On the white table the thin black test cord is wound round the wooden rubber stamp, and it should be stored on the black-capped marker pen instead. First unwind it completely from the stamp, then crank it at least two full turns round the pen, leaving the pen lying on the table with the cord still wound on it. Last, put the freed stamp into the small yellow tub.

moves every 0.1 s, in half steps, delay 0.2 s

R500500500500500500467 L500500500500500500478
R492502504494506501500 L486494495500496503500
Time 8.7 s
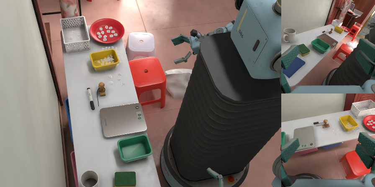C556 R557784501414551498500505600120e652720519 L568784343437521575567466566120e631733338

R482508511488514503460 L464484485500488507460
R468514519479524504460 L438474476499478512460
R456518525472534504460 L418464466499472514464
R450520527466540505462 L407454460500466517500
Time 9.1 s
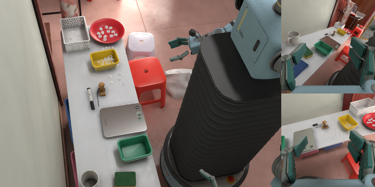C556 R554785503413550501507511599081e651721519 L563781341433519571565469570085e630733338

R450520527464540505500 L406446455501464518500
R450520527462540507500 L412442451505464516500
R451518526464540508500 L417438450508462516500
R450518523464540508500 L421432448511462518500
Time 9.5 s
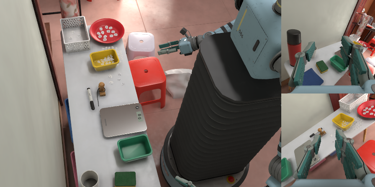C556 R543790508413548512532536588034e643729517 L544771332417510554551475583060e628733337

R452516521462540507500 L425430446515462516500
R452516521462540507500 L429428444518460516500
R453516520461540508500 L432422441522460514500
R452514517463538510500 L440422440528460513500
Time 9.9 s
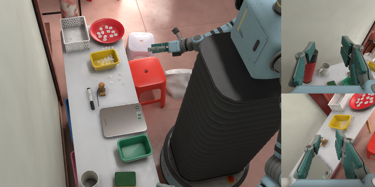C556 R534793513415547522549557566034e634737514 L530759323406498535534473590060e624733337

R452512514462538511500 L444418438534460515500
R453512512462538511500 L450422440540462513500
R454510511462538511500 L452426444544464511500
R456508509463538510500 L459436452547468508500
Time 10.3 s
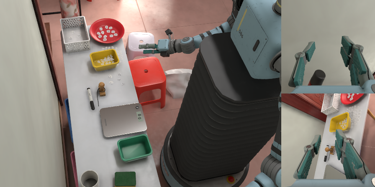C556 R522796517419548533558577528034e623743510 L515741309401484503510454588060e621733337

R455508506462538511500 L463444462551472506500
R452506504462538511500 L466454475554478501500
R454506501462538511500 L468464489554486498500
R456504499462538511500 L468470503556492495500
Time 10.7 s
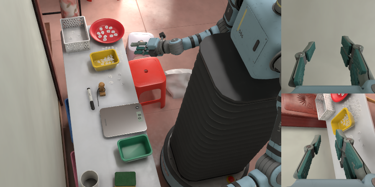C556 R512798519425552541553584490034e612746507 L507728299404483476496427568060e617732338

R457502498462536511500 L467476520556498492500
R456500495462536511500 L472482541556506489500
R454498491462538511500 L476484559555512486500
R456496489462538511500 L481486578550518483500
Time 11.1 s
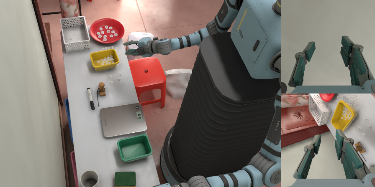C556 R503799518432558545538580454034e600748503 L500722301405499468490406533060e612732338

R458494486462536511500 L488486593546524482500
R458490483462536511500 L496484605544530478500
R456488482463536510500 L505484614538534476500
R457486480463538510500 L515484616531538476500
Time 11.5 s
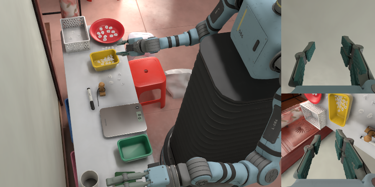C556 R493799516439565546514565426034e587747499 L496720318403520483480402500060e607731339

R460484477463538510500 L525486614526540475500
R460480473463538510500 L536484609521540476500
R458478469463538510500 L545486606516542475500
R460474467461536508500 L551488598511542476500
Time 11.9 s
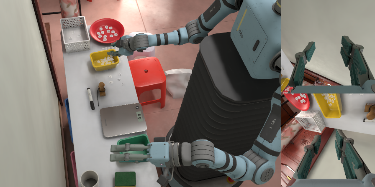C556 R485796512446572543490546412034e575744496 L499717339407535509464408487060e603729339

R461470466462538507500 L558490593506540475500
R462468464464538505500 L552492571503534480500
R463464462462538504500 L537496548502526487500
R464460458462538504500 L521498526502516491500
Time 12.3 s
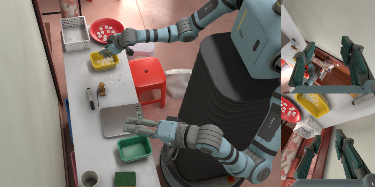C556 R477791505453580537462519409034e563739492 L509714360420548535446416492060e599728339

R466454455462540504500
R468450453462540501500
R469446452463538500500 L500500500
R471442448463538500500
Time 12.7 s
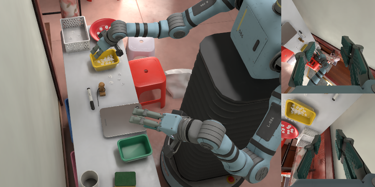C556 R469783496460587527437494422034e552730489 L515714367428553545440420498060e597727339

R475436446462540497500
R478434449464538495500
R483432450466534495500
R487442460474528495500
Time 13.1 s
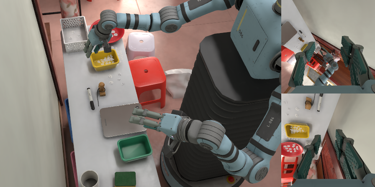C556 R462769484467594511416476452034e542719485 L515714367428553545440420498060e597727339

R490458473481520496500
R496478485490510497500
R499492494
hold
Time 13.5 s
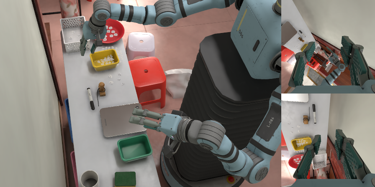C556 R460758476471596500408472473034e536709483 L515714367428553545440420498060e597727339

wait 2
L500502500
R500506500e499506502 L500506500e500508500
R500516500e499514502 L500514500e500516500
R500524500e499524502 L502522501e500524500
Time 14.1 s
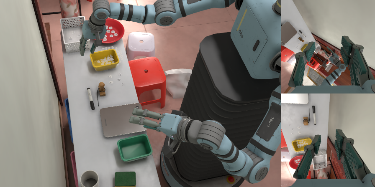C556 R460758476471596500408472474034e536708483 L515714367428553545440420498060e597727339

R500528500e499530502 L500530500e500530500
R500536500e499536502 L500536500e501538498
R500544500e500542500 L500544500e503544500
R500548500e500544500 L500548500e504546501
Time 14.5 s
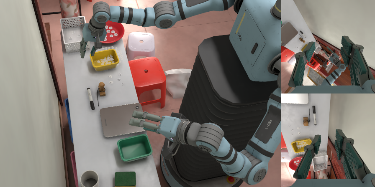C556 R460762476472596500408472474034e536713483 L515718367428553545440420498060e597731339

R500548500e500542500 L500548500e504544501
R500542500e499540502 L500542500e503542500
R500540500e499540502 L500540500e500540500
R502540501e499542502 L502540501e500542500
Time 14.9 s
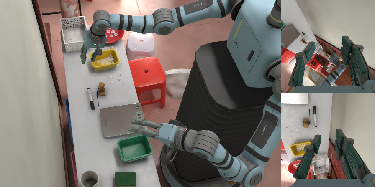C556 R460773476472596500408472474034e536722483 L515729367428553545440420498060e598741339

R502538501e499542502 L502538501e498540499
R500538500e499540502 L500538500e498540499
R500542500e500540500 L500542500e500542500
R500540500e500540500 L500540500e500542500
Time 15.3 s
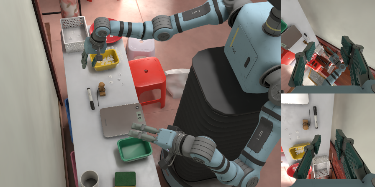C556 R460781476472596500408472474034e536730483 L515737367428553545440420498060e598749339

R500538500e499540502 L500538500e498540499
R500540500e500542500 L500540500e500542500
R500542500e500542500 L500540500e501542498
R500540500e500542500 L500540500e501542498
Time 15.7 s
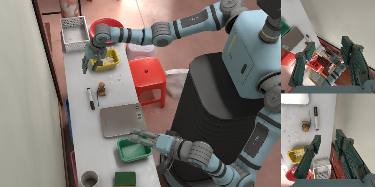C556 R460789476472596500408472474034e536739483 L515745367428553545440420498060e598758339

R500542500e500542500 L500544500e503544500
R500542500e500542500 L500542500e503542500
R500540500e500540500 L502540501e500540500
R500538500e500542500 L502538501e500540500
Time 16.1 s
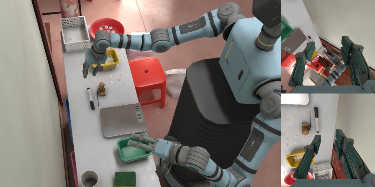C556 R460799476471596500408472474034e536748483 L514755367428553545440420498060e598767339

R502540501e500544500 L500540500e498542499
R500542500e500542500 L500542500e500542500
R500544500e500542500 L500542500e501542498
R500544500e500542500 L500544500e503544500
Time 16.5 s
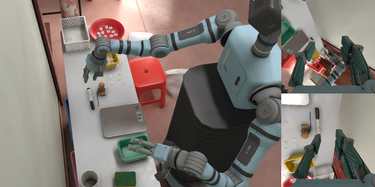C556 R460807476471596500408472474034e536757483 L515763367428553545440420498060e598776339

R500542500e500544500 L500542500e500542500
R500542500e500544500 L500542500e500544500
R500542500e500544500 L500542500e500544500
R502544501e500544500 L500544500e501544498
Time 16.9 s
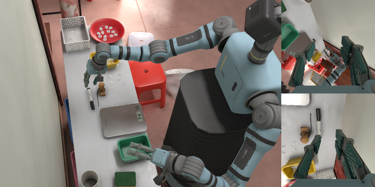C556 R460817476471596500408472474034e536766483 L515773367428553545440420498060e598785339

R500540500e500542500 L500540500e501542498
R500542500e500542500 L502542501e501544498
R500542500e500542500 L502542501e501542498
R500542500e500544500 L500542500e500542500
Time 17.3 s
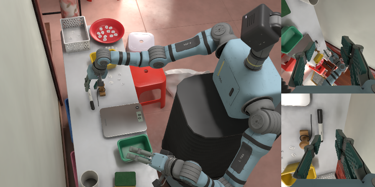C556 R460826476471596500408472474034e536775483 L514782367428553545440420498060e598794339

R500542500e500544500 L500542500e500542500
R500540500e500542500 L500540500e500542500
R503542500e500544500 L500542500e500542500
R500534500e499540502 L500536500e498538499
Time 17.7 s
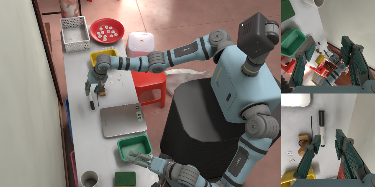C556 R460834476471596500408472474034e536784483 L515790367428553545440420498060e598803339

R500530500e499538502 L500530500e495536496
R500522500e499530502 L500522500e495528496
R500514500e499518502 L500514500e498518499
R500508500e499508502
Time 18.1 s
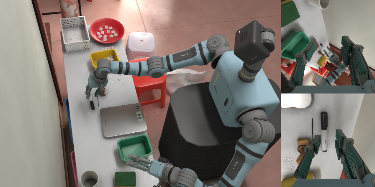C556 R460842476472596500408472474034e536792483 L515798367428553545440420498060e597811339

hold
hold
R500514497494498498496 L500502500
R499526494490498497494
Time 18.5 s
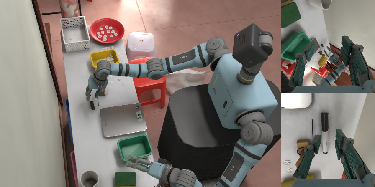C556 R460844476471596500408472474034e536795483 L515800367428553545440420498060e597813339

R499534494490498497500
R501534496491498498500
R500530497
R498522499
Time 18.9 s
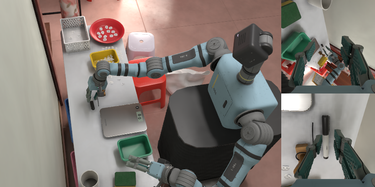C556 R460848475473596495407473474028e535793484 L514800367428553545440420498060e597813339

R500512500
R500504500
hold
hold
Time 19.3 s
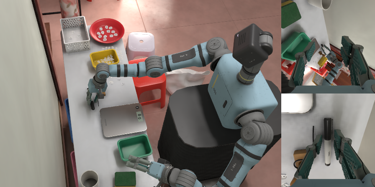C556 R460854475474596492407473474028e534792484 L514800367428553545440420498060e597813339

hold
R500504500
R500508500
R500510500
R500510500
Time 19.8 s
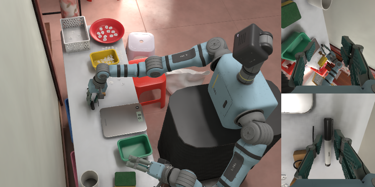C556 R459854475474596492407472474028e534792484 L514800367428553545440420498060e597813339

R500510500
R500500500
hold
hold
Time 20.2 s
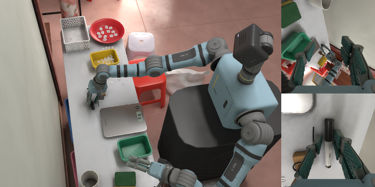C556 R460855475474596492408472474027e534791484 L515800367428553545440420498060e597813339

hold
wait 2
R500500500500498500500
R500502500502498501473
hold
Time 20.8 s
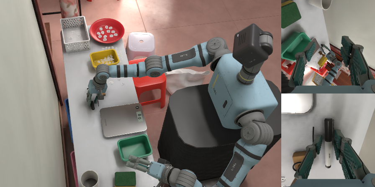C556 R459855475474596492408472474028e534791484 L514800367428553545440420498060e597813339

hold
hold
hold
hold
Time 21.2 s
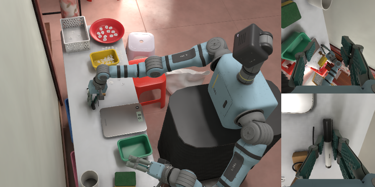C556 R459856475473596492408472473019e534792484 L514800367428553545440420498060e597813339

R500476500
R500450500
R509428502499500502500
R519418504498502506500
R538418509495504514500
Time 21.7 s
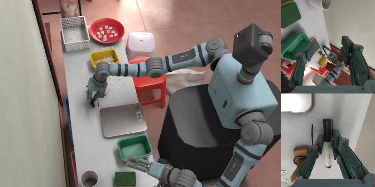C556 R459849475472596492408471473019e535794484 L514800367428553545440420498060e597813339

R560434517492504517500
R582460521491506518500
R594494525493506512500
R589530522497506500500
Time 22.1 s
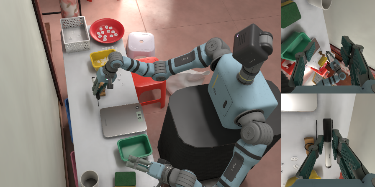C556 R469832477459591490412458477019e543807490 L514800367428553545440420498060e597813339

R578556519501504488500
R564572515504504478500
R549574514506504475500
R533568510507504478500
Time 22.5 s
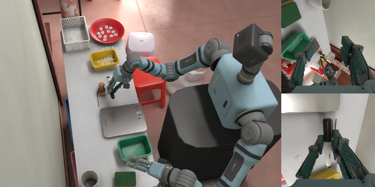C556 R487839481458590490412457481019e557821500 L514800367428553545440420498060e597813339

R519556504506502482500
R509542502
R503526502502500497510
R502514501500500500508
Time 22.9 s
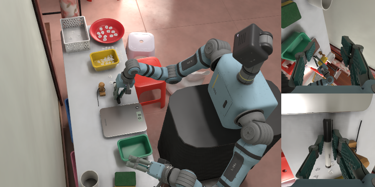C556 R493853483473596495406472482019e561824498 L514800367428553545440420498060e597813339

hold
hold
hold
hold
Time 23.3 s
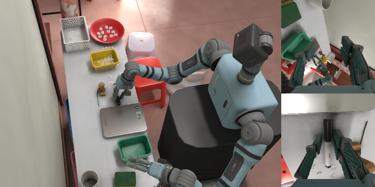C556 R493855483473596495406472481027e562824498 L514800367428553545440420498060e597813339

R500480500500500500503
R497460498500500497520
R475454494502502491500
R448460489503502482537
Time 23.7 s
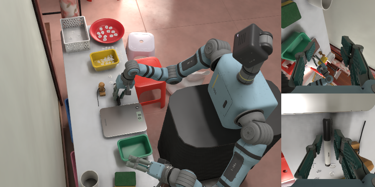C556 R493853483473596495406472481031e562824498 L514800367428553545440420498060e597813339

R433472482505502474500
R427482480506502469529
R438488483506502475500
R458492489505500484500
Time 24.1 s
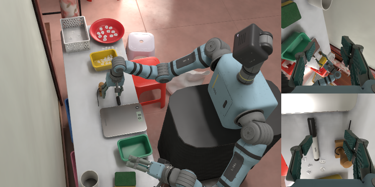C556 R482846481489599497402488482078e548813492 L514800367428553545440420498060e597813339

R479494494502500494500
hold
hold
hold
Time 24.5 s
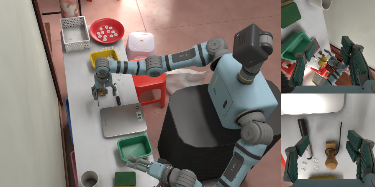C556 R475845478502600500402502483084e534791484 L514800367428553545440420498060e597813339

R499520502502498501500
R500538503502496501503
R503546502500496500500
R503546502
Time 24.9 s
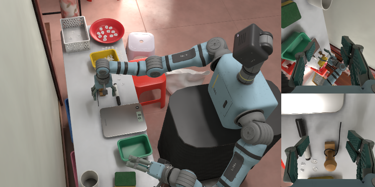C556 R475848479500600500402500482084e534792484 L515800367428553545440420498060e597813339

R500538503
R499526502
R498512499
hold
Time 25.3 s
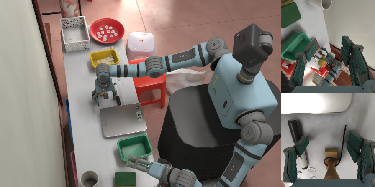C556 R475857479501600500402501480087e534792484 L514800367428553545440420498060e597813339

R500500500
hold
hold
R500500500
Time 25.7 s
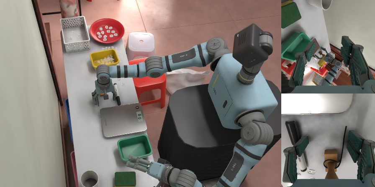C556 R475858479500600500402500480087e534792484 L514800367428553545440420498060e597813339

R500502500500500500460
R497500500500500500460
R497500500500500500460
R502502501500500500460
R504508501500500500460
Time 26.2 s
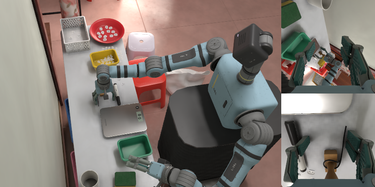C556 R475858479500600500402500480083e534791484 L514800367428553545440420498060e597813339

R502510501500500500460
R502510501500500500476
R500508500
hold
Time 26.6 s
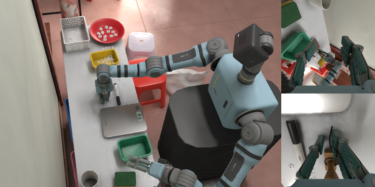C556 R475857479500600500402500481011e534792484 L515800367428553545440420498060e597813339

hold
hold
R499484502500500510500
R499462502499498522500
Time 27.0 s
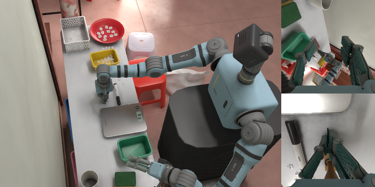C556 R475857479500600500402500481002e534792484 L515800367428553545440420498060e597813339

R492442501498488529500
R476434499502478531500
R456434505506470532500
R446442515510466533500
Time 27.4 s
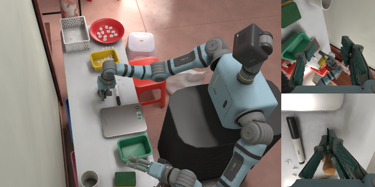C556 R473848479483599499405483475002e541804487 L514800367428553545440420498060e597813339

R446450529513464532500
R450458543516466535500
R461468556519468534500
R476474565525470534500
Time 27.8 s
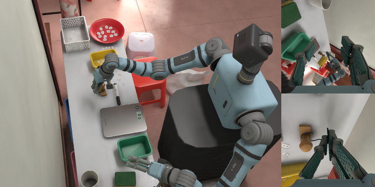C556 R463837483461592499419466452002e541804489 L514800367428553545440420498060e597813339

R498482573529472532500
R518490573530474527500
R542494567532472517500
R564492555534472505500
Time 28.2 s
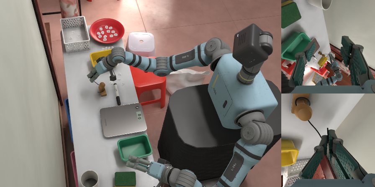C556 R459832495443582503438460432002e546809499 L514800367428553545440420498060e597813339

R574492531531472496500
R582492507529470494500
R577492480525470494500
R567492458519468494500
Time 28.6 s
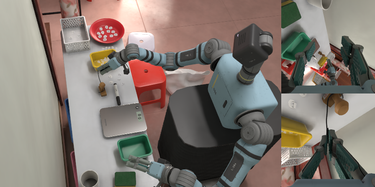C556 R473830506435576509459476412002e558816514 L514800367428553545440420498060e597813339

R549492434516466495500
R526492419514464495500
R492490417514464495500
R467492420512464497500
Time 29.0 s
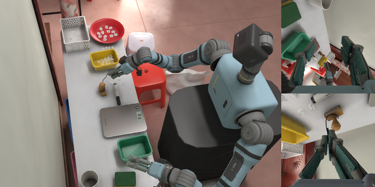C556 R486828496435576505481490402001e565821514 L515800367428553545440420498060e597813339

R448494433513466490500
R435494446514468481500
R428494456516468472500
R433496462516470469500
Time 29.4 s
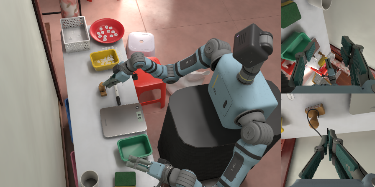C556 R479827482439579498503499400001e558821497 L514800367428553545440420498060e597813339

R471512478512476477500
R517530498507484488500
R546544512502492494500
R557550518499498494500
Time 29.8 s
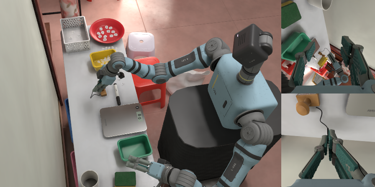C556 R467828475458590496524507403001e543807486 L514800367428553545440420498060e597813339

R560550520493498492500
R556544519488498489500
R547536518488498486500
R535528514491498488500
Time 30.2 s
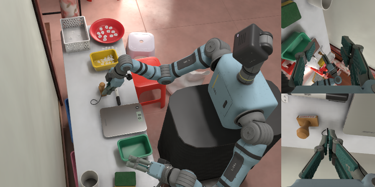C556 R480838478462592492529504404001e550816492 L514800367428553545440420498060e597813339

R521516508493498492500
hold
hold
hold
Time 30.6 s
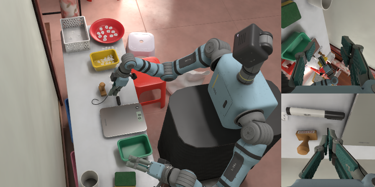C556 R486843480468594486530497405001e555819499 L514800367428553545440420498060e597813339

R513512502
R528524506
R535530506
R532528507
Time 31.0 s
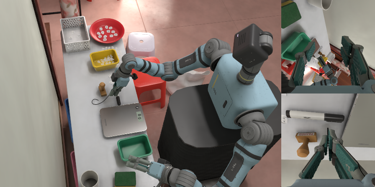C556 R488844481469594486530496405001e556819500 L514800367428553545440420498060e597813339

R524526505
R512520501500500497512
R504512501
R502504501500500500500
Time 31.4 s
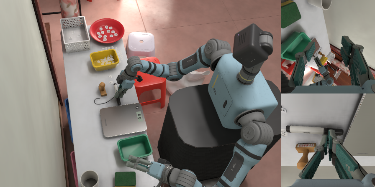C556 R493849482468594486530496405001e563824503 L514800367428553545440420498060e597813339

hold
R500496500500502500507
R500486500498506499500
R500478500497514498500
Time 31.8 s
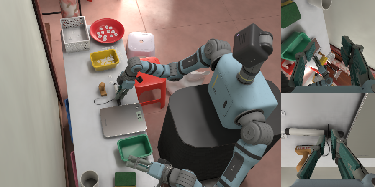C556 R494851482469594486530496405015e564824503 L514800367428553545440420498060e597813339

R500484500494528498500
R498494499491540496503
R498500499488548496500
R501500498486550495500
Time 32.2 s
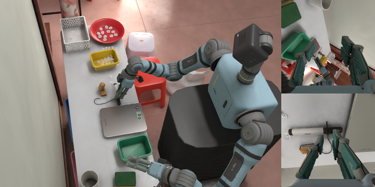C556 R494848482468594488515493401022e563823503 L514800367428553545440420498060e597813339

R501500498486550495500
R500500500488550496503
R500500500488552496500
R500500500486550495500
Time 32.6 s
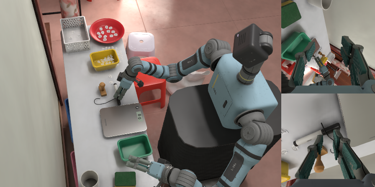C556 R494848482468594490483484403023e563824501 L514800367428553545440420498060e597813339

R500500500486552495500
R500500500489550494503
R500500500489550494500
R501502498488550496500
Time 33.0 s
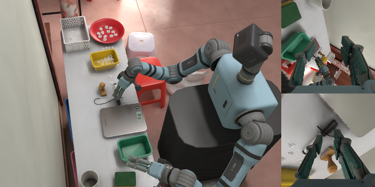C556 R494848482468595494444476421028e562824499 L514800367428553545440420498060e597813339

R501502498488550496500
R500500500486550495503
R500500500488548496500
R500500500490544497500
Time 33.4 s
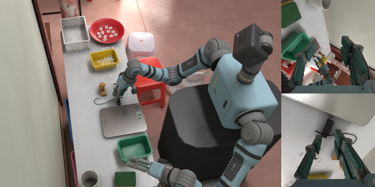C556 R494848482470595497418473449031e561824496 L514800367428553545440420498060e597813339

R498500499492532497500
R498500499494520498500
R501500498497510498500
hold
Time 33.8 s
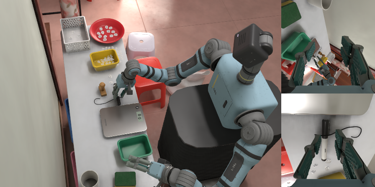C556 R493848482472596498407473476032e560823495 L514800367428553545440420498060e597813339

R500498500500500500500
hold
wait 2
R499508502500500493497
R499516502501500486500
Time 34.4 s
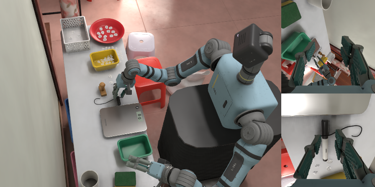C556 R493848481473596498406473479032e560823495 L514800367428553545440420498060e597813339

R499520502501500478500
R499522502502500477500
R497522500501500478500
R497520500501500478500
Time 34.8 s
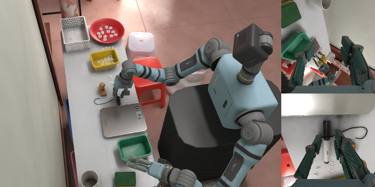C556 R493851482482598499404483479029e556821493 L514800367428553545440420498060e597813339

R497516500502500484500
R497510500502500491500
R500504500501500496500
hold
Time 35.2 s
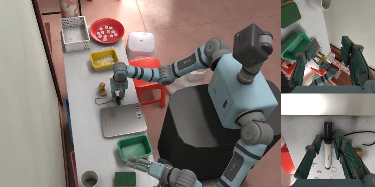C556 R493856482498600500402498478029e550816491 L514800367428553545440420498060e597813339

hold
R500502500499500502493
hold
hold
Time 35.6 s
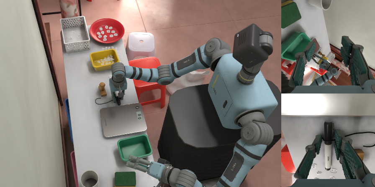C556 R492856482500600500402501478029e549815490 L514800367428553545440420498060e597813339

hold
R500502500500500500478
hold
hold
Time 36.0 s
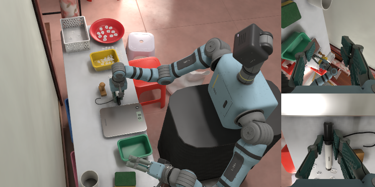C556 R493856482500600500402500478022e550815490 L515800367428553545440420498060e597813339

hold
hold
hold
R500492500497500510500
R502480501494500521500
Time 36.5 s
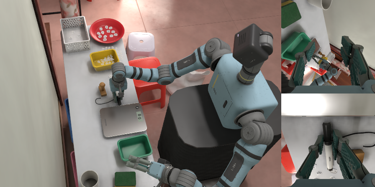C556 R493856482500600500402500478019e550815490 L515800367428553545440420498060e597813339

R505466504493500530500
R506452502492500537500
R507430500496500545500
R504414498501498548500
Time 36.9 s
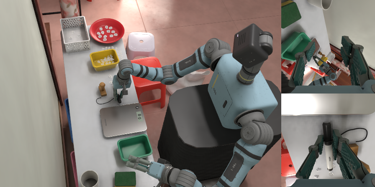C556 R493852482486599497403486479019e555819494 L514800367428553545440420498060e597813339

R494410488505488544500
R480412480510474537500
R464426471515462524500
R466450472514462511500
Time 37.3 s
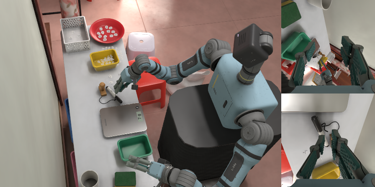C556 R494835481454589496414454475016e563824498 L515800367428553545440420498060e597813339

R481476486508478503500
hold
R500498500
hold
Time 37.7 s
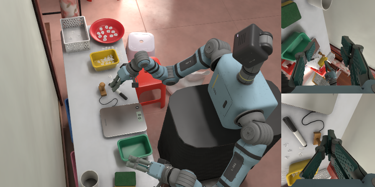C556 R488825476446584491428449453000e557821494 L514800367428553545440420498060e597813339

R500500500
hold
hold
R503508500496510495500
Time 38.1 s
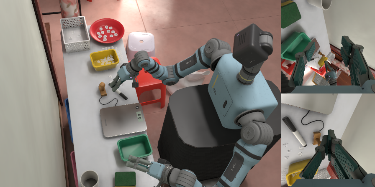C556 R488824476446584491428449453000e557821494 L514800367428553545440420498060e597813339

R503518500493520492510
R504530498490530487507
R506536499486538485508
R507540498483542482500
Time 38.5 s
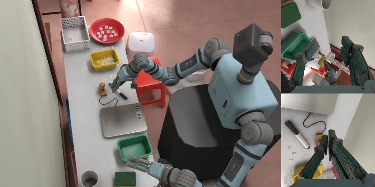C556 R488827476448585493422450462007e557821493 L514800367428553545440420498060e597813339

R507540498483544482507
R507540498483544482500
R510538497483542482503
R510540497484544481500
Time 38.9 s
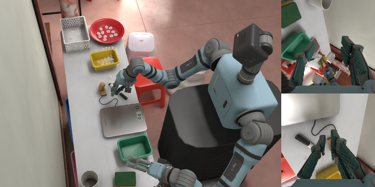C556 R489835476457590497410457490012e558822490 L514800367428553545440420498060e597813339

R507540498486542479500
R504544498490532473500
R498548499495522466500
R496544499501512466500
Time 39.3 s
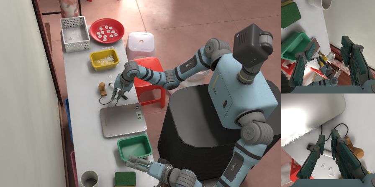C556 R491845475472596498407474527015e557821488 L515800367428553545440420498060e597813339

R497534500502504471500
R498528499502498481500
R498526499501498488500
R500520500502498494500
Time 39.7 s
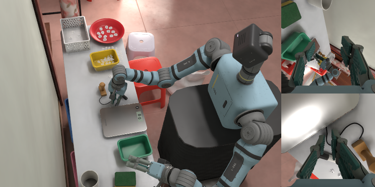C556 R490854475496600499406497534015e550815486 L514800367428553545440420498060e597813339

R500514500501498498485
R500508500
hold
hold
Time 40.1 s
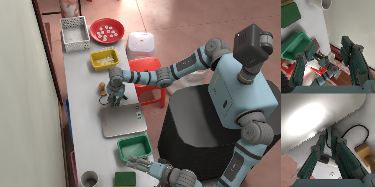C556 R490857475500600500406500533013e548813485 L515800367428553545440420498060e597813339

R500506500500500500500
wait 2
R502494501499500512500
R503480502498498526500
R504462505497494538500
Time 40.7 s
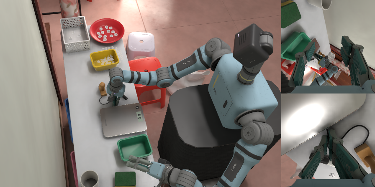C556 R490857475500600500406500533002e548813485 L515800367428553545440420498060e597813339

R504450505499490544500
R499448504504478545500
R494452505510468540500
R488454506514462535500
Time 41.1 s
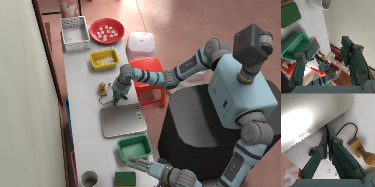C556 R491850476474597498408476531002e558822488 L514800367428553545440420498060e597813339

R488456506516460532500
R488462503522456527500
R484468501529454522500
R483472500531454516500
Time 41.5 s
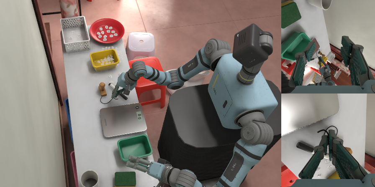C556 R489840477450587496413451505002e564826492 L514800367428553545440420498060e597813339

R486472499531456516500
R486472499531456516500
R486476499530456513500
R482480497532456511500
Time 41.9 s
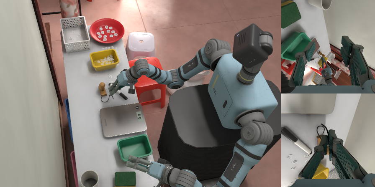C556 R486834477441580495425443466002e564826493 L514800367428553545440420498060e597813339

R482484494531458508500
R483486492534458505500
R483490492535458504500
R483490492535458504500
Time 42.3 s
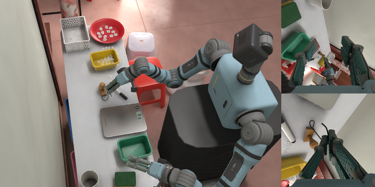C556 R482829476436577494447450432002e562825493 L514800367428553545440420498060e597813339

R482490494535458504500
R482490494533454502500
R484494495530452500500
R484494495524452498500
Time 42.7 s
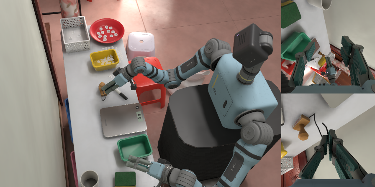C556 R478827475436577493473469409002e559823491 L514800367428553545440420498060e597813339

R485496496521452496500
R485496496522452494500
R485496496522450494500
R488500499522450494500
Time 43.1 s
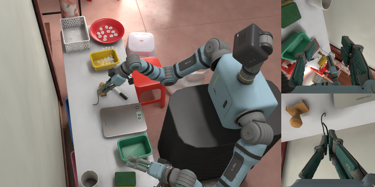C556 R475826474440579488502487401002e554819493 L514800367428553545440420498060e597813339

R498506503522450494500
R516520512520450493500
R534534518517450490500
R544542525518452489500
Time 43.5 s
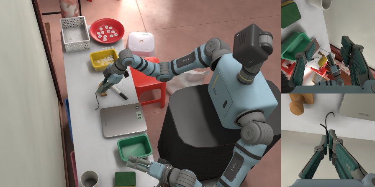C556 R472827473451585480542503409002e548813494 L514800367428553545440420498060e597813339

R547542528518460489500
R546544529519476492500
R544542531519490494500
R537534528518498496500
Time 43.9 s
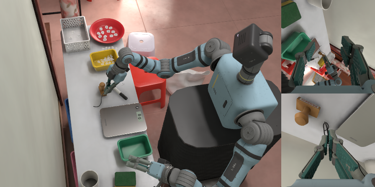C556 R480835478464591478570511430002e551815501 L514800367428553545440420498060e597813339

R529526522514502495500
R514516511507502498500
R505506504
hold
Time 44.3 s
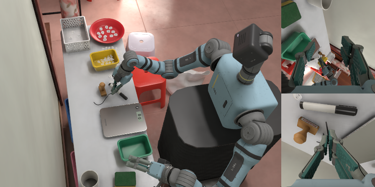C556 R488842484467594487574517435002e557819503 L514800367428553545440420498060e597813339

hold
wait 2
R507502508494508498500
R515506516486516495500
R521510526477524490500
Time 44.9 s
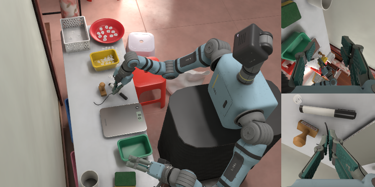C556 R489843484468594488574517435002e558820503 L514800367428553545440420498060e597813339

R523514530476526489500
R516522519488520486500
R507530508502510481500
R497528500508504483500
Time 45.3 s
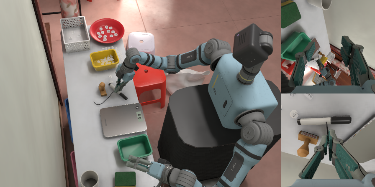C556 R493845489470594481563504422001e561819513 L514800367428553545440420498060e597813339

R495520496508500489512
R496510495
R498502499
hold
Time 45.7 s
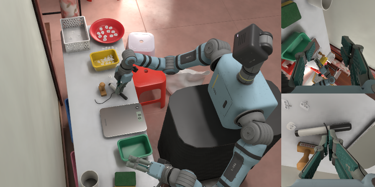C556 R493851489481597484560499420003e558819509 L514800367428553545440420498060e597813339

R500498500500502503506
R502486501496504509500
R503476502490510513500
R503482502488524506500
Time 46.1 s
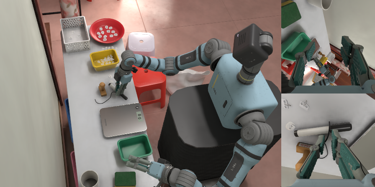C556 R493851489480597485560500420019e558819508 L514800367428553545440420498060e597813339

R502494501488540499504
R502500501489548494500
R504500501490550493500
R503500502490550493500
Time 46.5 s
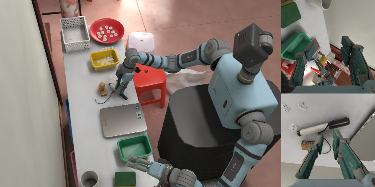C556 R493848490473595482545496411024e561819512 L515800367428553545440420498060e597813339

R502500501492550494503
R502500501492552494500
R504500501492550494500
R504502501490550493500
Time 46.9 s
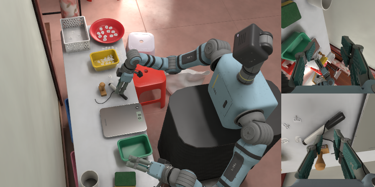C556 R494848490471595486509489401027e562820511 L514800367428553545440420498060e597813339

R503502502490550493504
R502500501492550494500
R503500502492550494500
R504500501492546494500
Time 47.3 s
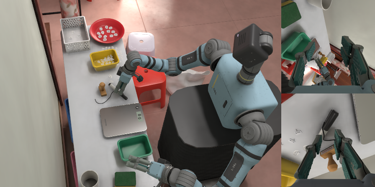C556 R494848490472595490476483404029e562821509 L514800367428553545440420498060e597813339

R502500501492542494500
R502500501494532495500
R502500501497520498503
hold
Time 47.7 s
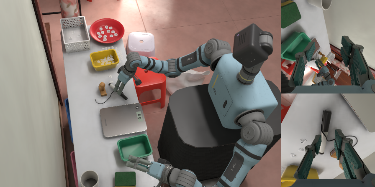C556 R495848490473596494444479420031e561821507 L514800367428553545440420498060e597813339

R501500498500502500500
hold
hold
hold
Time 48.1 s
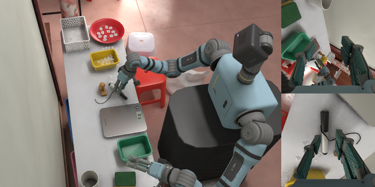C556 R495848491474596495433479429034e561821506 L514800367428553545440420498060e597813339

hold
R518504486491498496497
R536510472483498492500
R534518471486498489500
R523528480490498487500
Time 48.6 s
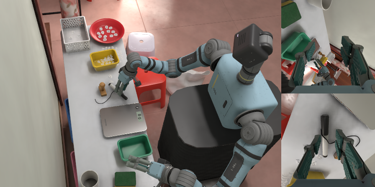C556 R497848489475597493433478429034e562822507 L514800367428553545440420498060e597813339

R511530488492500487500
R505528496496500489500
R500516500499500494500
hold
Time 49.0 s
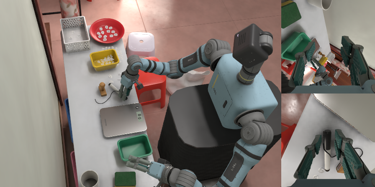C556 R502854485484598485432478430031e564823507 L514800367428553545440420498060e597813339

hold
R500500500500500500484
hold
hold
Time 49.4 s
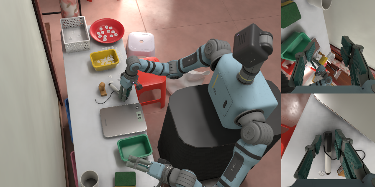C556 R502856485486598485432479430031e564823506 L514800367428553545440420498060e597813339

hold
hold
hold
hold
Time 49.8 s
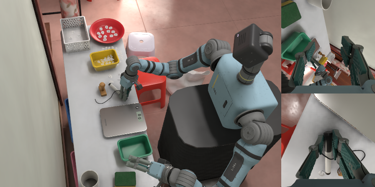C556 R502856485486598485431479430019e564823506 L514800367428553545440420498060e597813339

R498498499500508500500
R495498496500518500500
R493498492500528500500
R490498490500534500500
R489500492502536501500
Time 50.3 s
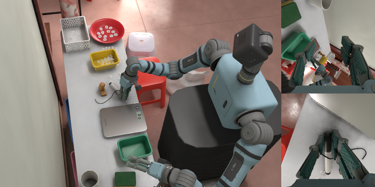C556 R501855485485598486427479435018e564823505 L514800367428553545440420498060e597813339

R489500492502538501500
R489500492499538502500
R488498493499538502500
R486500495500538500500
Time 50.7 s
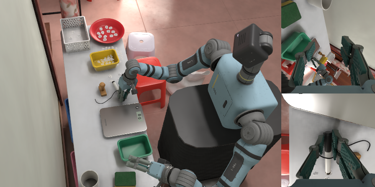C556 R499855482481598491411480459018e563824500 L514800367428553545440420498060e597813339

R486500495502538501500
R486500495502534501500
R488500496500532500500
R491500498500524500500
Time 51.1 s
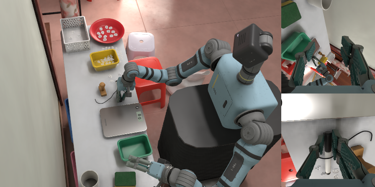C556 R496855481479598497403479485018e561824495 L514800367428553545440420498060e597813339

R494500501502516501510
hold
hold
hold
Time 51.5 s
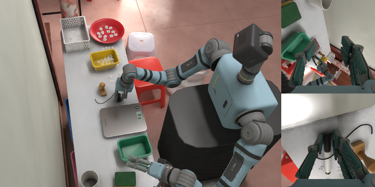C556 R494856481479598501402479500027e560823492 L514800367428553545440420498060e597813339

R500496500499500502500
R502480501498500506500
R504462505499500512504
R502464527500500510500
R500476550502500504504
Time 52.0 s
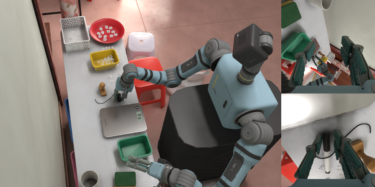C556 R494854481477597500403477501028e560823493 L514800367428553545440420498060e597813339

R500488553502500501500
R500494543
R500498523
hold
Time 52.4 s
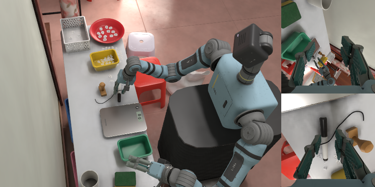C556 R494848488472596500404472501032e561823502 L514800367428553545440420498060e597813339

hold
hold
R494502498501508496497
R486504495497520490492
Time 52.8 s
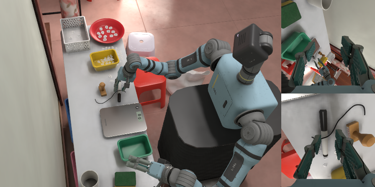C556 R494848492472596500404472501033e561822505 L514800367428553545440420498060e597813339

R482506491496530485500
R478506489496536482493
R476506485494540481500
R475504486492542481495
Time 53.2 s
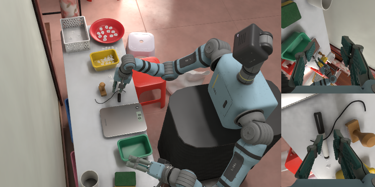C556 R492849491479598502403479513025e557820501 L514800367428553545440420498060e597813339

R477504488493540482500
R480506490495536486500
R486514492497524490500
R491520496498514496500
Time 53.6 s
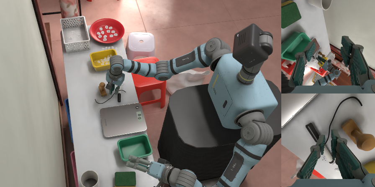C556 R486851488497600501410496544014e547811494 L514800367428553545440420498060e597813339

R496524499
R500524500
R500520500
R500516500500500500486
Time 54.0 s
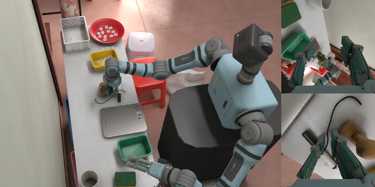C556 R485855487500600500415500552014e544808492 L514800367428553545440420498060e597813339

R500508500
hold
hold
hold
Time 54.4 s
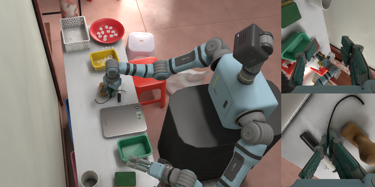C556 R485857487500600500415500552002e544808492 L515800367428553545440420498060e597813339

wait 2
R497502498
R494498495
R492498491
R488498489
R488498489
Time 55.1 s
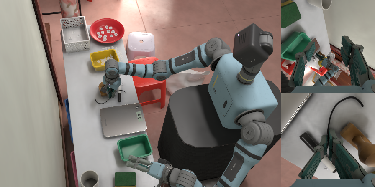C556 R484857487500600500415500552002e543808492 L515800367428553545440420498060e597813339

R489498492500500503510
R494498495500500503500
hold
R500500500
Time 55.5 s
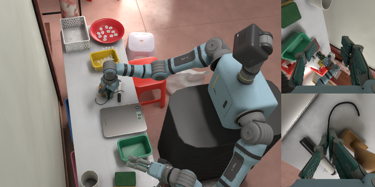C556 R482857485500600500415500552005e542805490 L514800367428553545440420498060e597813339

R500498500
R500482500
R504468501500498500504
R512466504501490506500
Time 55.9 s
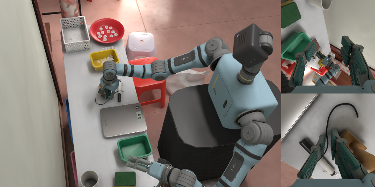C556 R482857484500600500415500552012e541805489 L514800367428553545440420498060e597813339

R518474509503480510509
R526484515503468512500
R531492518504460515505
R533494520504458518500
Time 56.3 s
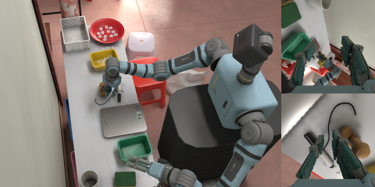C556 R484850485495600501411495546021e544809491 L514800367428553545440420498060e597813339

R533494520504458518505
R531496518505460516500
R525498516503466512500
R519498512501474508500
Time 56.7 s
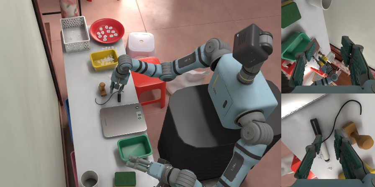C556 R491848489481598500404481518031e555818499 L514800367428553545440420498060e597813339

R514498508501484506500
R508498503500492503500
hold
hold
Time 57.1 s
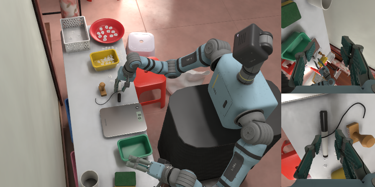C556 R495848492472596498404472499031e561822506 L514800367428553545440420498060e597813339

R497508500499500492500
R496514502499500484497
R496520502500500477500
R497522500501500476500
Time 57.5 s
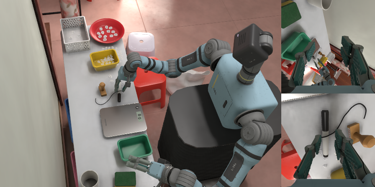C556 R495848492474597497403474498031e561821506 L515800367428553545440420498060e597813339

R497524500500500477500
R498522499499500482500
R498520499499500484500
R497514500500500490500
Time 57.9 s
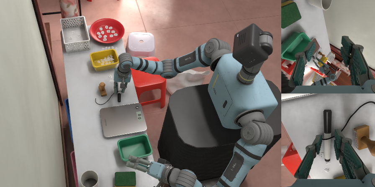C556 R494852492489599497401489498028e555817502 L514800367428553545440420498060e597813339

R499508502501500496500
hold
R500502500
R500502500500500500494
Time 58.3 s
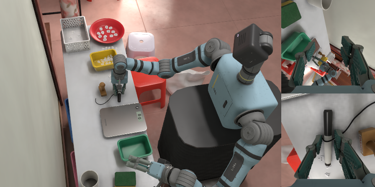C556 R494856492500600496400500498028e551815500 L515800367428553545440420498060e597813339

hold
hold
hold
hold
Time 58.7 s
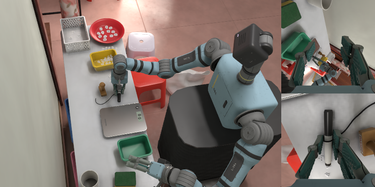C556 R494856492500600496400500498022e551815500 L514800367428553545440420498060e597813339

hold
hold
hold
hold
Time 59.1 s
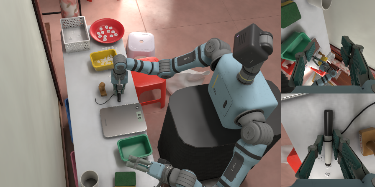C556 R494856492500600496400500498022e551815500 L514800367428553545440420498060e597813339

hold
hold
hold
hold
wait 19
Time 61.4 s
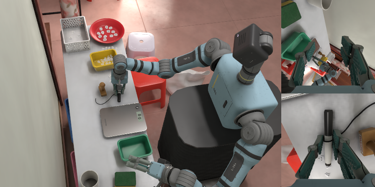C556 R494856492500600496400500498022e551815500 L514800367428553545440420498060e597813339

hold
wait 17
R503502500500500500490
R503502500500500500490
R500502500500500500490
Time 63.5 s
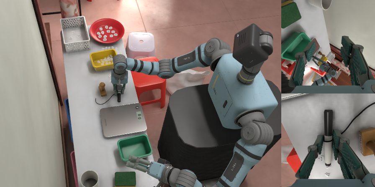C556 R494856492500600496400500498022e551815500 L514800367428553545440420498060e597813339

R499500502500500500491
R500500500500500500491
R500502500500500500492
hold
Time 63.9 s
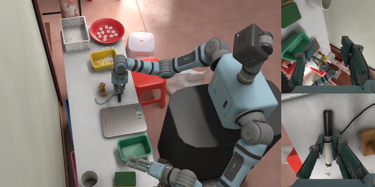C556 R494856492500600496400500498017e551815500 L515800367428553545440420498060e597813339

hold
hold
R500500500
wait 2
R500488500500500510500 L500500500500500500494
R503474500499500522500
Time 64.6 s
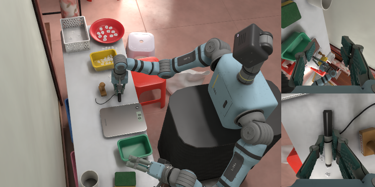C556 R494856492500600496400500498017e551815500 L514800367428553545440420498060e597813339

R504456501500500533500
R506442502501500538500
R506424499502500544500
R502410497502496547500
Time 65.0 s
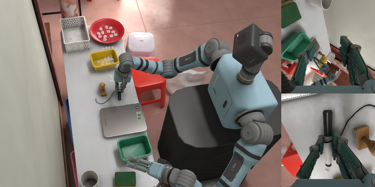C556 R494851492485599497401485498017e557819504 L514800367428553545440420498054e597813339

R487410488506480539500
R467418478510466530500
R451432468516456519500
R445442464518450513500
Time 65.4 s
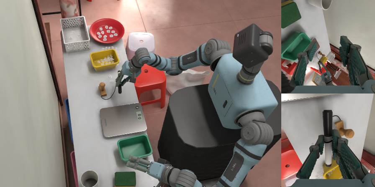C556 R494833491454589497411454492017e563821510 L515800367428553545440420498054e597813339

R443448462519448512500
R448454463518450513500
R452458461519448514500
R454460458519448514500
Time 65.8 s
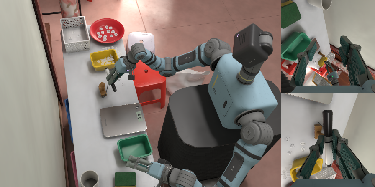C556 R483821484448585490426449457017e553815503 L514800367428553545440420498054e597813339

R457462458518450516500
R460460457520450517500
R462458457521450518500
R465456456521452518500
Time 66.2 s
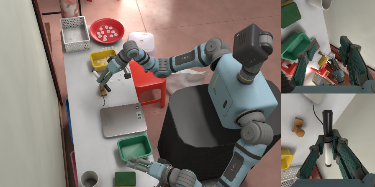C556 R474813475446582481452452427017e545809496 L514800367428553545440420498054e597813339

R468454456520452520500
R471452456520452520500
R472448454522452521500
R478446453522454521500
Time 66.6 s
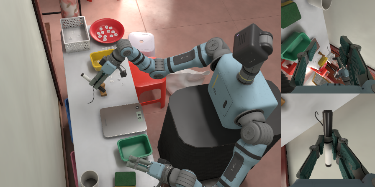C556 R466804466444578474488461409017e539802489 L514800367428553545440420498054e597813339

R480444453523454522500
R482444454523454522500
R485442454522454524500
R488440453524454525500
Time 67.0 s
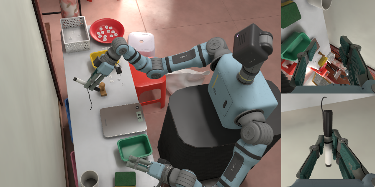C556 R461793456443575467525477406017e535793483 L514800367428553545440420498054e597813339

R492442454524456525500
R494442455524456525500 L499498502503500500500
R496442455524456525500 L492494511512502501500
R499442454524458525500 L484488525522502501500
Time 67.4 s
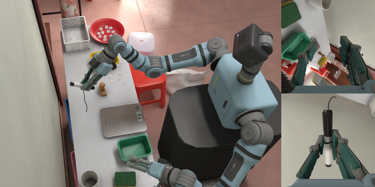C556 R458781446443572461557500418017e532783477 L514800367428553545440420498054e597813339

R502442454524458525500 L473482540536504502500
R504442455525458526500 L465476546547504500500
R508442456524458528500 L462472547553504500500
R510444457524458528500 L464470545553504500500
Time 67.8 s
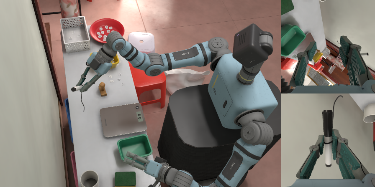C556 R458770438444570456576522438017e531772472 L512799370429547552440421490054e594815342

R512444457526460529500 L463468542553502500500
R514446458526460529500 L463468540554502498500
R517446458526460529500 L462466537555502496500
R518446459527460528500 L463466530555500496500
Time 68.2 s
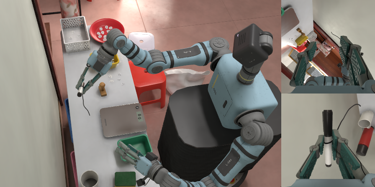C556 R460757427444567451583550474017e531762467 L503792381431523569438432461054e589817349

R521448458527462528500 L464470525554498495500
R524448461527462530500 L462472524553500492500
R525452464526464529500 L462476521553500490500
R521458468524466525500 L462478521551498488500
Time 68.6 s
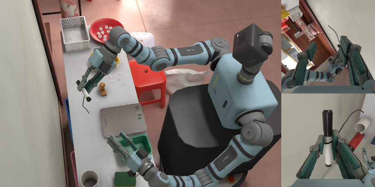C556 R463746418446566448573568510017e533752463 L495785388433496574436454439054e584818358

R519464472520472523500 L462482517548498489500
R515468476516476519500 L466486515544498488500
R512478481512484514500 L474492511532498491500
R508486489508490509500 L482496507522498494500
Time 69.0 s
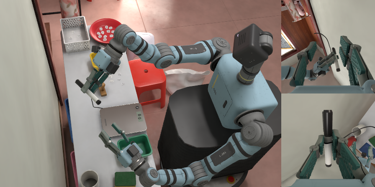C556 R468737411446565447553576538017e537744459 L486781392432474569433484428054e579818366

R506492495504494505500
L497502500504500498500
hold
R499500502 L500500500
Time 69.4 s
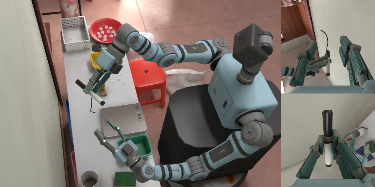C556 R470734408446564446543577548016e538740458 L482779394431466563433500426054e578818371

hold
hold
hold
hold
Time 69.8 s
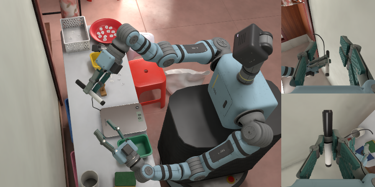C556 R470734408446564446543577548016e538741458 L482780394431466563432500426054e578818371

hold
hold
hold
hold
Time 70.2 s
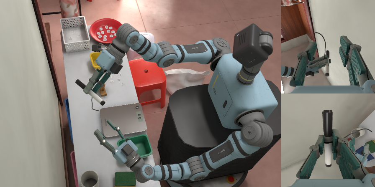C556 R470734408446564446543577548016e538741458 L482780394431466563433500426054e578818371

hold
hold
hold
hold
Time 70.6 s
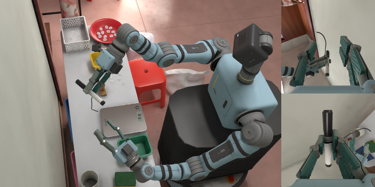C556 R470734408446564446543577548016e538741458 L482780394431466563433500426054e578818371

hold
hold
hold
hold
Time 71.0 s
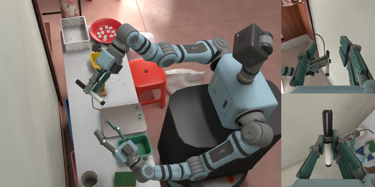C556 R470734408446564446543577548016e538741458 L482780394431466563433500426054e578818371

hold
hold
hold
hold
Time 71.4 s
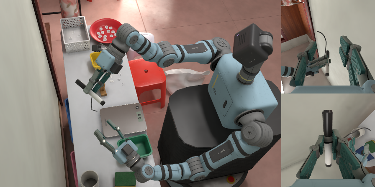C556 R470734408446564446543577548016e538741458 L482780394431466563433500426054e578818371

hold
hold
hold
hold
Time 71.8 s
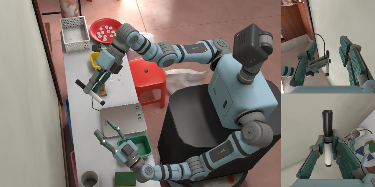C556 R470734408446564446543577548016e538741458 L482780394431466563433500426054e578818371

hold
hold
hold
hold
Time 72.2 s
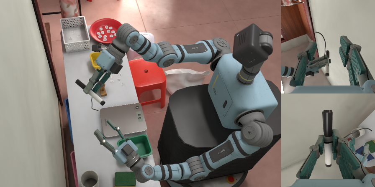C556 R470734408446564446543577548016e538741458 L482780394431466563433500426054e578818371

hold
hold
hold
hold
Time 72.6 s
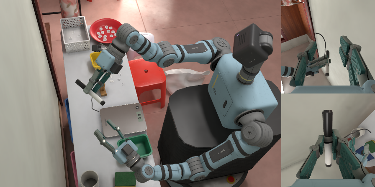C556 R470734408446564446543577548016e538741458 L482780394431466563433500426054e578818371

hold
hold
hold
hold
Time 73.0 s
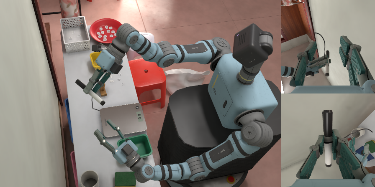C556 R470734408446564446543577548016e538741458 L482780394431466563433500426054e578818371

hold
hold
hold
hold
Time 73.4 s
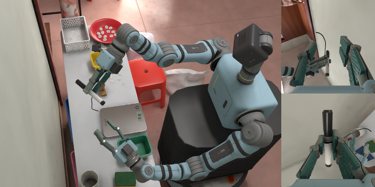C556 R470734408446564446543577548016e538741458 L482780394431466563433500426054e578818371

hold
hold
hold
hold
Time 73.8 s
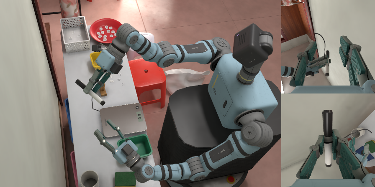C556 R470734408446564446543577548016e538741458 L482780394431466563433500426054e578818371

hold
hold
hold
hold
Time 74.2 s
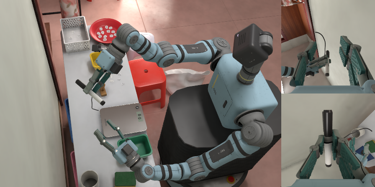C556 R470734408446564446543577548016e538741458 L482780394431466563433500426054e578818371

hold
L502500501500500500496
L501502506506506495500
L500506510516514489492
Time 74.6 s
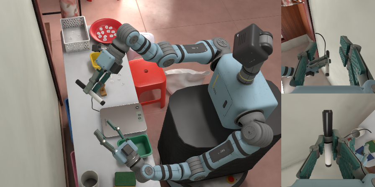C556 R470734408446564446543577548016e538741458 L482780394431466563433500426054e578818371

L499510514526520482500
L500514517531526476500
L501514518534528475500
L502512517534528475500
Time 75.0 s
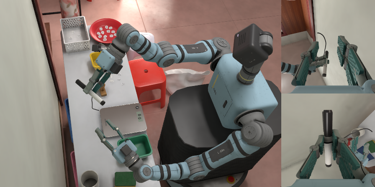C556 R470734408446564446543577548016e538741458 L482781396434464565427513433044e577817372

L502512517535530476500
L504510515535530476500
L503506512532528477500
L502502514530524480496
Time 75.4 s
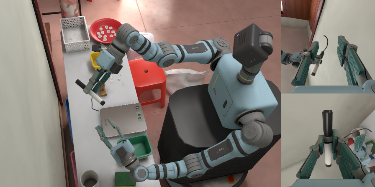C556 R470734408446564446543577548016e538741458 L483784400441458569420542457043e575816373

L494494521522518484500
L484484528512510491492
L479478532505504496500
L477478530501500498497
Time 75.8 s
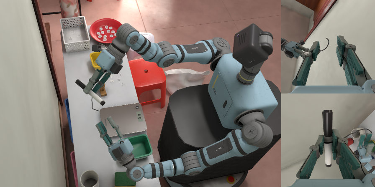C556 R470734408446564446543577548016e538741458 L482784403447451569422560482040e572813375

L477480528
L482484521497500500469
L490490513
hold
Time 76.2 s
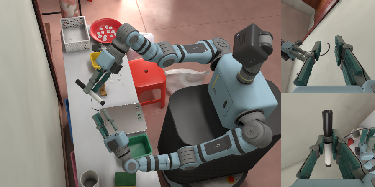C556 R470734409446564446543577548016e538741458 L478780409447449568422561485031e568809379

hold
hold
hold
L501494486495492504500
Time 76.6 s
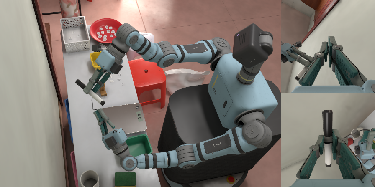C556 R470734408446564446543577548016e538741458 L477779411448450569422561485001e566807380

L501486468486486509500
L503478452476478515500
L504472441473474520500
L505470436472472521500
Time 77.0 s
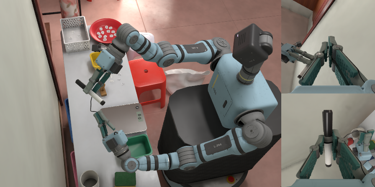C556 R470734409446564446543577548016e538741458 L477777407445453569421556475001e567808378

L502470434470472520500
L493468432470474517500
L481464428472478514500
L463454430472484507500
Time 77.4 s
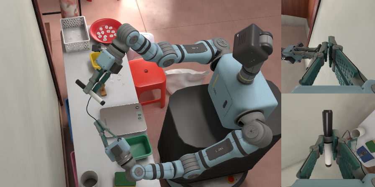C556 R470734408446564446543577548016e538741458 L477771395438459567422539452001e570809370

L449442432473490500500
L449426442474494495500
L456412449474492495500
L471402466472492494500
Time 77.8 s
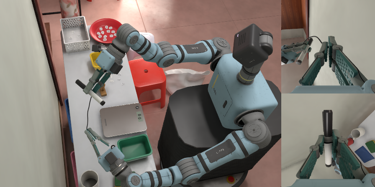C556 R470734408446564446543577548016e538741458 L469760378433471568426521436001e564796360

L484394481472492494500
L500392497472492494500
L512390511472492494500
L526400529476492495500
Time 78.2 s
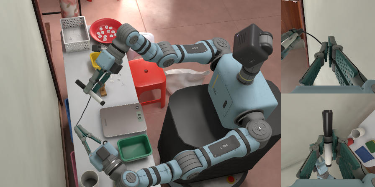C556 R470734408446564446543577548016e538741458 L464743372430484570429512431001e558768355

L539410544482494497500
L551426558491498498500
L562440571498500499500
L570466580506502495500
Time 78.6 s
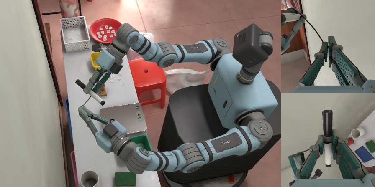C556 R470734408446564446543577548016e538740458 L471719379426499567433501426001e557758357

L572488581510504493500
L570514583513504490500
L567536580511506488500
L559560572511506488500
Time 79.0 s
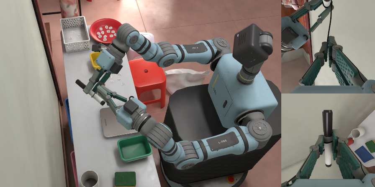C556 R470734408446564446543577548016e538740458 L485713394424499565435507425001e555766363

L550578560512506487500
L533594542512506487500
L518604526512506487500
L500604507512506487500
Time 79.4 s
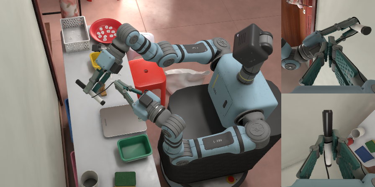C556 R470734409446564446543577548016e538740458 L497726408424499565436519426000e555782373

L483600492512506487500
L465590474511504486500
L454574458512502484500
L445550446512502487500
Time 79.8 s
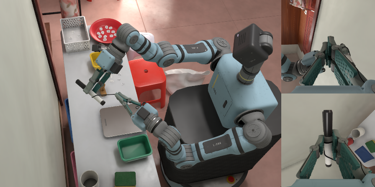C556 R470734409446564446543577548017e538741458 L496747408426499567436532430000e562801377

L439530442512500487500
L450508450511498488500
L475500474
hold
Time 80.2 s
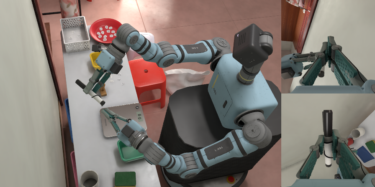C556 R470734408446564446543577548016e538741458 L484756397427500568439544434000e565803368

hold
L500500500500500500500
L500500500
hold
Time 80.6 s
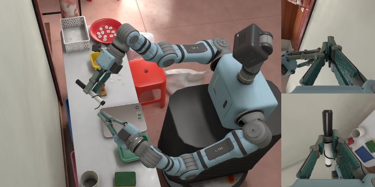C556 R470734409446564446543577548016e538741458 L482756395426500567440546434000e565801366

hold
hold
hold
hold
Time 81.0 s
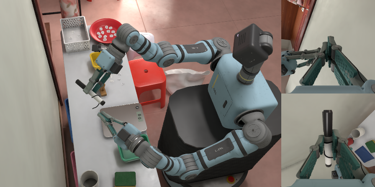C556 R470734408446564446543577548016e538741458 L482756395426500568440546435000e565800365

hold
hold
hold
hold
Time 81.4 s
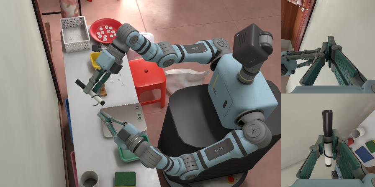C556 R470734408446564446543577548016e538741458 L482756395426500568440546435000e565800366

hold
hold
hold
hold
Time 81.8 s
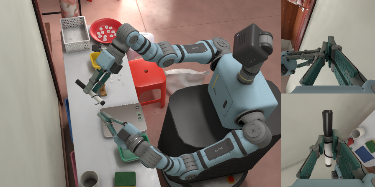C556 R470734408446564446543577548016e538741458 L482756395426500568440546435000e565800366

hold
hold
hold
hold
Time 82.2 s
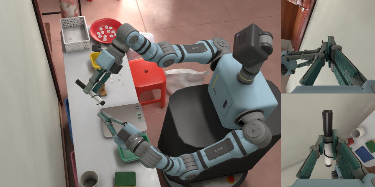C556 R470734408446564446543577548016e538741458 L482756395426500568440546435000e565800366

hold
hold
hold
hold
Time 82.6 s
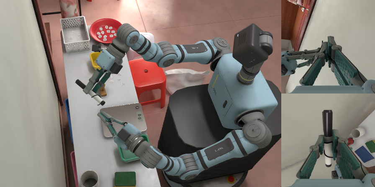C556 R470734408446564446543577548016e538741458 L482756395426500568440546435000e565800366

hold
hold
hold
hold
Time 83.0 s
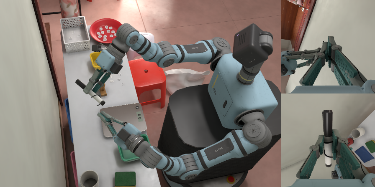C556 R470734408446564446543577548016e538741458 L482756395426500568440546435000e565800366

hold
hold
hold
hold
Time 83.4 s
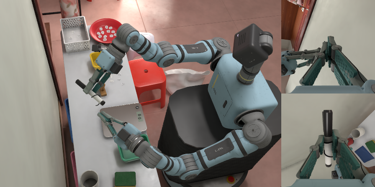C556 R470734408446564446543577548016e538741458 L482756395426500568440546435000e565800366

hold
hold
hold
hold
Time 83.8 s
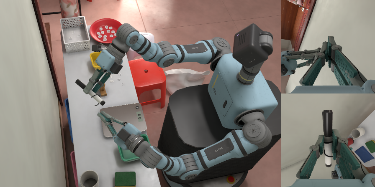C556 R470734408446564446543577548016e538741458 L482756395426500568440546435000e565800366

L500502500503498510510
L502504501506496522514
L503508502511492536500
L503510502515490544512
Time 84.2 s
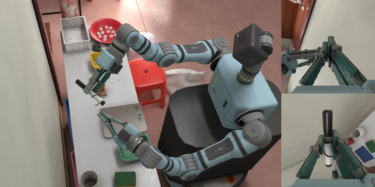C556 R470734408446564446543577548016e538741458 L482757395426496567439544435004e565801366

L502512501515490546500
L500512503516488549511
L498514503516488549500
L495514506517488548509
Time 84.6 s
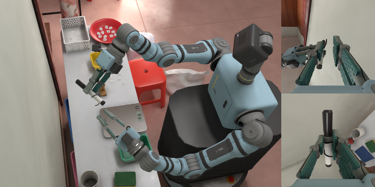C556 R470734408446564446543577548016e538741458 L483758395427467561431530434025e571811371

L492514507517488548500
L492512507517488548500
L491510506515488544500
L491508506513488540500
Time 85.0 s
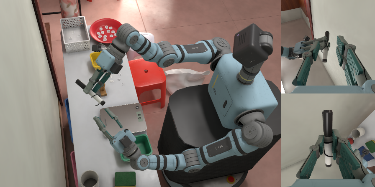C556 R470734408446564446543577548016e538741458 L482761397438440551429515431039e573815378

L494504505508492529500
L495502504507494518500
L499500502504496508500
hold
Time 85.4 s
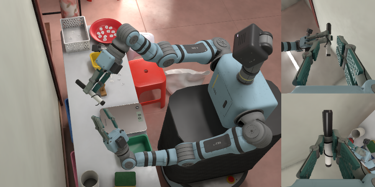C556 R470734408446564446543577548016e538741458 L480763398456419540432501427039e566807381

hold
hold
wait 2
L491486508
L484472515500500500494
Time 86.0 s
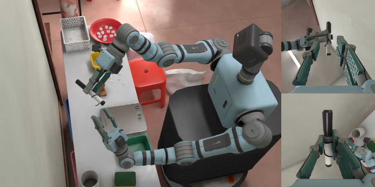C556 R470734408446564446543577548016e538741458 L480763398457418538433500426039e564805382

L481464518
L482468517500500500491
L486474512
L490480510498500499500
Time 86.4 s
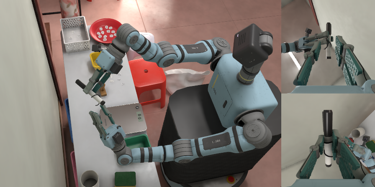C556 R470734409446564446543577548016e538741458 L477758400458418538433500426033e562800383

hold
hold
L500500500
L500500500500500500471
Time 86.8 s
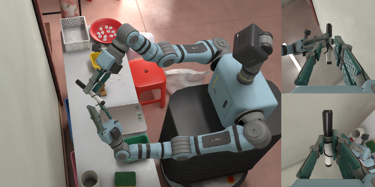C556 R470734408446564446543577548016e538741458 L475754403458418539433500426029e560797384

hold
hold
hold
hold
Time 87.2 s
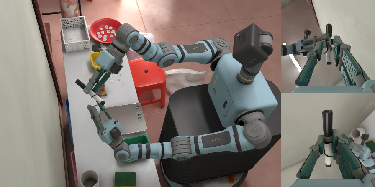C556 R470734408446564446543577548016e538741458 L475754403458418539433500426018e560797384

hold
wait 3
L507498500493500492500
L514496501486500485500
L527494498478500476500
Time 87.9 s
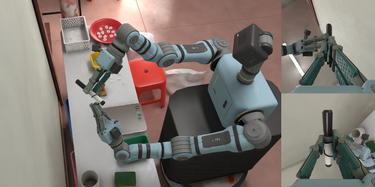C556 R470734408446564446543577548016e538741458 L475754403457418539433500426001e560797384

L534494498473500472500
L540490500471498468500
L541484506472498467500
L540474510472498467500
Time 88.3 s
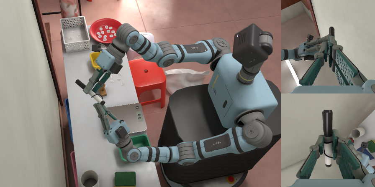C556 R470734408446564446543577548016e538740458 L480753403445433550433500426001e568809383

L538466513471496468500
L532460511471494468500
L527456508472494467500
L522454501471494466500
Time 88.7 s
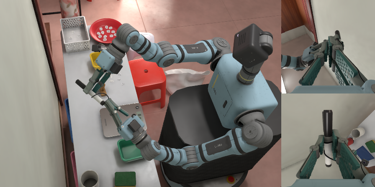C556 R470734408446564446543577548016e538741458 L488748405430460559435501424001e571813380

L515454496472494467500
L510450493476496472500
L506446489480498477500
L496442479483500482500
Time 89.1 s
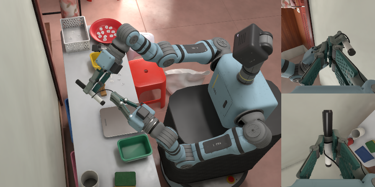C556 R470734408446564446543577548016e538741458 L492740405421487561439501421001e562800377

L486440472487502488500
L476446462482508494500
L466456455478514503500
L458470446475518514500
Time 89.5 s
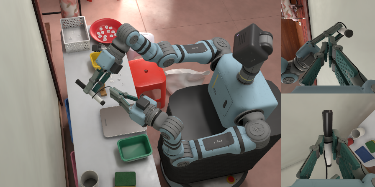C556 R470734408446564446543577548016e538741458 L492727401421509560439499421001e555779370

L452486441478518523500
L446504439482516534500
L440520443486510539500
L438538449486502542500
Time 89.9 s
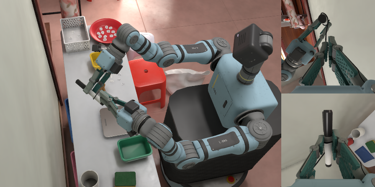C556 R470734409446564446543577547016e538741458 L483721391429516568430481431001e555762361

L439554454486494539500
L438568466484488535500
L435576476482484531500
L433576492482482524500
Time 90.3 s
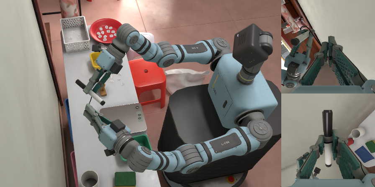C556 R470734408446564446543577548016e538741458 L471727380430504571435455439001e557761357

L435572506484480518500
L445566516486482515500
L459560522487484510500
L469558524488486509500
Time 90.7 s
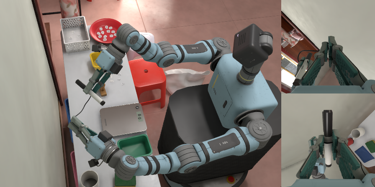C556 R470734408446564446543577548016e538741458 L458742378423499564451437440001e556765360

L478554523490490507500
L484548518491496506500
L488540509492498504500
L493524500496496502500
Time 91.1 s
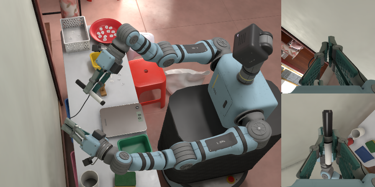C556 R470734408446564446543577548016e538741458 L452752382418499558460430441001e554772365

L494510491499494502500
L498502493500496500500
hold
L500500500
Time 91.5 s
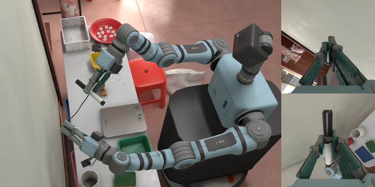C556 R470734408446564446543577548016e538741458 L450759383417499556463426443001e554774366

hold
L500496497500498500500
L496478489503494500500
L493456482504490501500
L494440478507490500500
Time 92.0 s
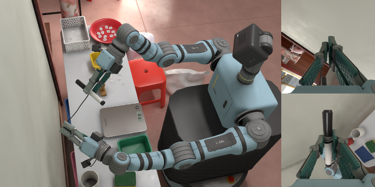C556 R470734408446564446543577548016e538741458 L450759383416499555464426443001e555774366

L498432476507490500500
L509430474508496499500
L519430474508502499500
L528434479508506499500
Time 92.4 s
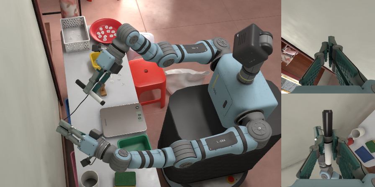C556 R470734408446564446543577548016e538741458 L449748378413497549468429438001e554768365

L536436485507510498500
L543440490505514496500
L547444498504518495500
L552446504503522492500
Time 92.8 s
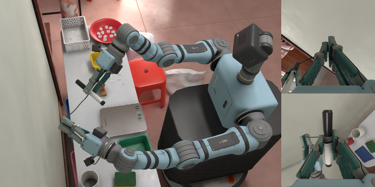C556 R470734408446564446543577548016e538741458 L454734374415495552464433435001e555762361

L558448513506522489500
L562446527511518486500
L568446546513514482500
L570458560515510484500
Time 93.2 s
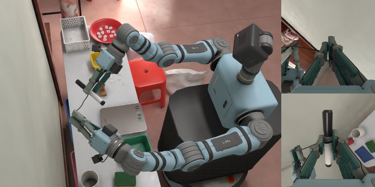C556 R470734408446564446543577548016e538741458 L465723374422498562452438438001e557756357

L571472568518506483500
L570490573519504484500
L566506575519504484500
L558520569518504483500
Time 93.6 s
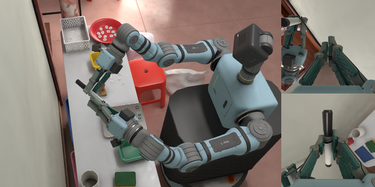C556 R470734409446564446543577548016e538740458 L479713385425500566442452434001e556762359

L546526555514506485500
L526520532509506492500
hold
L500502503
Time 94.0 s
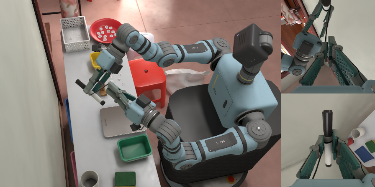C556 R470734409446564446543577548016e538740458 L491716398425500566438467429001e555773365

hold
hold
hold
hold
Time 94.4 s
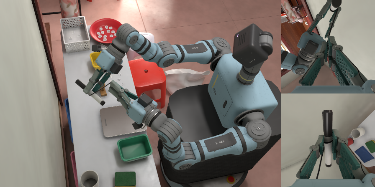C556 R470734408446564446543577548016e538741458 L492717400426499567436469429001e555774366

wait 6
L512516517504500495500
L524536531510500490500
L528560539516500485500
L526578539519502482500
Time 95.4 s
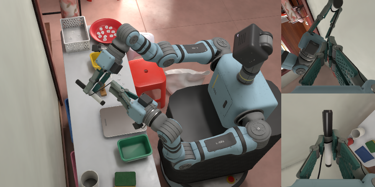C556 R470734408446564446543577548016e538741458 L493719401426500567436470429001e555776367

L516594529523502480500
L499598514523502480500
L481596496521502478500
L468590479522502477500
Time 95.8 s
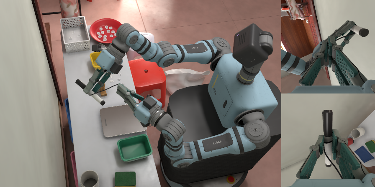C556 R470734409446564446543577548016e538740458 L498731408425499567434485426001e558792374

L454574461524502475500
L446556449524500478500
L439532442524500478500
L438508439524500478500
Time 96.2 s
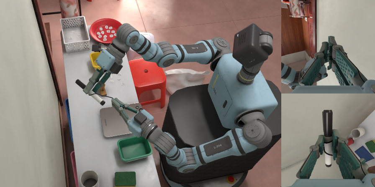C556 R470734409446564446543577548016e538741458 L492752404426499567433512427001e565804372

L440482440524500478500
L445460446526500479500
L456442459524502478500
L469430472522502477500
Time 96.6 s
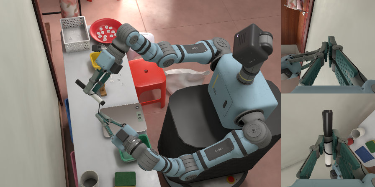C556 R470734408446564446543577548016e538741458 L479755392427499569435535432001e563797363

L484424485520502477500
L497422498516504475500
L508426509516502472500
L519432522514498471500
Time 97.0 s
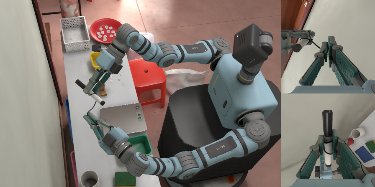C556 R470734408446564446543577548016e538741458 L472742386430499571440556443001e558779359

L527444530512496471500
L532456537510494473500
L537468540513490472500
L538480543515486474500
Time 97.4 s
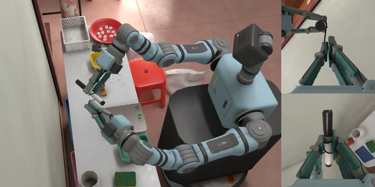C556 R470734408446564446543577547016e538740458 L475729389431506572454573450001e555768361

L535498544517484478500
L533510542518484479500
L528522539523482482500
L523530532525482486500
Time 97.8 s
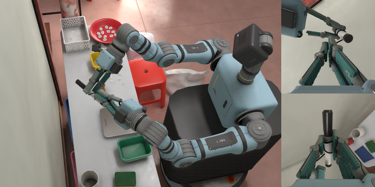C556 R470734408446564446543577548016e538740458 L482725397426512566472584454001e554771367

L516536525530484490500
L509536514532486494500
L504532508530492497500
L499524504521496498500
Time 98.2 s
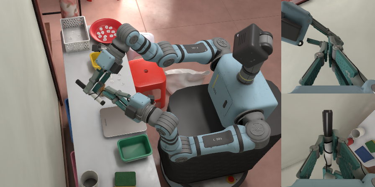C556 R470734409446564446543577548016e538740458 L488730404418508556489595469001e554782376

L499512502511500498500
hold
hold
hold
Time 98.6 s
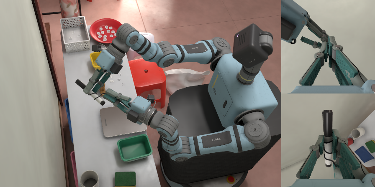C556 R470734408446564446543577548016e538741458 L488735405415501553491598484001e557791380

hold
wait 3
L500500500500500500512
hold
hold
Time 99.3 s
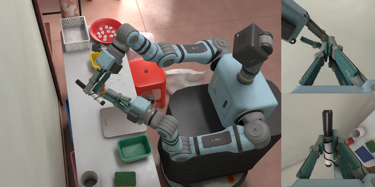C556 R470734408446564446543577548016e538741458 L488735405416501554492598485001e557791380

hold
L498504499494500508500
L492514497480500520500
L486522492462500534500
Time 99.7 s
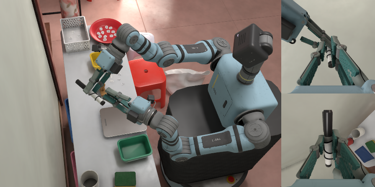C556 R470734408446564446543577548016e538741458 L488736405416501554491598484013e557791380

L478528486447500548500
L473528482438500559500
L470520477433500562500
L469512474432498564500
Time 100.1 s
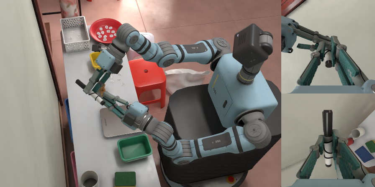C556 R470734409446564446543577548016e538741458 L485740404416495554470587461013e559796379

L475504476432498564500
L480500480432498564500
L484496481430498563500
L486492482430498563500
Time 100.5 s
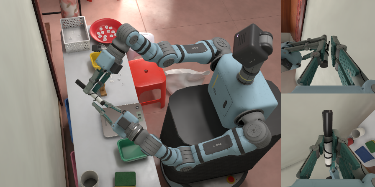C556 R470734408446564446543577548016e538741458 L478743399421485559440537429013e561798373

L488488483430500563500
L488484486432500564500
L491482488432498564500
L493480490430498563500
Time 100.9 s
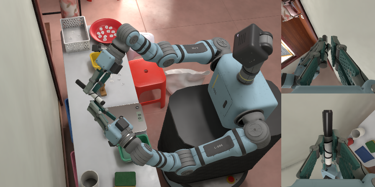C556 R470734408446564446543577548016e538741458 L475741395430483569440462430013e559792367

L495478494430498563500
L498476496430498563500
L500476497433498562500
L502476501433498562500
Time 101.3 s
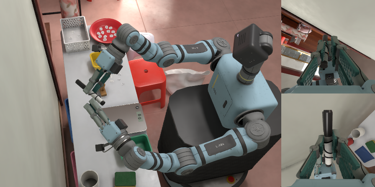C556 R470734408446564446543577548016e538741458 L473737393437488576471412463013e557780363

L504478505433498560500
L505480506440498553500
L506484505452500544500
L505490504468500529500
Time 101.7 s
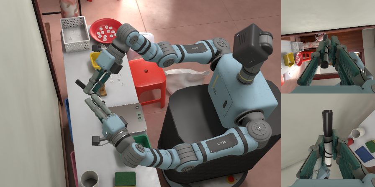C556 R470734408446564446543577548016e538741458 L474732394439499579515402510013e555770362

hold
hold
L502500501500500500500
hold
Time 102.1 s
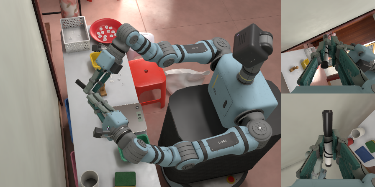C556 R470734408446564446543577548016e538741458 L474731394439504579531409528013e555766362

L500500500
hold
hold
hold
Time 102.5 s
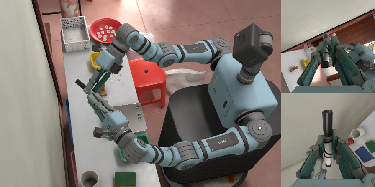C556 R470734408446564446543577548016e538741458 L474731394439504579531409529013e555766362

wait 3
L501498498500500500503
L511494486
L522490471500500500506
L531488456
L538488446500500500506
L548486436
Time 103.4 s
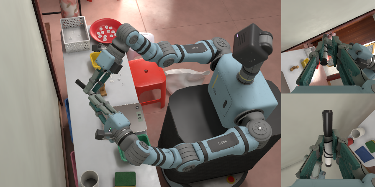C556 R470734409446564446543577548016e538741458 L477729391438504579531409528019e555767360

L554486435500502500508
L553490440
R499502502498502499500 L550494450500502500504
R496510509495508494500 L538498466
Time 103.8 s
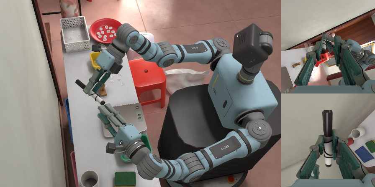C556 R470734408446564446543577548016e538741458 L486727378438504578531409529032e560768351

R490522517488516486500 L523500480
R482536527481526478500 L512500491
R478544533476532475500
R476548535474536471500
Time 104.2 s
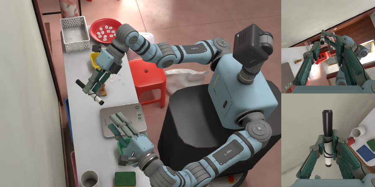C556 R469736410446564446550576541016e537743459 L494726370438503578531409529036e564770344

R477550538473538470500
R480552537474538471500
R481552538476538472500
R484554538476538472500
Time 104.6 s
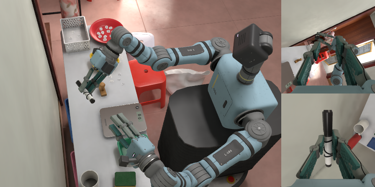C556 R465745416446565448569570516016e533752462 L495726370439504579531409528036e564770343

R486554539474538471500
R487554540474538471500
R489556542476540472500
R492556541478540473500
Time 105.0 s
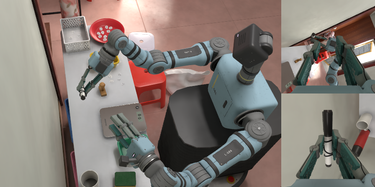C556 R460757425445567451583552478016e531762466 L495726370439504579531409528036e564770343

R494556541478540473500
R497556540478540473500
R499558542476540475500
R502560544476542475500
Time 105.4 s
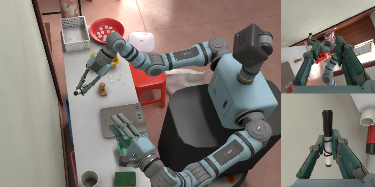C556 R458769434445570454580528446016e531772471 L495726370439504579531409528036e564770343

R505558544478542473500
R506558545478544473500
R509558544479544474500
R512558544480544477500
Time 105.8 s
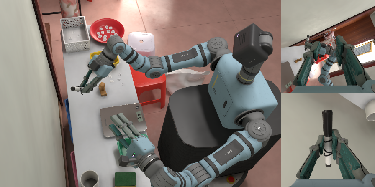C556 R459782443445573459562503422016e532783476 L495726370439504579531409528036e564770343

R514556545480544477500
R518556543480544477500
R520556543480544477500
R522556544481546478500
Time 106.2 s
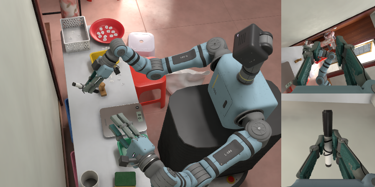C556 R461792452445575464536483408016e535793481 L495726370439504579531409528036e564770343

R524556545481548478500
R528554543480546480500
R530552543482546481500
R533548542482546481500
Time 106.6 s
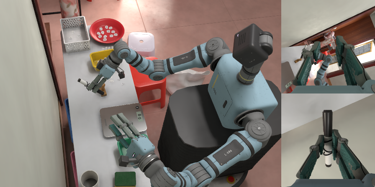C556 R465804461446579471500465406016e539802487 L495726370439504579531409528036e564770343

R536546542482548481500
R539544542483550482500
R542540541485550484500
R544538541484550485500
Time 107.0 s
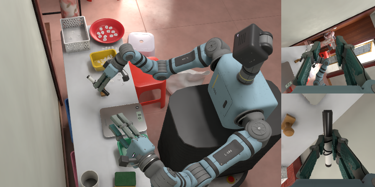C556 R472816471448583478460454421016e545810494 L495726370439504579531409528036e564770343

R547538540484550485500
R548540539484548485500
R550542537485550486500
R552546537484550488500
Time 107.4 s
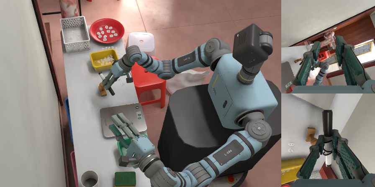C556 R482824480450586487430451448016e553816500 L495726370439504579531409528036e564770343

R552550534487550488500
R543558530488542479500
R529566522493532470500
R510568513496518462500
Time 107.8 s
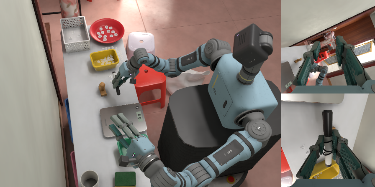C556 R493834488454588495413454482016e562822508 L495726370439504579531409528036e564770343

R499562504499506462500
R493544500500500470500
R487530498501500478500
R481522498500500480500
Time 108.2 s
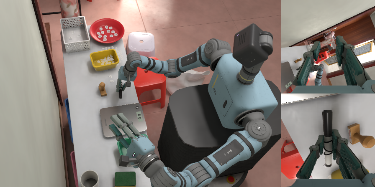C556 R496848491478597497403478498016e560821505 L495726370439504579531409528036e564770343

R478518499500500483500
R480514500500498487500
R484512498500498490500
R491506498500498493500
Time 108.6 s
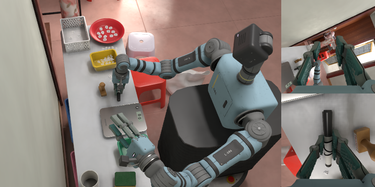C556 R492854491495600497400494499016e552816500 L495726370439504579531409528036e564770343

hold
hold
hold
hold
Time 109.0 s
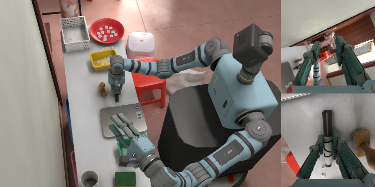C556 R490856491501600497400501498016e548813498 L495726370439504579531409528036e564770343

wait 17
R500500500500500500513
hold
hold
hold
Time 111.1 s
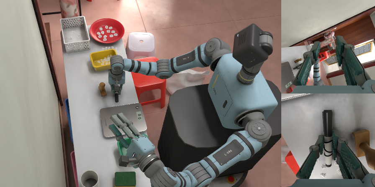C556 R490856491500600497400500497017e548813498 L495726370439504579531409528036e564770343

R500492500500500503500
R503478500500500507500
R503462500500500517504
R504454501500500533500
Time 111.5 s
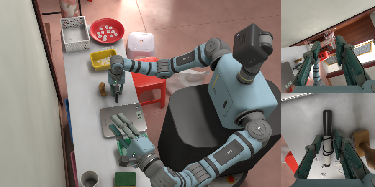C556 R490856491499600497400499497030e549813498 L495726370439504579531409528036e564770343

R504446501503498542509
R503440500505492544500
R497436498508482539515
R488438499517468530500
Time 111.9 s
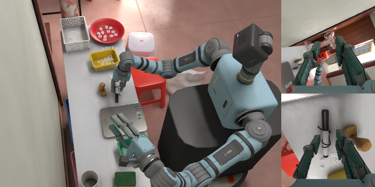C556 R491846491477597498403477497041e556818503 L495726370439504579531409528036e564770343

R483448500524460521511
R480464500528458516500
R480478500530458513500
R482492501530460513500
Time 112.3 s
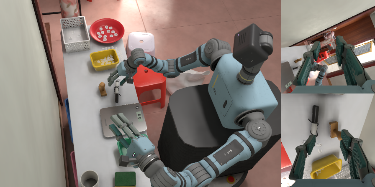C556 R489833491455589501414457474060e559820505 L495726370439504579531409528036e564770343

R483498500532462514500
R484502501535462514500
R486504502535464514500
R486506502536464512500
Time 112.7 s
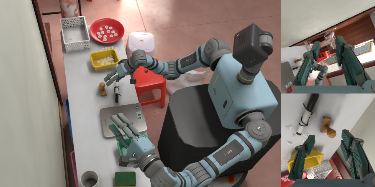C556 R485830491445584506431459441060e560822502 L495726370439504579531409528036e564770343

R486504502537466510500
R488502503539466512500
R490498503539468512500
R492494504536472509500
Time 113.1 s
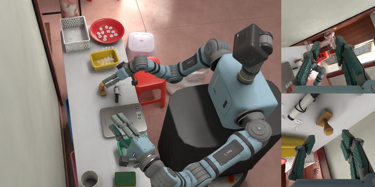C556 R482831491437577511453473416060e563825500 L495726370439504579531409528036e564770343

R493492502531478506500
R494494501522484504500
R497496500513490502500
R499498502506496502500
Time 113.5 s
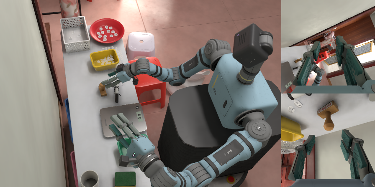C556 R480830492429569516473495404060e567827497 L495726370439504579531409528036e564770343

hold
hold
R493516500500500500497
R487532500500500500495
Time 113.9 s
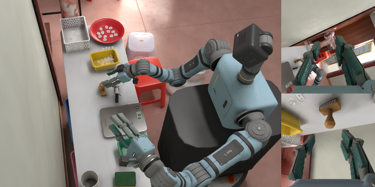C556 R479830492427567517478501402060e567827497 L495726370439504579531409528036e564770343

R483542500
R480544500499500502497
R479540502
R479530504
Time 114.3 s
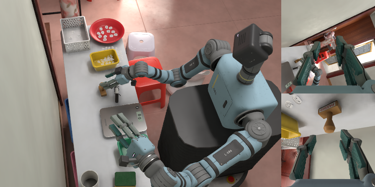C556 R477834492428567517478501402055e568828496 L495726370439504579531409528036e564770343

R482522504
R486518505
R493510502
hold
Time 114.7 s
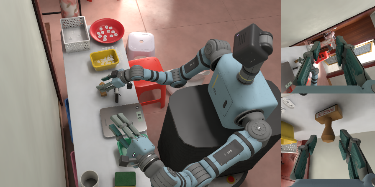C556 R472842493427567517478500403052e568828496 L495726370439504579531409528036e564770343

hold
R500500500500500500460
hold
hold
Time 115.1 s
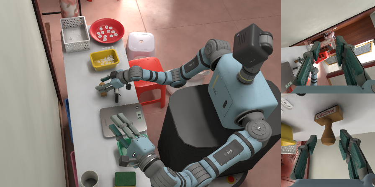C556 R471844493427567517478500402052e568828496 L495726370439504579531409528036e564770343

hold
hold
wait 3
R500476500
R502452501
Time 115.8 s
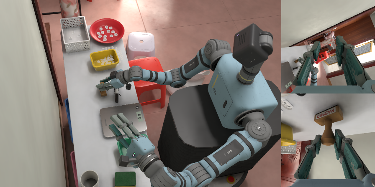C556 R471844493427567517478500402029e568828496 L495726370439504579531409528036e564770343

R499428504
R496416515
R490430543
R484450571
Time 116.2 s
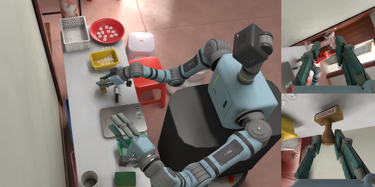C556 R471835493427566516478500402029e564826497 L495726370439504579531409528036e564770343

R482474591500498500500
R481492598
R482500601
R483500600
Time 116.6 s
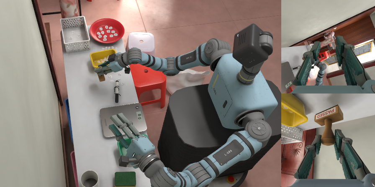C556 R468824506428567516479500402029e559818511 L495726370439504579531409528036e564770343

R486500592502498501500
R486500582
R490500563
R494498541
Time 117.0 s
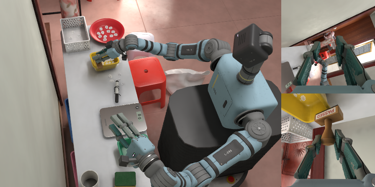C556 R464825527427567515480500402029e561810527 L495726370439504579531409528036e564770343

R498500519
hold
R500500500
hold
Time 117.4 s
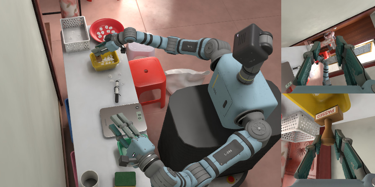C556 R463825536427567515480500402029e561806532 L495726370439504579531409528036e564770343

R500502500
R499520504
R498542509
R498556506
R499560504
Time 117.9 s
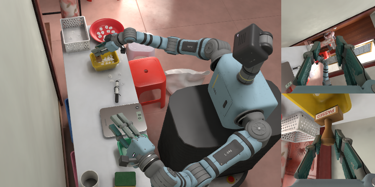C556 R462826537427567515480501402029e562806532 L495726370439504579531409528036e564770343

R502552501
R502540501
R502528501
R501518498
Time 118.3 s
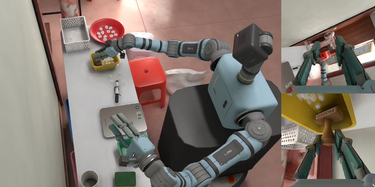C556 R462838538427567515480500402029e563810530 L495726370439504579531409528036e564770343

R501510498
hold
hold
hold
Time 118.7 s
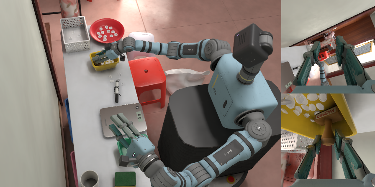C556 R462842538427567515480501402029e564811528 L495726370439504579531409528036e564770343

hold
R500500500499500502514
hold
hold
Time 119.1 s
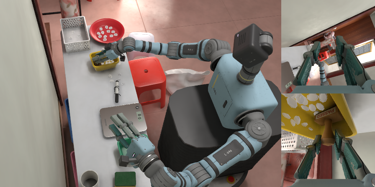C556 R462843538427567515480501402029e564811528 L495726370439504579531409528036e564770343

hold
R503492500
R507476498
R512460497501500498504
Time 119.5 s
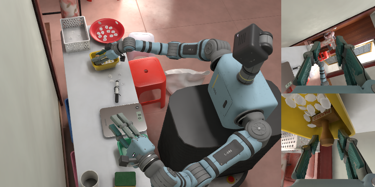C556 R462843538427566515480500402044e564811529 L495726370439504579531409528036e564770343

R517448498
R522436497498500499509
R526426495
R530420493500498500505
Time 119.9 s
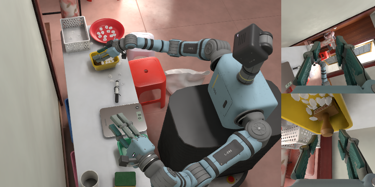C556 R465835537427567516480501402048e565809532 L495726370439504579531409528036e564770343

R529424494
R524438495
R515456496498500499500
R510474497
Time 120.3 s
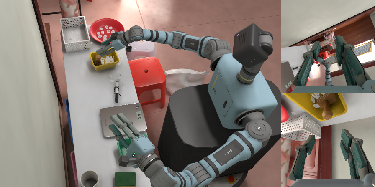C556 R471819536427566515480501402058e568802540 L495726370439504579531409528036e564770343

hold
R502496501
hold
hold
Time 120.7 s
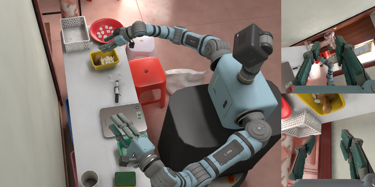C556 R473813535427567515480500402058e568798543 L495726370439504579531409528036e564770343

hold
hold
hold
hold
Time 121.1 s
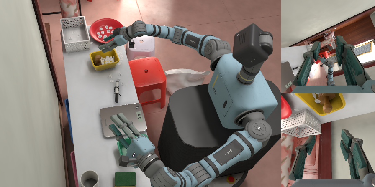C556 R473813536427567515480500402058e568798543 L495726370439504579531409528036e564770343

hold
hold
hold
hold
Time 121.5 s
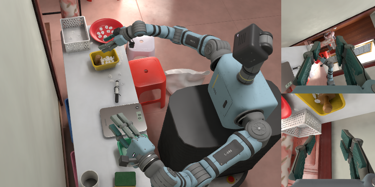C556 R473813536427567515480500402058e568798543 L495726370439504579531409528036e564770343

hold
hold
hold
hold
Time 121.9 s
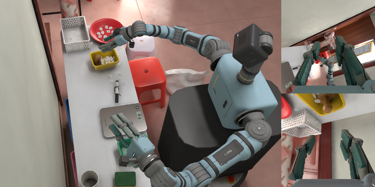C556 R473813536427567515480500402058e568798543 L495726370439504579531409528036e564770343

hold
hold
hold
hold
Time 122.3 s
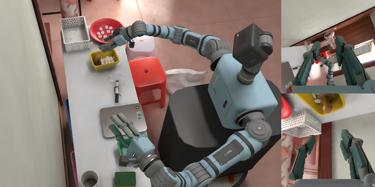C556 R473813536427567515480500402058e568798543 L495726370439504579531409528036e564770343

done
